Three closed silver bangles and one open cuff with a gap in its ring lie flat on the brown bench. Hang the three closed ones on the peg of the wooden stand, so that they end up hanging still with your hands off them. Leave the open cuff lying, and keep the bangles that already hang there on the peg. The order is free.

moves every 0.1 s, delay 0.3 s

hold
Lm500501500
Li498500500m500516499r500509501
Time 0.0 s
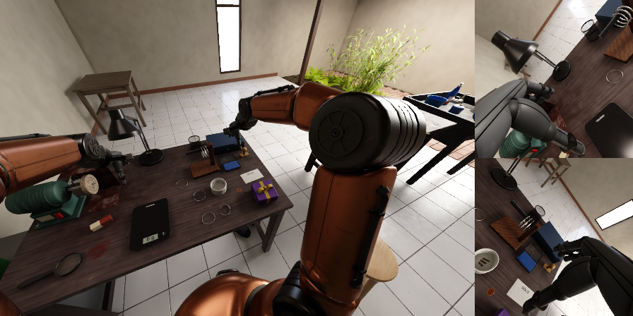C543 R499596382500600500460500592081t513490603i518589604m503590605r489590602e540527293 L400603346500600500540500408080t513510603i518411604m503411605r489410602e433529255

Li496500500m500537488r500536496
Li496500500m501547468r502553473
Li497500500m502535463r502543457
Lm501515474r502520463
hold
Lm500501495r500501494
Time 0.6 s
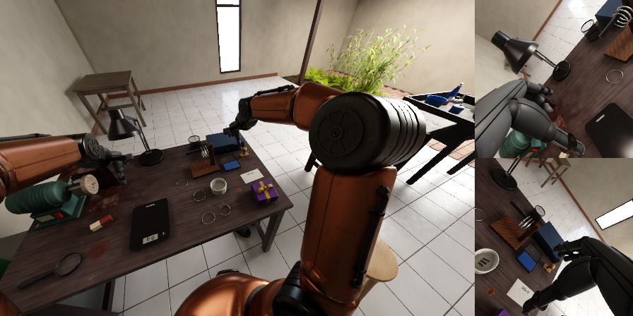C543 R499596382500600500460500592081t513490603i518589604m503590605r489590602e540527293 L400603346500600500540500408064t513510603i514411604m504456584r490458587e433529255

Lt500499500i500501500m500500496r500499495
L503503499t500492501i500509500
L508508499500499500500t500488496i500514493
L517516498500498500500t500486490i500515487
L526525497500497500500t500488487i500511488
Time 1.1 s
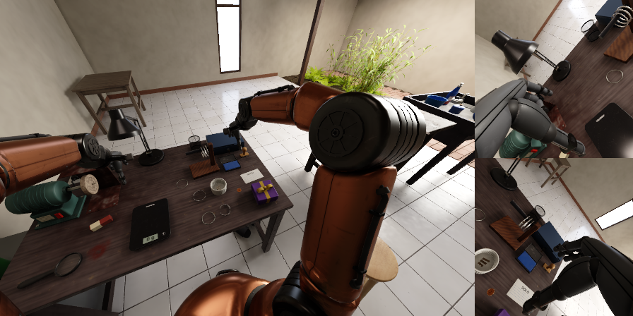C543 R499596382500600500460500592081t513490603i518589604m503590605r489590602e540527293 L400603346500600500540500408059t513509603i513413604m505463563r491467557e433529255

L534533495500496500500t500489490i500510494
L540539495500496500500t501489495i501510498
L543542494500495500500t501490498i501510500
L544543494500495500500t501495500i501505500
L544542494500495500500t500498500i500503500
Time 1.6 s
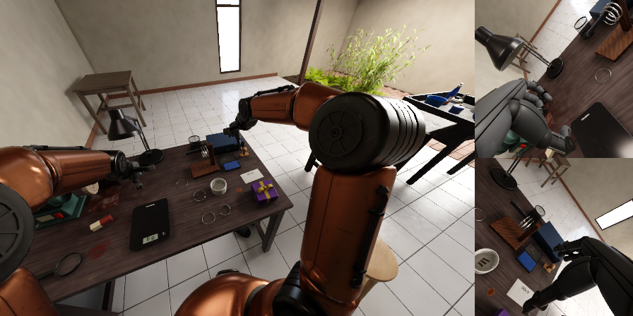C543 R499596382500600500460500592081t513490603i518589604m503590605r489590602e540527293 L413616344500600500544500410027t513489592i513435592m505463563r491466555e441528258

L543542494500495500500i500502500
L544543494500495500500t500499500
L544543494500496500500t500496500
L544543494500496500500t500498499i500503499m500500499
L544543494500495500500t500494498i501507497m500500498r500500498
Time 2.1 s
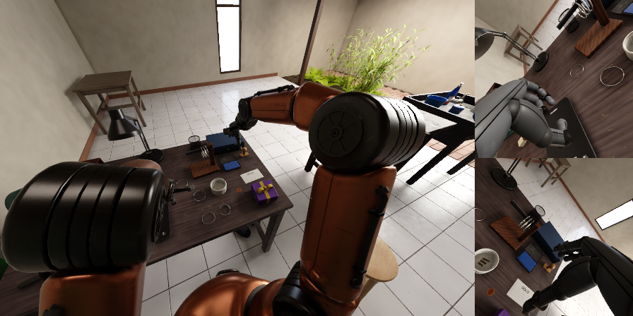C543 R499596382500600500460500592081t513490603i518589604m503590605r489590602e540527293 L439641340500600500553500415016t514482591i514443592m505463563r491466555e473538272

L541543494500495500500t500498499i500502499m501500500r501500500
L538542495500496500500t500500501i499498501m500500501r500500501
L531538496500497500500t500501501
L523533497500498500500
L513524498500498500500i500499500
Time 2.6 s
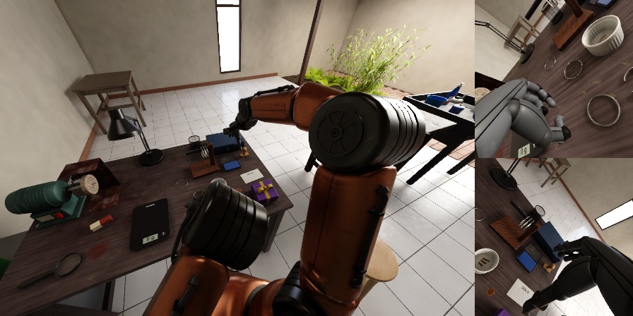C543 R499596382500600500460500592081t513490603i518589604m503590605r489590602e540527293 L460662337500600500560500420009t514477590i515447590m505464562r492466555e495554276

L506516499
L502508500
L500503500
hold
hold
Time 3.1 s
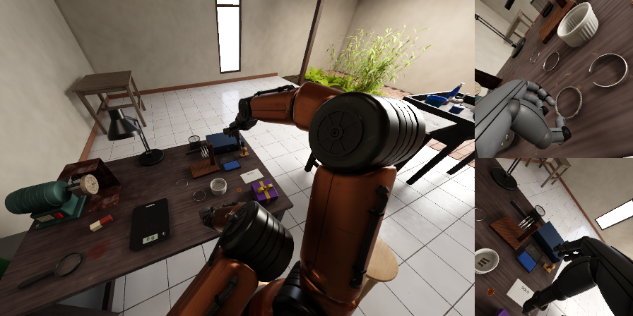C543 R499596382500600500460500592081t513490603i518589604m503590605r489590602e540527293 L468677336500600500563500422011t514478591i514443592m505464562r491466556e508570276

hold
L500502500
L500505500
L500510501
L500513502
L500515502
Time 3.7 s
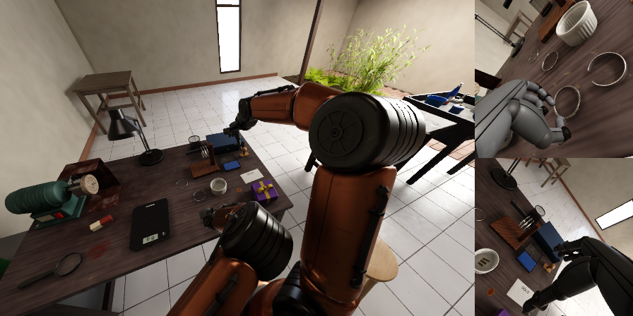C543 R499596382500600500460500592081t513490603i518589604m503590605r489590602e540527293 L468678336500600500562500422011t514478591i514443592m505464562r491466556e508571277

L500515501
L500513501
L500511501
L500509500
L500506500
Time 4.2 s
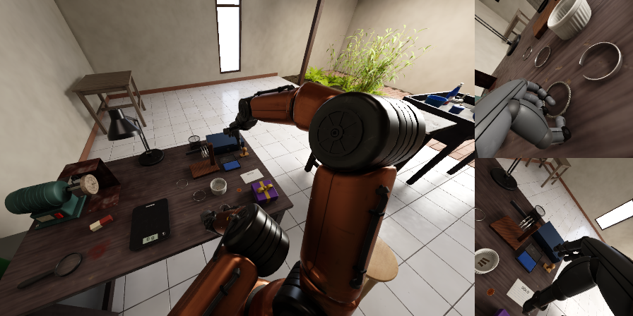C543 R499596382500600500460500592081t513490603i518589604m503590605r489590602e540527293 L468685337500600500562500422011t514478591i514443592m505464562r491466556e508576279

L501506499
L501507499
hold
Lt501501501i500499502
Lt501501502
hold
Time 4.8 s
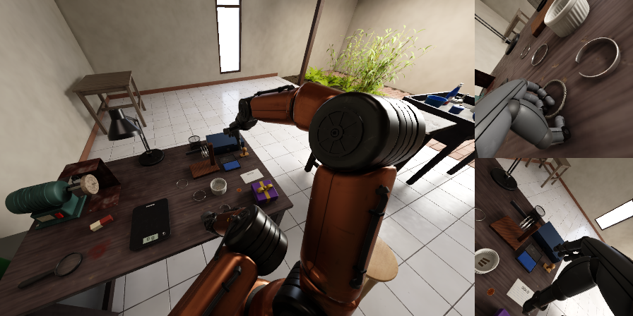C542 R499596383500600501460500592081t513490603i518589604m503590605r489590602e540527294 L468687338500600501563500422011t514477589i515443590m505464562r491466556e508579281

Lt501496501i500503502
L501503499
L501501499i500504501
L500501499i500504501
Lt500498500i500504501
Li501504501
Lt500503500i501504500
Li501504500
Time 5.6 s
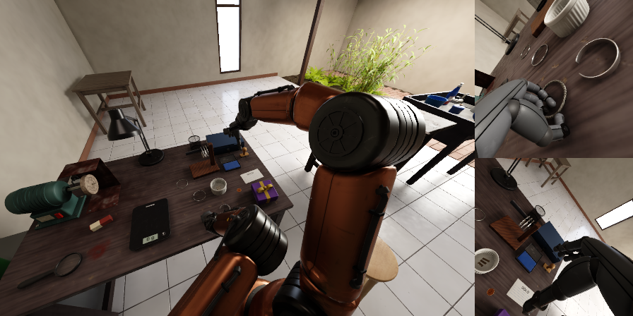C543 R499596382500600500460500592081t513490603i518589604m503590605r489590602e540527293 L468687337500600500563500422005t515474590i515448591m505464562r491466556e508579280

L501501499i500504500
L501501499i500504501
Li500504501
Li500504500
Lt500498500i500501500r500500499
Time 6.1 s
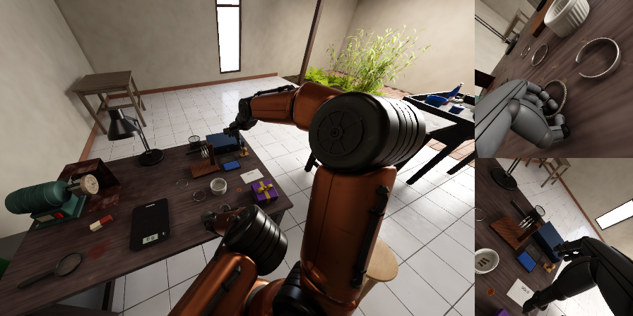C543 R499596382500600500460500592081t513490603i518589604m503590605r489590602e540527293 L468687337500600500563500422004t515476590i516454591m505464562r491466556e508579280

Lt500495499i500502499m500500498r500500497
Lt500495499m500500497
Lt500496499i500503499
Lt500497499m500500497r500500498
Li500503499r500500498
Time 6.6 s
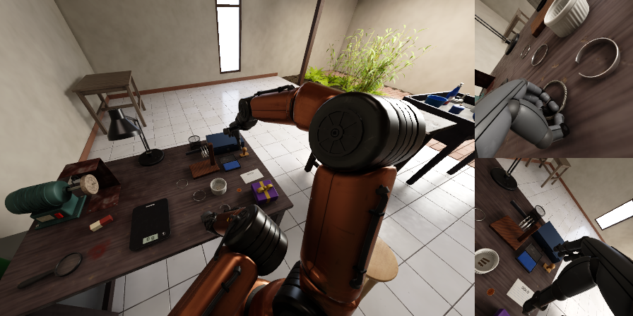C543 R499596382500600500460500592081t513490603i518589604m503590605r489590602e540527293 L468687337500600500563500422000t515472590i516457590m505464561r491466553e508579280

L500499499498500499500m500500497r500500498
L500498500496500497500t500497499r500500498
L500495501493500494500m500500498r500499498
L498492501489500491500m500499498
L497490503485500487500t500497499m500499499
L496489504482500485500
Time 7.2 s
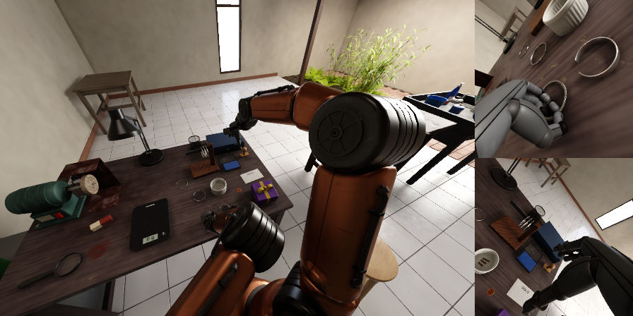C543 R499596382500600500460500592081t513490603i518589604m503590605r489590602e540527293 L468687337503600496563495422000t515471590i516458591m505464556r491466550e503575283

L495487505480500484500
L495487506479500483500
L494487507479500483500
L493486508480500483500
L492483508482500485500
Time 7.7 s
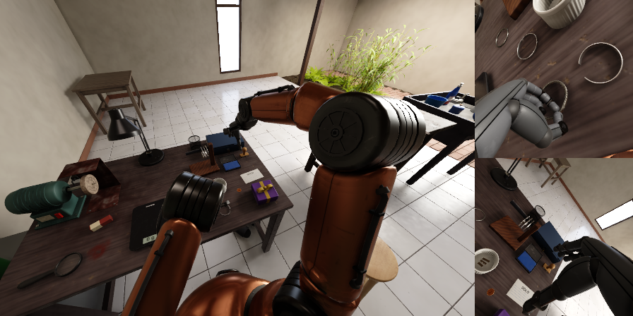C543 R499596382500600500460500592081t513490603i518589604m503590605r489590602e540527293 L468682338524592469558461428000t515471590i516458591m505463555r491465549e476564293

L493479507484500487500
L494476506487500490500
L495475505491500493500
L498480503495500496500
R500499499 L499485502497500498500
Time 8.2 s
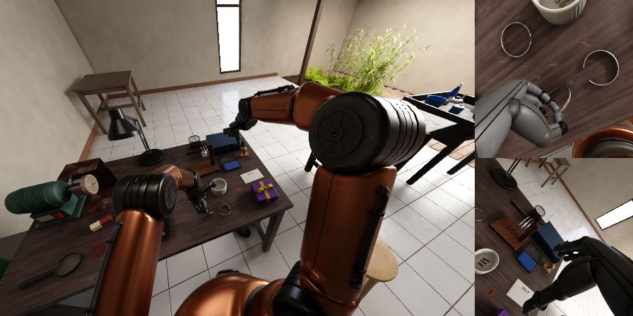C543 R499596382500600500460500592081t513490603i518589604m503590605r489590602e540527293 L465671342548563440539423451000t515471590i516458591m505463555r491465549e450571299

hold
hold
L500500499
hold
L500499500
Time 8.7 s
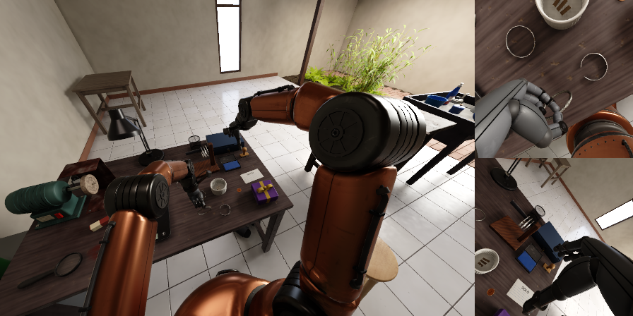C543 R499596382500600500460500592081t513490603i518589604m503590605r489590602e540527293 L464663343552556435535417456000t515471590i516458591m505463555r491465549e448571299

L497498502501497499500
L493498504502494497500
L486496508503489495500
L481494511504484494500
L477492514505480493500
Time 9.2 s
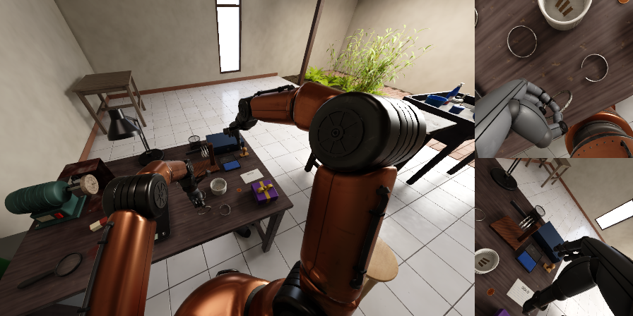C543 R499596382500600500460500592081t513490603i518589604m503590605r489590602e540527293 L463662344554556437536417457000t515471590i516458591m505463555r491465549e447571298

L474491515507477492500
L473492516508476493500
L473491517508476493500
L475491519509476494500t501498500i501504498
L477491520510476495500
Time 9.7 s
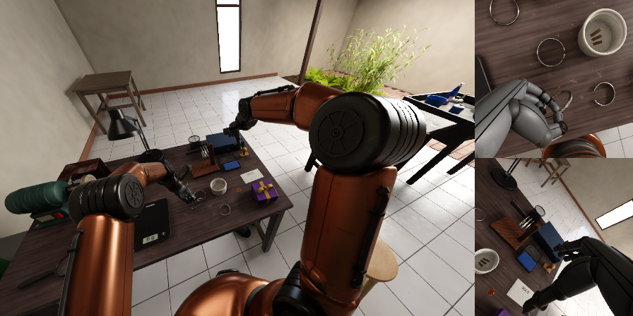C543 R499596382500600500460500592081t513490603i518589604m503590605r489590602e540527293 L452659352578552466539416462000t515471590i516458591m505463555r491465549e435569295

L480491522511476496500
L481490524511476497500
L482490525511476498500
L483490526511476499500
L484490526511476500500
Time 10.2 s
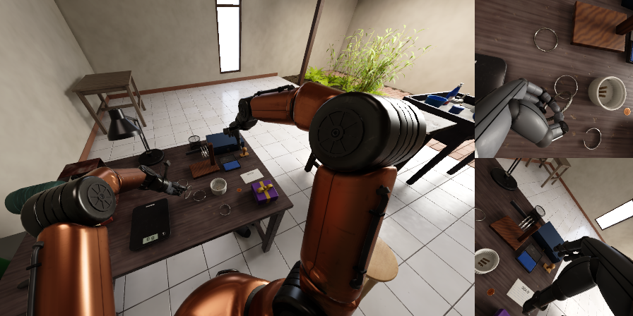C543 R499596382500600500460500592081t513490603i518589604m503590605r489590602e540527293 L440654365588546513547419466000t515471591i517459591m505463555r491465549e424565290

L484489527511476501500
L484490530510478502500
L486489535509480503500
L488487541507483503500
L489487546506486503500
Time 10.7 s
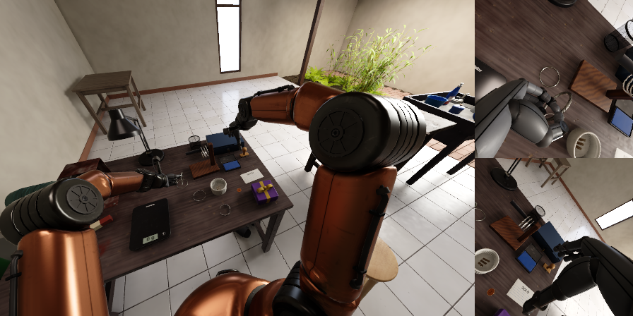C543 R499596382500600500460500592081t513490603i518589604m503590605r489590602e540527293 L430648381572538558560424474000t515471591i517459591m505463555r491465549e419564287

L492486546505490502500
L494487542503493501500
L496489531502496501500
L499493520501498501500
L499497509501499501500
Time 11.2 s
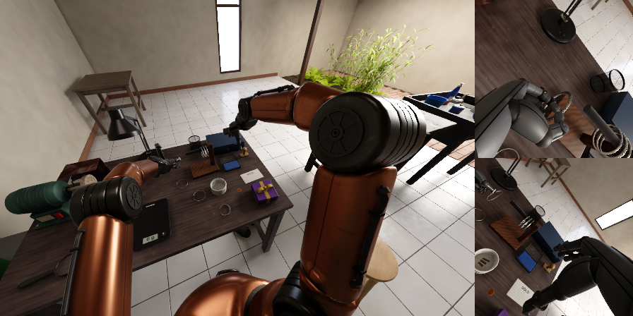C543 R499596382500600500460500592081t513490603i518589604m503590605r489590602e540527293 L423642404553533578569429483000t515471591i517459591m505463555r491465549e433572296

L500499503
hold
hold
L502499499
L505498500
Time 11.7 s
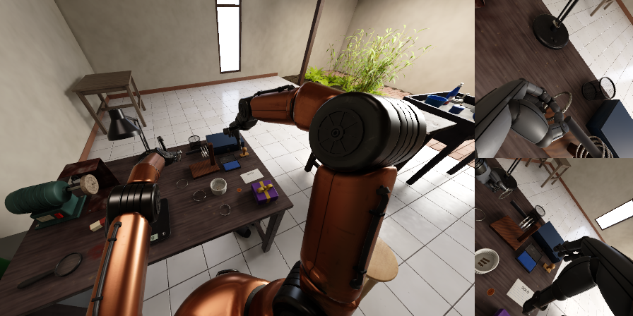C543 R499596382500600500460500592081t513490603i518589604m503590605r489590602e540527293 L423639412550532580570431484000t515471591i517459591m505463555r491465549e440582301

L511498501
L515498503
L519499506500499501500
L521500508501499502500
L521501509503499504500
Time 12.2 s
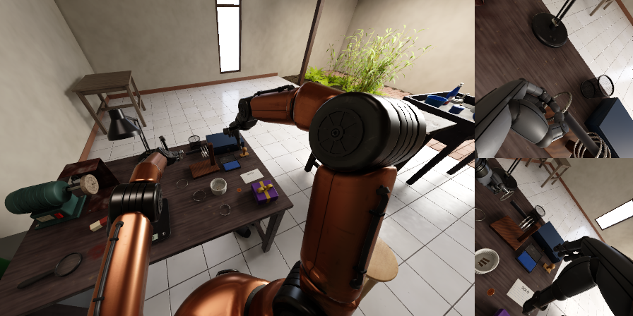C543 R499596382500600500460500592081t513490603i518589604m503590605r489590602e540527293 L426639412550532580570431484000t515471591i517459591m505463555r491465549e441581301

L518504508504499507500
L516507506506498510500t500496498i500502498
L514508504509498512500
L512509503510497513500
L511509502510497513500
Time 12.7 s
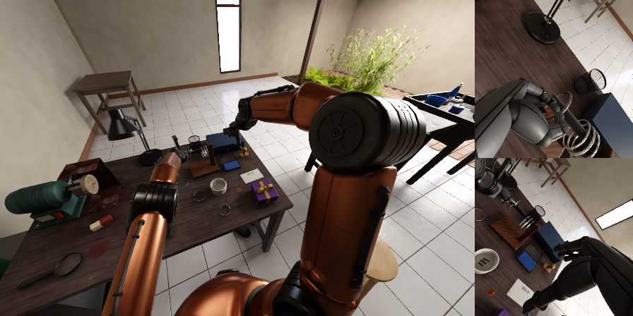C543 R499596382500600500460500592081t513490603i518589604m503590605r489590602e540527293 L436640417546533582576437482000t515471591i517459591m505463555r491465549e450584303

L510509502509497511500
L508507502508497509500
L507504501506498507500
L504502500504498505500
L502501500
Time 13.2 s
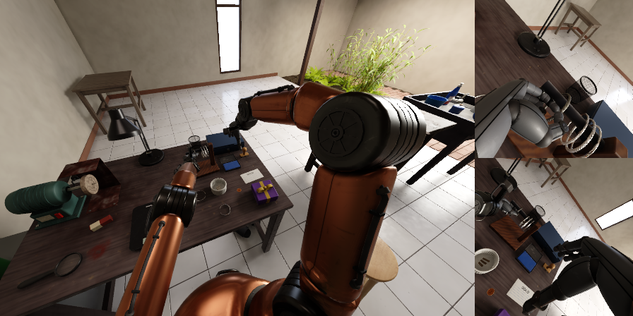C543 R499596382500600500460500592081t513490603i518589604m503590605r489590602e540527293 L442645418535527590588459477000t515471590i516458591m505463555r491465549e460589303

hold
hold
Lt500498499i501502499
Lt500499500i500501500
Lt500501500i500499500
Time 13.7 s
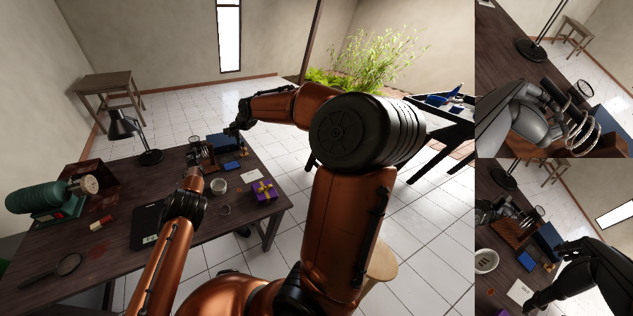C543 R499596382500600500460500592081t513490603i518589604m503590605r489590602e540527293 L443646419532524592591466478000t515471590i516458591m505463555r491465549e466594303

Lt500504500i499497500
Lt500506501i499495500
Lt500503500i499491500m500501503r500501503
Lt500499500r500501504
Lm500500502r500501505
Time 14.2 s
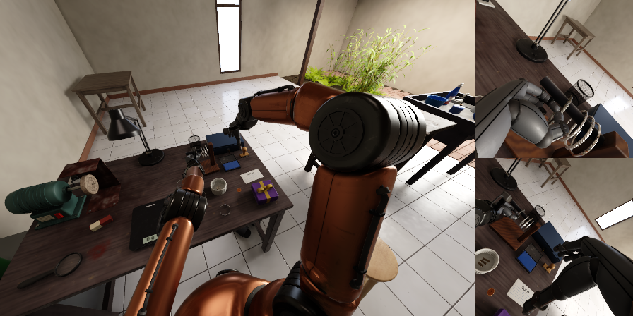C543 R499596382500600500460500592081t513490603i518589604m503590605r489590602e540527293 L443646419532524592591465478001t515473590i516456591m505463555r491465549e466594303

Lm500500502
Lm500500504
Li500500501m500500504r500500501
Lm500500502
Lm500500501
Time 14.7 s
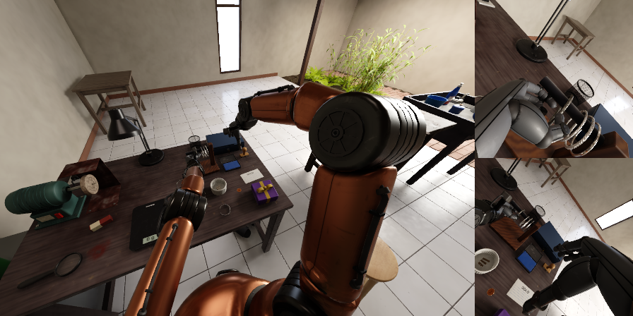C543 R499596382500600500460500592081t513490603i518589604m503590605r489590602e540527293 L443646419532524592591465478005t515473591i515448591m505463559r491466554e466594303

Lm500500501
hold
hold
hold
hold
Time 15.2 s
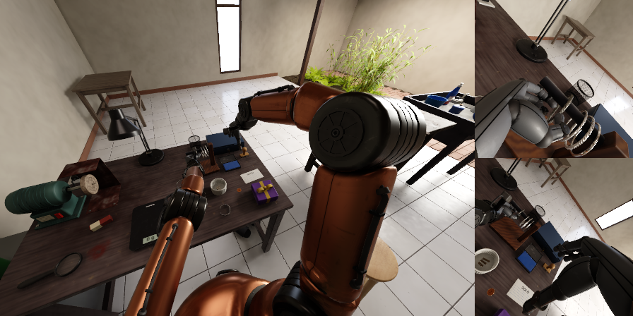C543 R499596382500600500460500592081t513490603i518589604m503590605r489590602e540527293 L443646419532524592591465478005t515473591i515448592m505464562r491466555e466594303

hold
hold
hold
hold
hold
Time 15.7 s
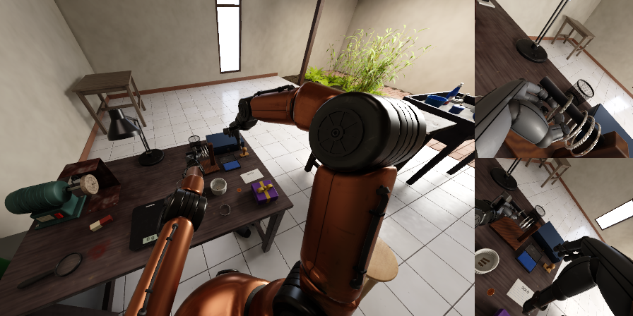C543 R499596382500600500460500592081t513490603i518589604m503590605r489590602e540527293 L443646419532524592591465478005t515473591i515448592m505464562r491466555e466594303

hold
L498500498t499502500i499498500
L495500496t499505500i499495500
L492499493499501500500
L489500490497502499500
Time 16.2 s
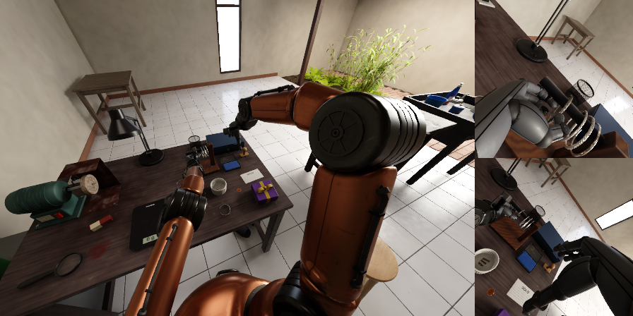C543 R499596382500600500460500592081t513490603i518589604m503590605r489590602e540527293 L443646418532524592591466478005t515474591i515447592m505464562r491466555e465593303

L488502489494505498500t500501500
L488505488492507498500
L489507488488510499500
L491510488485513500500
L491510489483514501500
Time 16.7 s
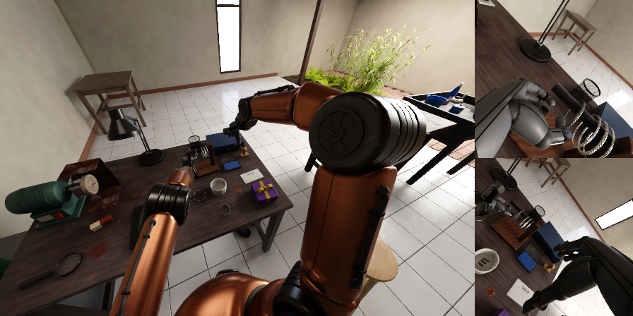C543 R499596382500600500460500592081t513490603i518589604m503590605r489590602e540527293 L438647414537529588589463475012t514478590i514443592m505464562r491466555e458586303

L490510489483514503500
L491510489483515506500
L491511489484516508500
L491511489485516509500
L492511489486516511500
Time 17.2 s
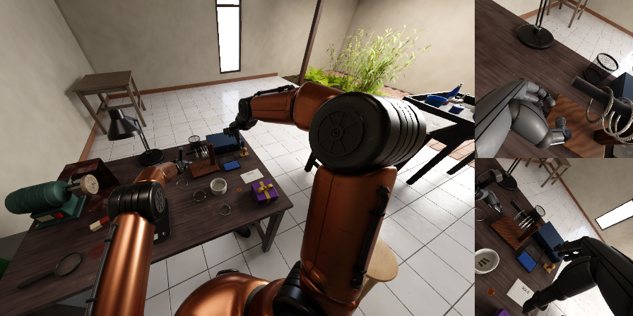C543 R499596382500600500460500592081t513490603i518589604m503590605r489590602e540527293 L433654407555556562583457465012t514478590i514443592m505464562r491466555e440582301

L492511489487517513500
L493511490488518515500
L492511490489518516500
L492511490491519517500
L493511490493520518500
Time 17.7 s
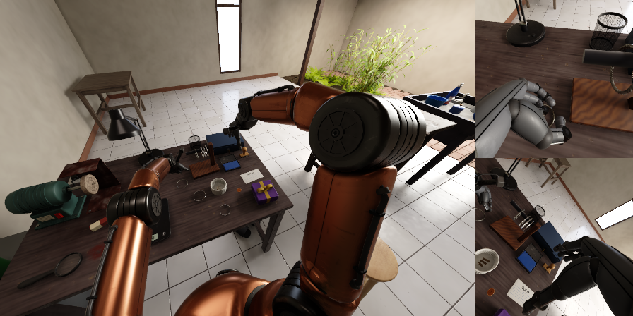C543 R499596382500600500460500592081t513490603i518589604m503590605r489590602e540527293 L429661400553580527579465450012t514478590i514443592m505464562r491466555e437590302

L493510489495520519500
L494511489497521519500
L494511490499521519500
L494513490501520518500
L495515490502519516500
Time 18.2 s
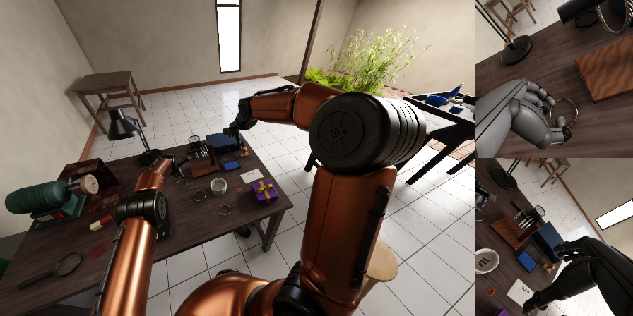C543 R499596382500600500460500592081t513490603i518589604m503590605r489590602e540527293 L424667394531595503567480428012t514478590i514443592m505464562r491466555e439593302

L497515493502515512500
L497515495502510509500
L498514497501505505500
L500510499
L500505500
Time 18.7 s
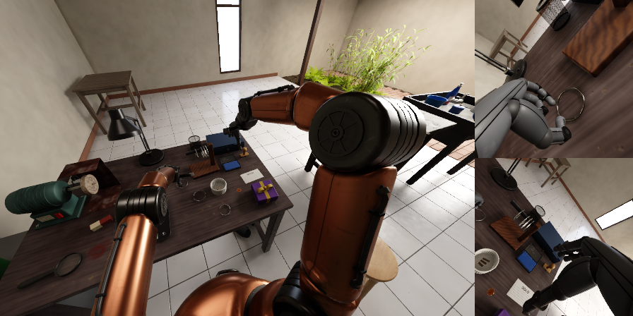C543 R499596382500600500460500592081t513490603i518589604m503590605r489590602e540527293 L421675389503600499543498410012t514478590i514443592m505464562r491466555e442587302

hold
hold
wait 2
L501502500
L502506500
L502510501
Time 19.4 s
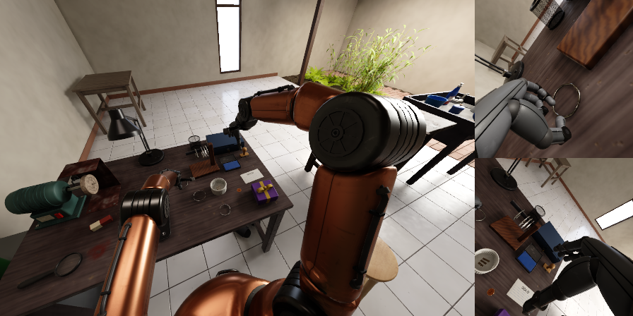C543 R499596382500600500460500592081t513490603i518589604m503590605r489590602e540527293 L420678389500600500540500408012t514478590i514443592m505464562r491466555e443590303

L502512501
L502514501
L502513501
L501511500
L500508500
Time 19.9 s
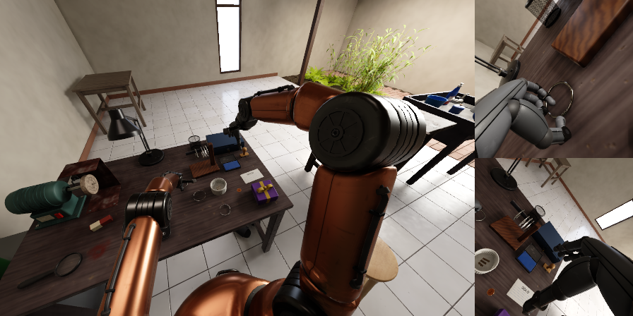C543 R499596382500600500460500592081t513490603i518589604m503590605r489590602e540527293 L421683389500600500540500408012t514478590i514443592m505464562r491466555e443594303

L500505500
L500504499
hold
hold
L500502499t500495500i500504501
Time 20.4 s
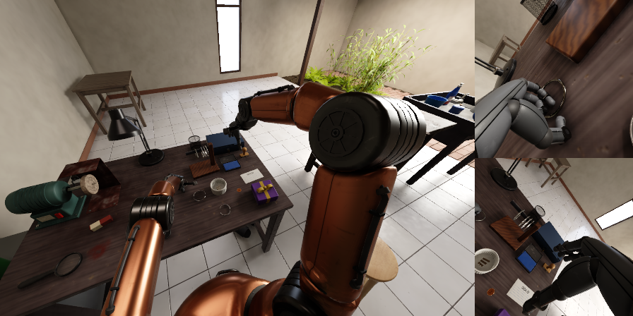C543 R499596382500600501460500592081t513490603i518589604m503590605r489590602e540527293 L421687390500600500540500408011t514478590i514444591m505464562r491466555e443599304

L500501499
Li500505500
L501501498i500505500
Lt500499500i500505500
Lt500503500
Lt500504500i500504500
Li500504500
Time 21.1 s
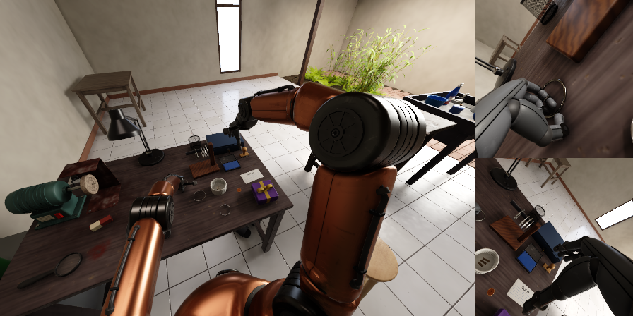C543 R499596382500600500460500592081t513490603i518589604m503590605r489590602e540527293 L421687390500600500540500408004t514473590i515449591m505464562r491466555e443598303

Li500504500
Li500504500
Lt500499500i500500501
Lt500496499i500502499m500500499r500500499
Lt501495499m500500497r500500497
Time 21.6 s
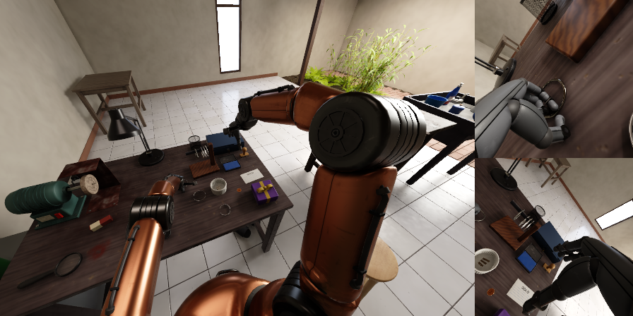C543 R499596382500600500460500592081t513490603i518589604m503590605r489590602e540527293 L421687390500600500540500408004t514476590i516454591m505464562r491466555e443598303

Li501503499
Lt501497499m500500497r500500498
Lt500497500i500503500m500500497r500500498
Lr500500498
L500499500499501499500i500503499m500500497r500500498
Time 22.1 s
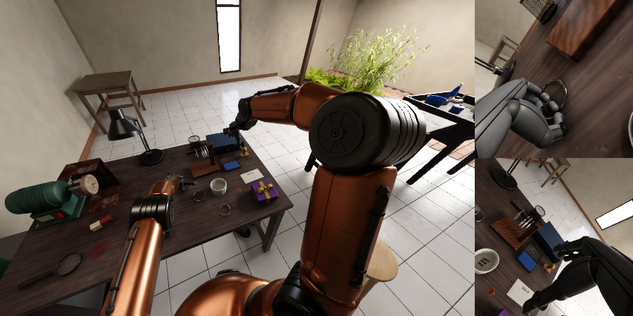C543 R499596382500600500460500592081t513490603i518589604m503590605r489590602e540527293 L421687389500600500540500408000t515472589i516457590m505464560r491466553e443599303

L500498499497500498500t500496499r500499498
L502496495493500497500t500497499m500499498
L504493490490500496500m500499500
L507490484486500494500m500500501r500500501
L510490477482500492500
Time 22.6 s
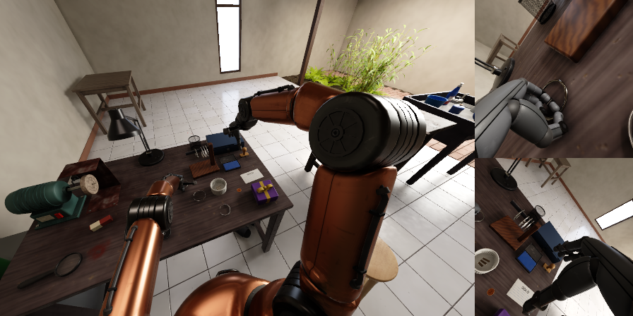C543 R499596382500600500460500592081t513490603i518589604m503590605r489590602e540527293 L422687389502600496540496408000t515471590i516458591m505463555r491466550e441599303

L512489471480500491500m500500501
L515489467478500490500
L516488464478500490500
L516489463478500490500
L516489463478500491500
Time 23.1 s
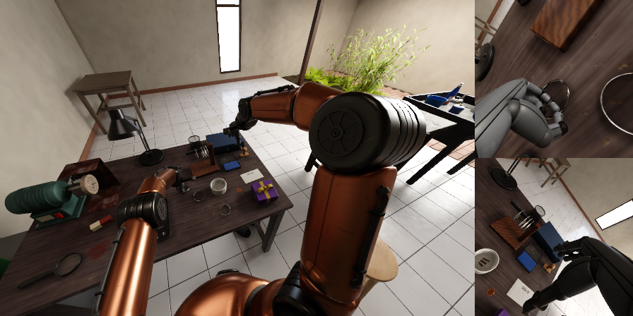C543 R499596382500600500460500592081t513490603i518589604m503590605r489590602e540527293 L426682378513595470538468413000t514471590i516458591m505463556r491466550e438595302

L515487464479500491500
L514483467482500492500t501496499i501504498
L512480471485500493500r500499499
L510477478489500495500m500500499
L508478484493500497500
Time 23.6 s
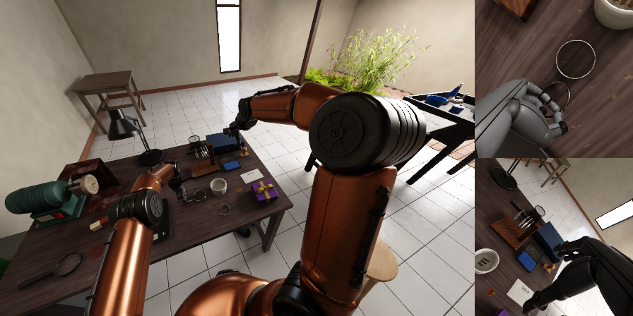C543 R499596382500600500460500592081t513490603i518589604m503590605r489590602e540527293 L435675358528572436529431434000t514471590i516458591m505463556r491466550e436591302

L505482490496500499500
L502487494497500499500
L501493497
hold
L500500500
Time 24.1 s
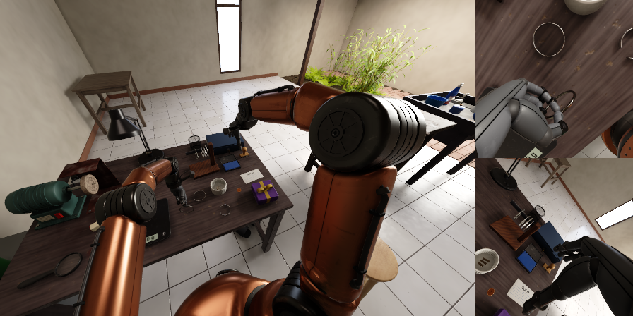C543 R499596382500600500460500592081t513490603i518589604m503590605r489590602e540527293 L440664347533557425523418448000t515471591i517458591m505463555r491465549e435582300

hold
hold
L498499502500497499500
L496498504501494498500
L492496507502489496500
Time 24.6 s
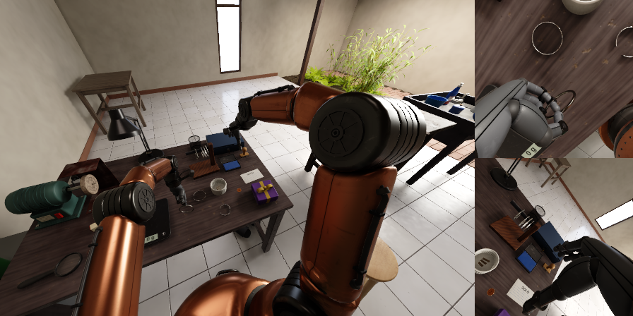C543 R499596382500600500460500592081t513490603i518589604m503590605r489590602e540527293 L440662346533556424522417449000t515471591i517458591m505463555r491465549e435582300

L488495511502484494500
L485494513503479493500
L485493515504477492500
L484492516505476492500
L484493516506475492500
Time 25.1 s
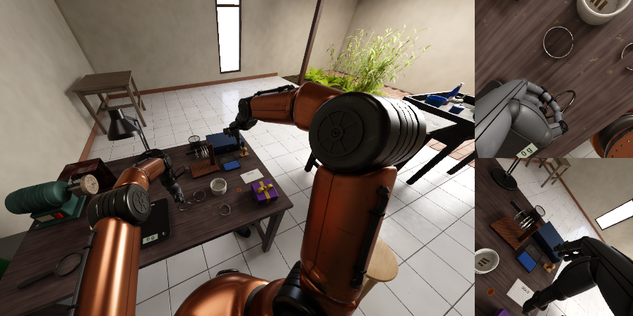C543 R499596382500600500460500592081t513490603i518589604m503590605r489590602e540527293 L438661349548555431525417451000t515471591i517458591m505463555r491465549e431584299

L484492516506475493500
L486492516507476494500
L488492517508476495500
L490492518508476495500
L492492519509476496500
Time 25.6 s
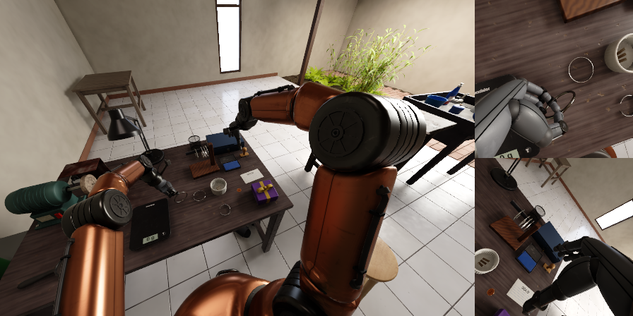C543 R499596382500600500460500592081t513490603i518589604m503590605r489590602e540527293 L430657359579550466534416457000t515471591i517458591m505463555r491465549e420584295

L494492520509475497500
L495491520509475498500
L496491521510476498500
L496491521510476499500
L495492521509476501500
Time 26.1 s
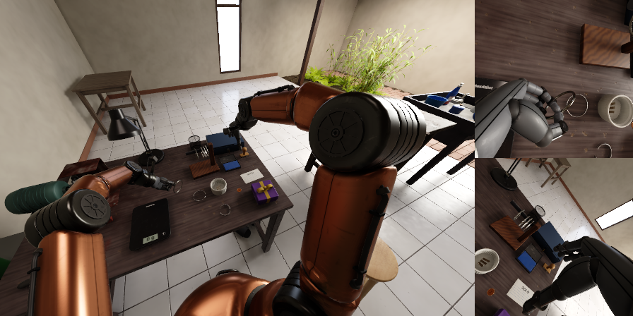C543 R499596382500600500460500592081t513490603i518589604m503590605r489590602e540527293 L425653372588544517547420464000t515471591i517458591m505463555r491465549e414574288

L497490523509477502500
L500489527509478502500
L503488534508480502500
L506488539506483503500
L509486541505486503500
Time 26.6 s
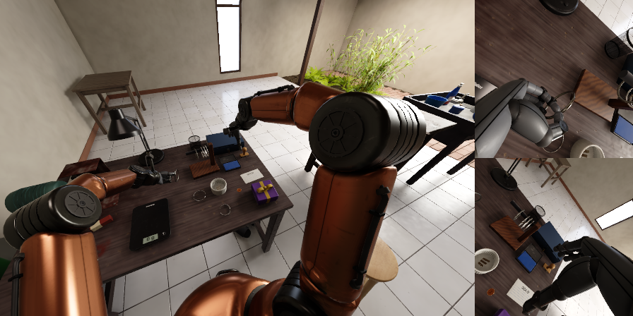C543 R499596382500600500460500592081t513490603i518589604m503590605r489590602e540527293 L423647386571537560561425474000t515471591i517458591m505463555r491465549e417569288

L510486538504490502500
L509489529503493501500
L506493518502496501500
L503496509501498501500
hold
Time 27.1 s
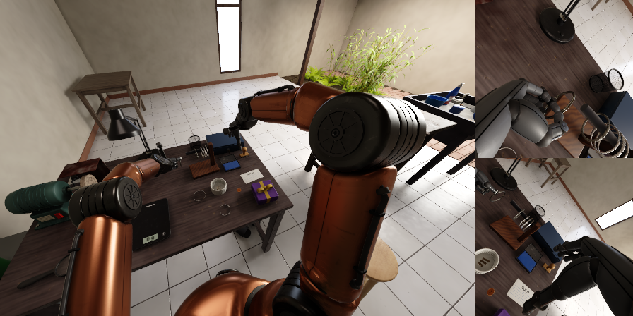C543 R499596382500600500460500592081t513490603i518589604m503590605r489590602e540527293 L425641405552533578569430484000t515471591i517458591m505463555r491465549e434574297

hold
hold
hold
L502500501
L505500503
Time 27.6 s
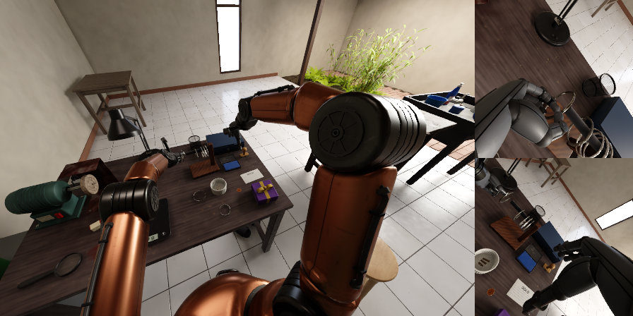C543 R499596382500600500460500592081t513490603i518589604m503590605r489590602e540527293 L427640410549532581571431485000t515471591i517458591m505463555r491465549e440578300

L510500505
L513500507
L516501508501500502500
L516503508503501504500
L514506506506501506500
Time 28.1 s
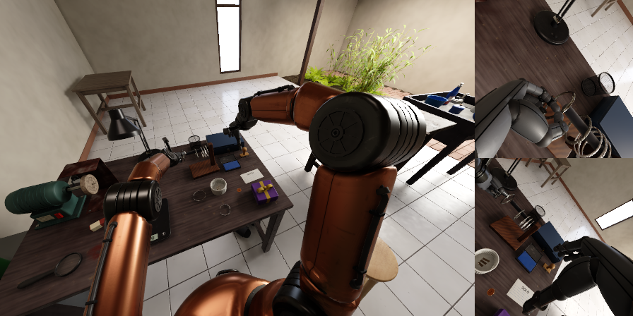C543 R499596382500600500460500592081t513490603i518589604m503590605r489590602e540527293 L430640412549532581571431485000t515471591i517458591m505463555r491465549e443580301

L510507505508502509500
L507510503509502511500
L505511502510502511500
L504510501510502510500
L503507501510502509500
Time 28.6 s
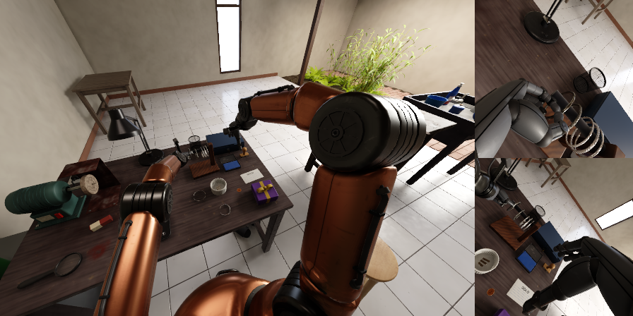C543 R499596382500600500460500592081t513490603i518589604m503590605r489590602e540527293 L437642415548531582576439479000t515471591i517458591m505463555r491465549e447583302

L503505501507501506500
L502503500505500504500
hold
L500500500
hold
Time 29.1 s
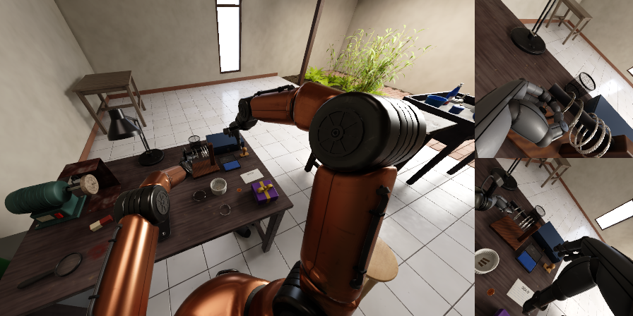C543 R499596382500600500460500592081t513490603i518589604m503590605r489590602e540527293 L439647416545524586585458467000t515471591i517458591m505463555r491465549e442588302

hold
Lt500498499i500503498
Lt500499499i500501499
Lt500501500i500499500
Lt500503500i500497501
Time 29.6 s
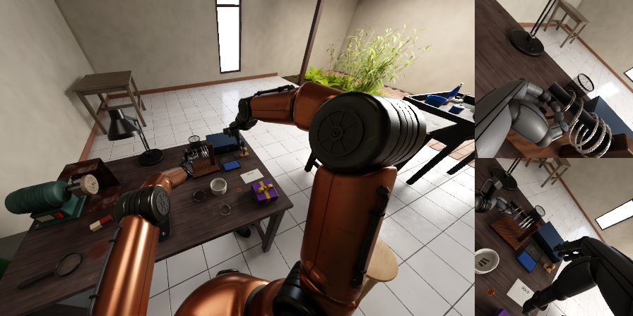C543 R499596382500600500460500592081t513490603i518589604m503590605r489590602e540527293 L439647416545523586585459467000t515471591i517458591m505463555r491465549e442588302

Lt500506501i500495501
Lt500504500i499490500m500500503r500501503
Lt500500499m500500505r500501504
Lt500498500i499495500m500500505r500501504
Lt500498500m500500504r500501503
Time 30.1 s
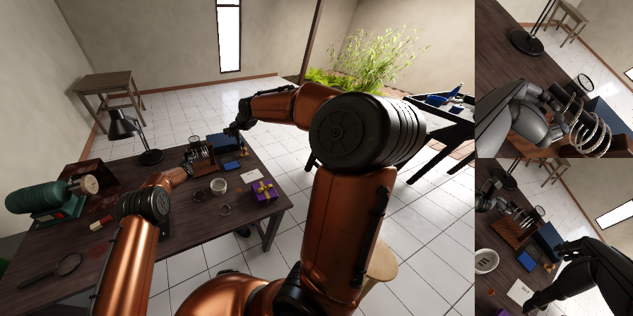C543 R499596382500600500460500592081t513490603i518589604m503590605r489590602e540527293 L439647416545523586585459467001t515474591i517456592m505463555r491465549e442588302

Li499500500
hold
Lr500500501
hold
hold
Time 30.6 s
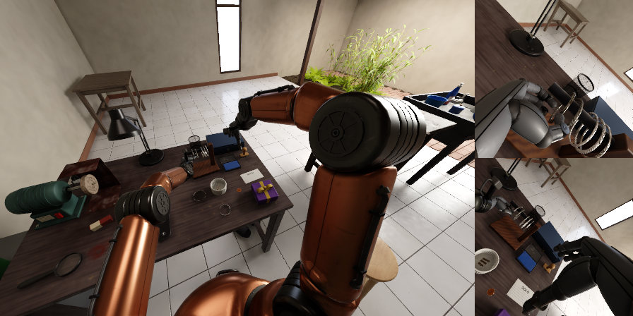C543 R499596382500600500460500592081t513490603i518589604m503590605r489590602e540527293 L439647416545523586585459467005t515473591i515448592m505463562r491466555e442588302

hold
hold
hold
hold
hold
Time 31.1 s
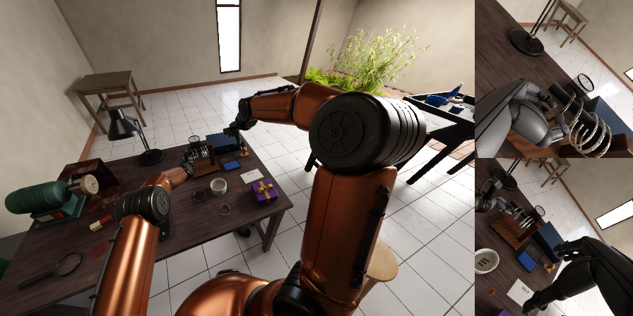C543 R499596382500600500460500592081t513490603i518589604m503590605r489590602e540527293 L439647416545523586585459467005t515473591i515448592m505463562r491466555e442588302

hold
hold
hold
hold
L498499498t500503500i500497500
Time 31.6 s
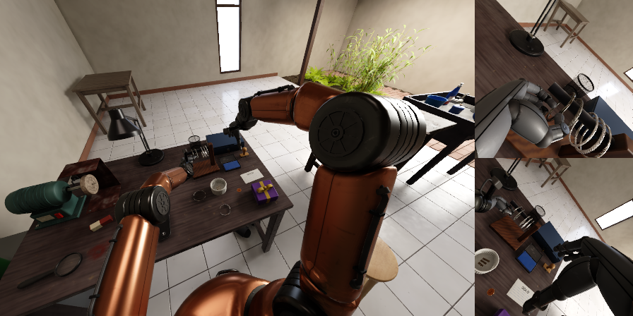C543 R499596382500600500460500592081t513490603i518589604m503590605r489590602e540527293 L439647416545523586585459467005t515473591i515448592m505463562r491466555e442588302

L496499496500501500500t499505500i499495500
L493500492499501500500
L492500489497501500500
L495501486494503499500t500501500
L498505483490505499500
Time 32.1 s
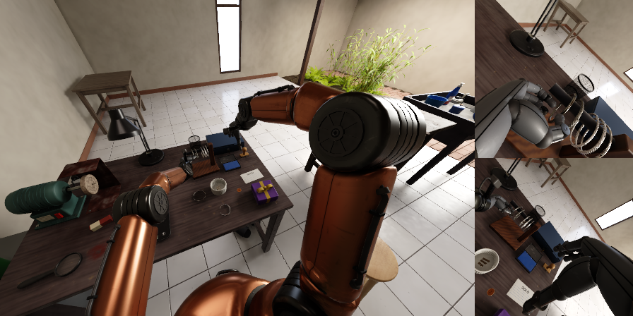C543 R499596382500600500460500592081t513490603i518589604m503590605r489590602e540527293 L438647415546524586585459466010t514476590i514444592m505463562r491466555e439587302

L502508480486507500500
L506510480484509502500
L509511480482510504500
L510511479481511506500
L509510480482512508500
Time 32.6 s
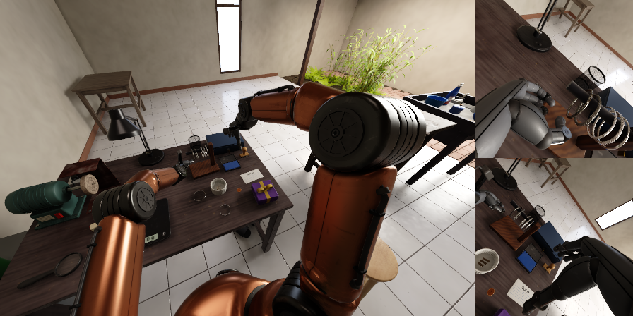C543 R499596382500600500460500592081t513490603i518589604m503590605r489590602e540527293 L437650406553538576582453467012t514478591i514443592m505463562r491466555e436578299

L509512480483512510500
L510512480484513513500
L510511479485514515500
L510510480486515516500
L510511480487515517500
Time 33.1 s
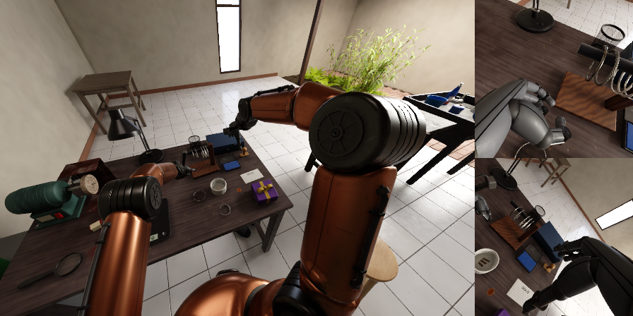C543 R499596382500600500460500592081t513490603i518589604m503590605r489590602e540527293 L441657396558564550581453465012t514478591i514443592m505463562r491466555e444574299

L510512480489516519500
L511512480491517520500
L511511480493518521500
L511512480495519522500
L511513482497518521500
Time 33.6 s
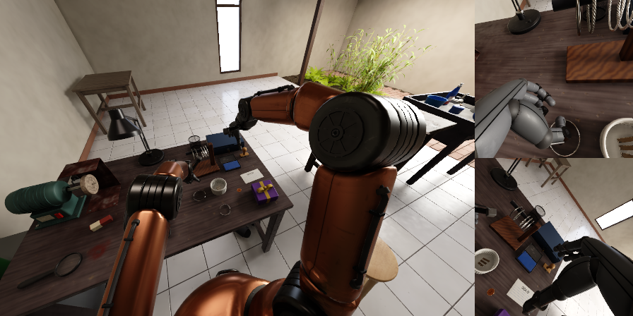C543 R499596382500600500460500592081t513490603i518589604m503590605r489590602e540527293 L446664383543589517582469452012t514478591i514443592m505463562r491466555e458573299

L510516484498517518500
L507517487500513514500
L504516491501509509500
L503513495500505505500
L501510498
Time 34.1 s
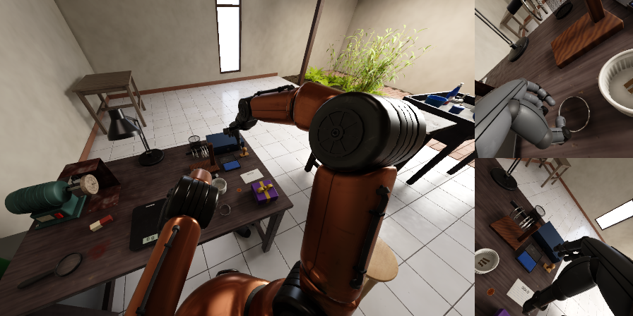C543 R499596382500600500460500592081t513490603i518589604m503590605r489590602e540527293 L450672373509600500569494428012t514478591i514443592m505463562r491466555e477575297

L501505500
hold
hold
L500503499
L501506499
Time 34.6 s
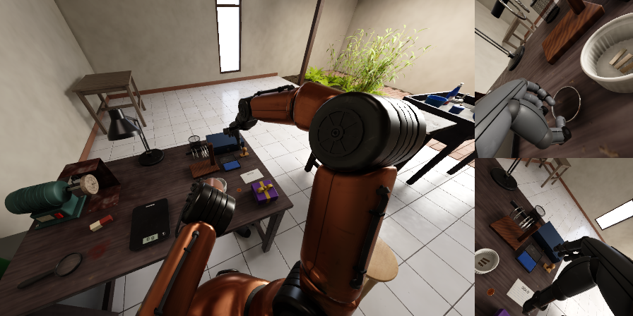C543 R499596382500600500460500592081t513490603i518589604m503590605r489590602e540527293 L451678370500600500562500422012t514478591i514443592m505463562r491466555e484580296

L502510499
L502512499
L501514498
L501513499
L501510500
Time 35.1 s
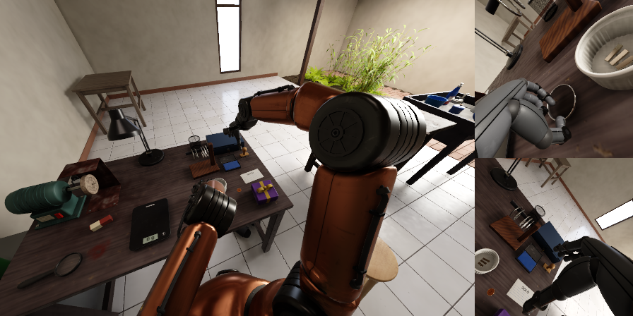C543 R499596382500600500460500592081t513490603i518589604m503590605r489590602e540527293 L452681370500600500562500422012t514478591i514443592m505463562r491466555e485582296

L501508500
L500505500
L500503499
L500503499
hold
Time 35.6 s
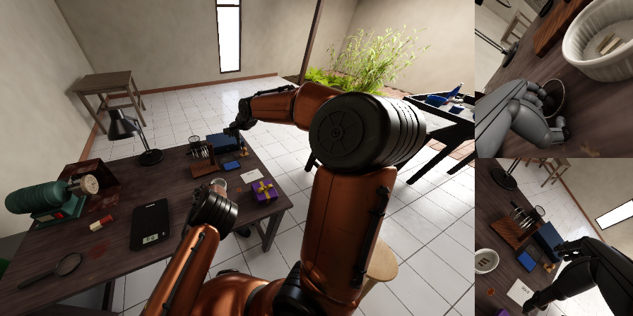C543 R499596382500600500460500592081t513490603i518589604m503590605r489590602e540527293 L452687370500600500562500422012t514478590i514443591m505463562r491466555e485588297

hold
L500502499t500495500i500504501
L500501499
Li500504500
Li500505500
hold
Lt500504500i500504501
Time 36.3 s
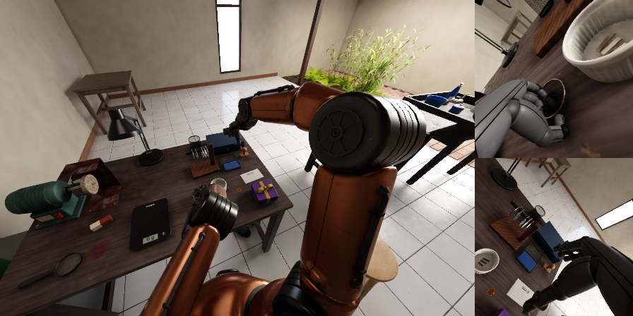C543 R499596382500600500460500592081t513490603i518589604m503590605r489590602e540527293 L452687370500600500562500422006t514474590i515447591m505463562r491466555e485588297

Li500504501
Li500504501
Lt500501500i500504500
Li500504500
Lt500498500i500501500
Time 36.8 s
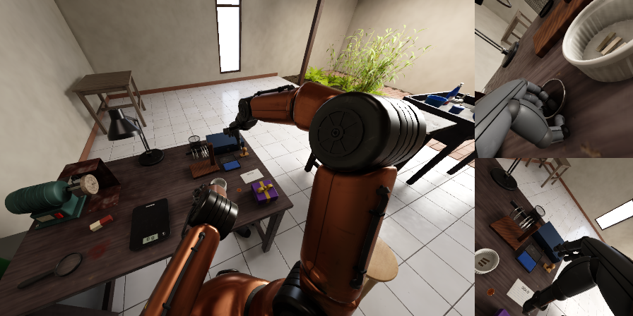C543 R499596382500600500460500592081t513490603i518589604m503590605r489590602e540527293 L452687370500600500562500422006t514477590i515453591m505463562r491466555e485588297

Lt501495499i501503499m500500498r500500498
Lm500500497
Lt501496499i501503499r500500497
Lt500497499i500503499m500500497
Lt500497499i500503499r500500498
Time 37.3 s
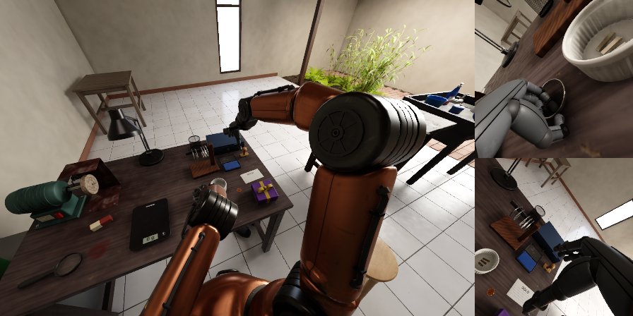C543 R499596382500600500460500592081t513490603i518589604m503590605r489590602e540527293 L452687370500600500562500422001t515474590i516457591m506463561r491466554e485588297

Lt500497500m500500497r500500498
Lt500497500i500503500r500500498
Lt500496499m500500498r500499498
L500499499499500499500
L501498499496500497500r500499499
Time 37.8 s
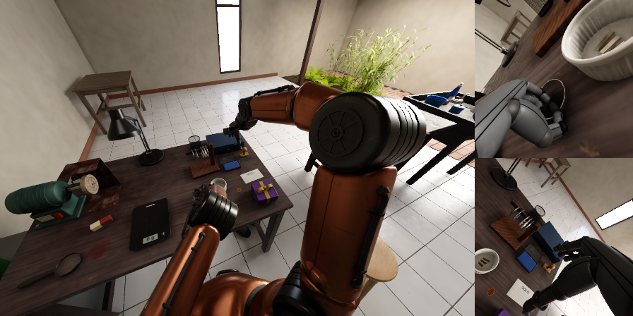C543 R499596382500600500460500592081t513490603i518589604m503590605r489590602e540527293 L452687370500600500562500422000t515471590i516459590m506463556r491466551e485588297

L501496497492500494500i501503498r500499499
L503492496489500491500i501504497
L505489493485500488500
L507488491482500486500e450486506
L508487490481500484500
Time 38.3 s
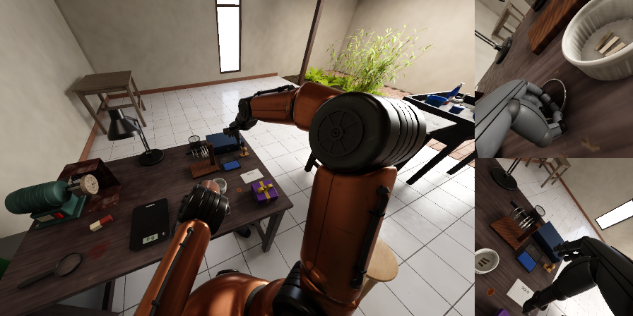C543 R499596382500600500460500592081t513490603i518589604m503590605r489590602e540527293 L453686368506599492562489422000t515470589i517460591m506463555r491465549e480584299

L508487489480500483500
L509487488479500483500
L510487488479500483500
L509483489481500484500
L507478490483500486500
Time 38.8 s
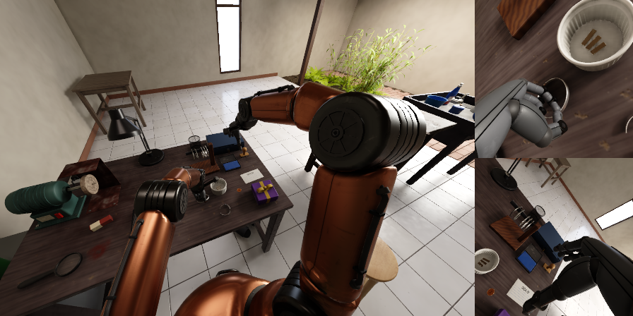C543 R499596382500600500460500592081t513490603i518589604m503590605r489590602e540527293 L459679362535583456552444435000t515470589i518460591m506463555r491465549e454581302

L506476492487500490500
L504476494491500493500
L503480496495500496500
L501485498497500498500
L501492498
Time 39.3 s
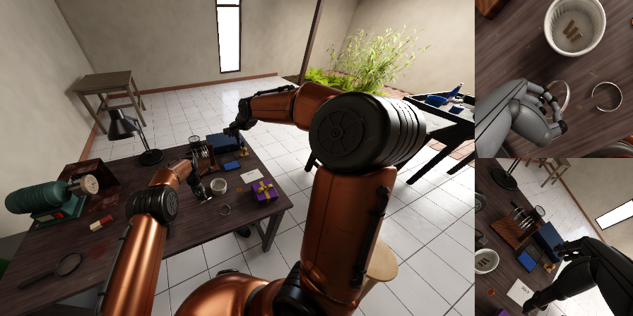C543 R499596382500600500460500592081t513490603i518589604m503590605r489590602e540527293 L463667356551558437536419454000t515470590i518460591m506463555r491465549e447588303

hold
Lt501497500r500500501
L500500500
hold
hold
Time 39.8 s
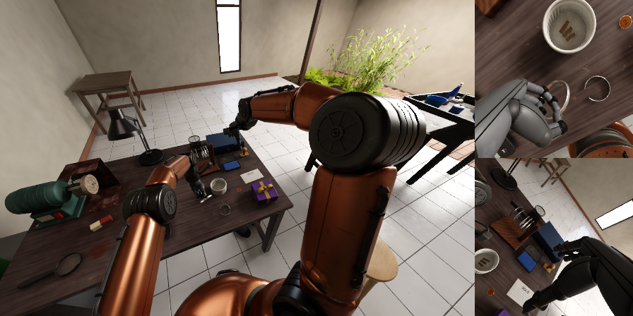C543 R499596382500600500460500592081t513490603i518589604m503590605r489590602e540527293 L463663356552556435535417456000t515470590i518460591m506463555r491465549e447587303

L498498502501497499500
L496495504501494498500
L494492508502489496500
L491489511503485494500
L489486513505480493500
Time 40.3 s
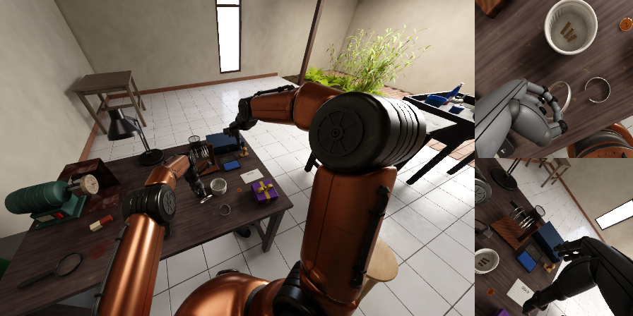C543 R499596382500600500460500592081t513490603i518589604m503590605r489590602e540527293 L463662357554556437535417457000t515470591i518460591m506463555r491465550e446587303

L487484515506477493500
L487483516506477493500
L487484516507477493500
L487484517508476494500
L486485517508476495500
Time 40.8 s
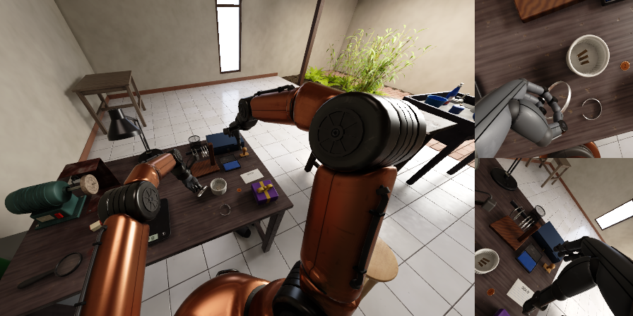C543 R499596382500600500460500592081t513490603i518589604m503590605r489590602e540527293 L458654365579551467540416464000t515470591i518460591m506463555r491465550e436580299

L486486518509477496500
L486488519509477496500
L487489519509476497500
L486490520510476498500
L486490520510477499500
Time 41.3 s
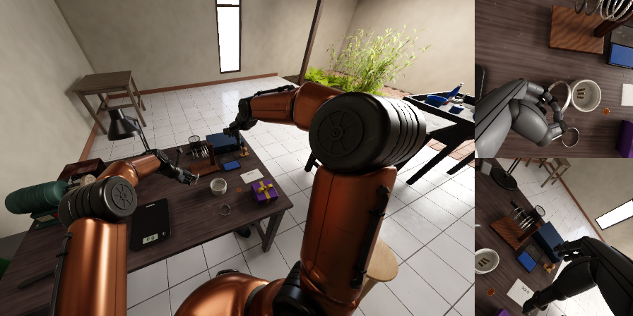C543 R499596382500600500460500592081t513490603i518589604m503590605r489590602e540527293 L451647377589545513546417470000t515470591i518460591m506463555r491465550e429570294

L486490520510477500500
L485490522510477501500t502496498i500503498
L485491523509479502500
L482493528507482502500
L478495533506485502500
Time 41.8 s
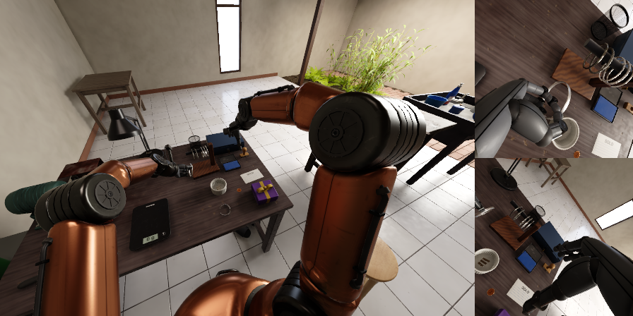C543 R499596382500600500460500592081t513490603i518589604m503590605r489590602e540527293 L444642388576537553555420477000t515470591i518460591m506463555r491465550e428565291

L477498534504490502500
L479499532503494501500
L484500524502497501500
L490500516
L495499508500499500500
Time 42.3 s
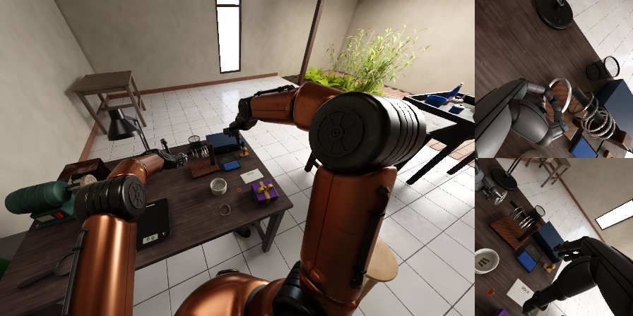C543 R499596382500600500460500592081t513490603i518589604m503590605r489590602e540527293 L432639405558532575563424484000t515470591i518460591m506463555r491465550e435571296

L498500502500499500500
hold
hold
L501501499
L502503499
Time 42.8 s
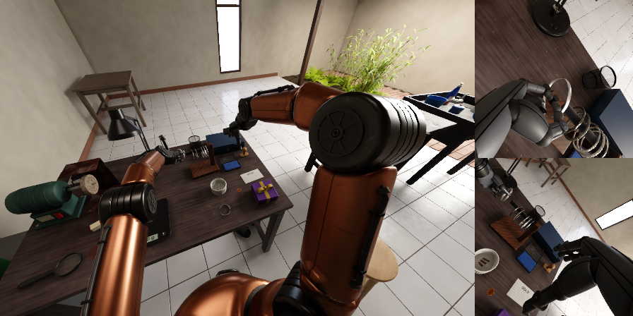C543 R499596382500600500460500592081t513490603i518589604m503590605r489590602e540527293 L428639411556532577564424485000t515470591i518460591m506463555r491465550e437582300

L505505500
L509506502
L514506505
L517505507501501501500
L516504507502502502500
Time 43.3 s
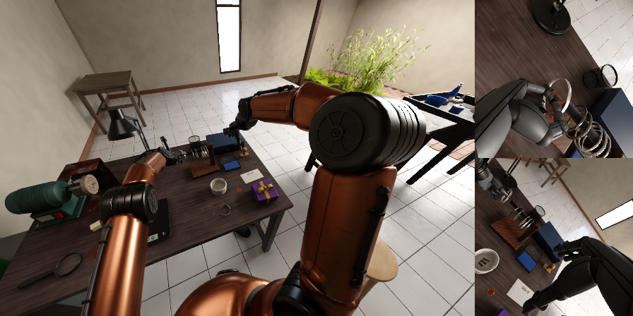C543 R499596382500600500460500592081t513490603i518589604m503590605r489590602e540527293 L430641411556532577564424485000t515470591i518460591m506463555r491465550e437583300

L513503506504503504500
L509504504506505506500
L505506502509507507500
L501508501510508508500
L500508501511508508500
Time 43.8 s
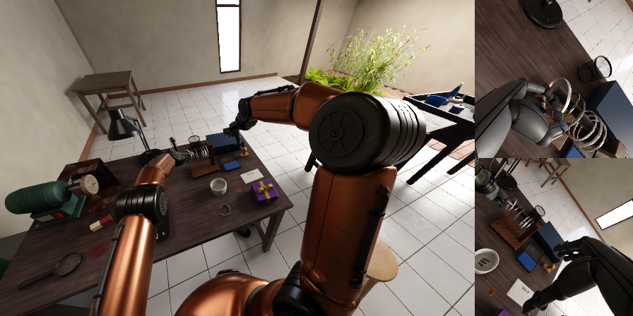C543 R499596382500600500460500592081t513490603i518589604m503590605r489590602e540527293 L437643415557531576566428479000t515470591i518460591m506463555r491465550e442587302

L501508501512508508500
L501507500512508508500
L500505500511508507500
L500504500510507505500
L499503500508505503500
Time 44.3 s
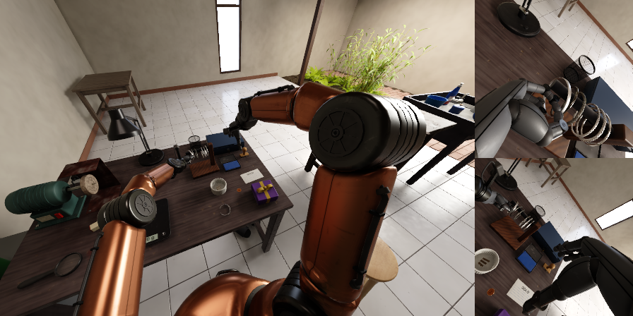C543 R499596382500600500460500592081t513490603i518589604m503590605r489590602e540527293 L439648415564525573571445457000t515470591i518460591m506463555r491465550e432591300

L499501500505503502500
L500500500
L501500500501500500500
hold
hold
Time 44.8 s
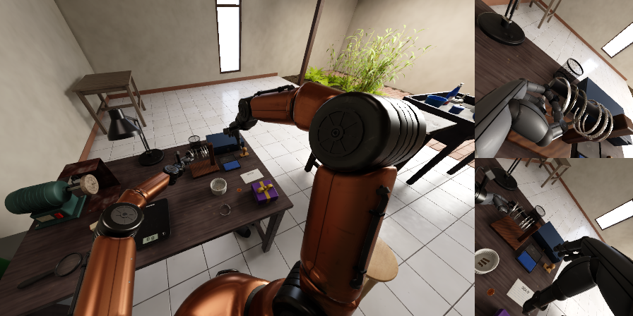C543 R499596382500600500460500592081t513490603i518589604m503590605r489590602e540527293 L438649415568520570571457443000t515470591i518460591m506463555r491465550e421603297

Lt501497498
Lt500499499i499501499
Lt500501500i500499500
Lt500503500i501497501
Lt500506501i502495501
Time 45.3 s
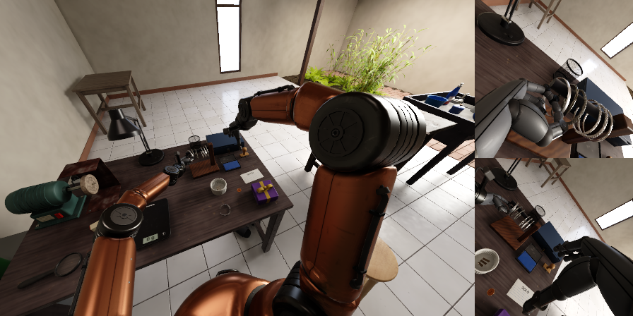C543 R499596382500600500460500592081t513490603i518589604m503590605r489590602e540527293 L438649415568520570571457443000t515470590i518460591m506463555r491465550e421604297

Lt500505500i501489501m500500503r500501503
Lt499501500i498491500m500500505r500501504
Li497494500m500500505r500501504
Li496498500m500500504r500501503
Lt500499500i498499500
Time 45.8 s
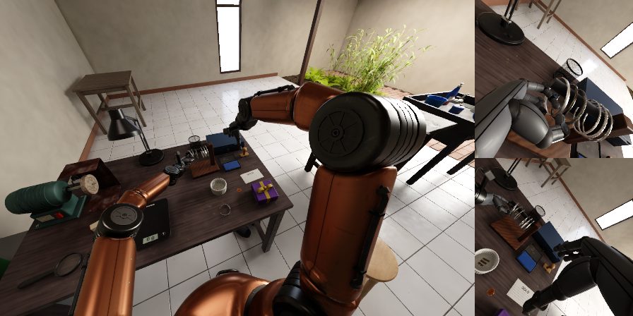C543 R499596382500600500460500592081t513490603i518589604m503590605r489590602e540527293 L438649415568520570571457443005t515475591i519450592m506463558r491465552e421604297

Li498499500
hold
Lm500500501
hold
L498499498
L496498495
L493497490
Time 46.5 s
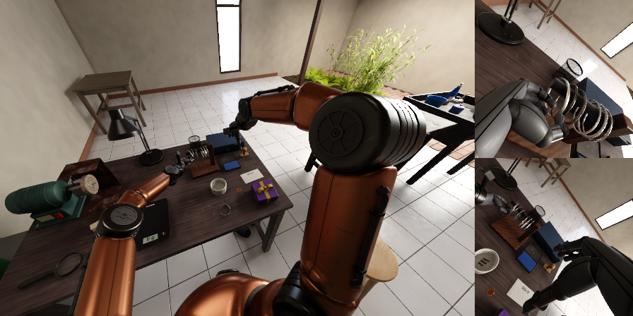C543 R499596382500600500460500592081t513490603i518589604m503590605r489590602e540527293 L438649415568520570571457443005t515473591i515447592m506463562r491466555e421604297

L491496485
L490494476
L490491468
L490489461
L491488457
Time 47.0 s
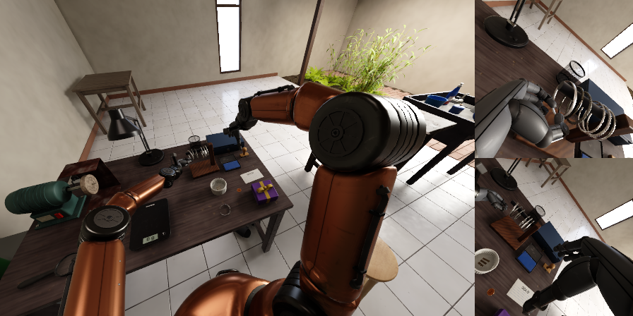C543 R499596382500600500460500592081t513490603i518589604m503590605r489590602e540527293 L435648409568520570571457444005t515473591i515447592m506463562r491466555e411600291

L493488458
L495490463
L497493474
L499495484
L500497492
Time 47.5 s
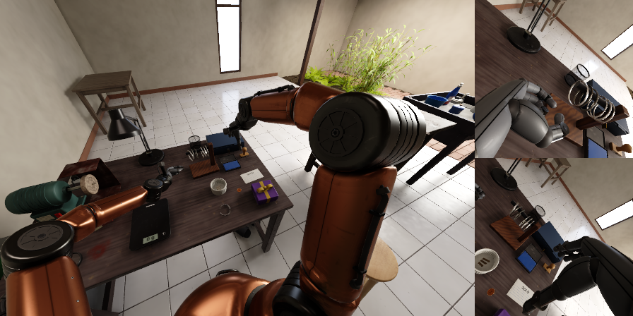C543 R499596382500600500460500592081t513490603i518589604m503590605r489590602e540527293 L430642389568520571571458444005t515473591i515447592m506463562r491466555e396591279

hold
hold
hold
hold
hold
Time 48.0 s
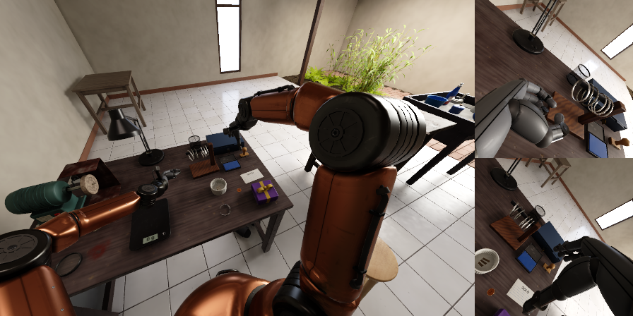C543 R499596382500600500460500592081t513490603i518589604m503590605r489590602e540527293 L429641383568520570571458443005t515473591i515447592m506463562r491466555e391588272

hold
hold
hold
hold
hold
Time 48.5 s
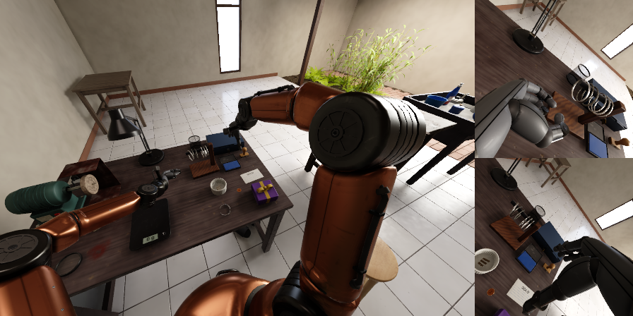C543 R499596382500600500460500592081t513490603i518589604m503590605r489590602e540527293 L429641383568520570571457443005t515473591i515447592m506463562r491466555e391588272

hold
hold
hold
hold
hold
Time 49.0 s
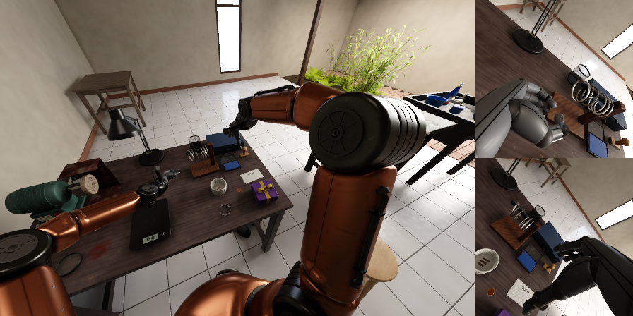C543 R499596382500600500460500592081t513490603i518589604m503590605r489590602e540527293 L429641383568520570571457443005t515473591i515447592m506463562r491466555e391588272

done
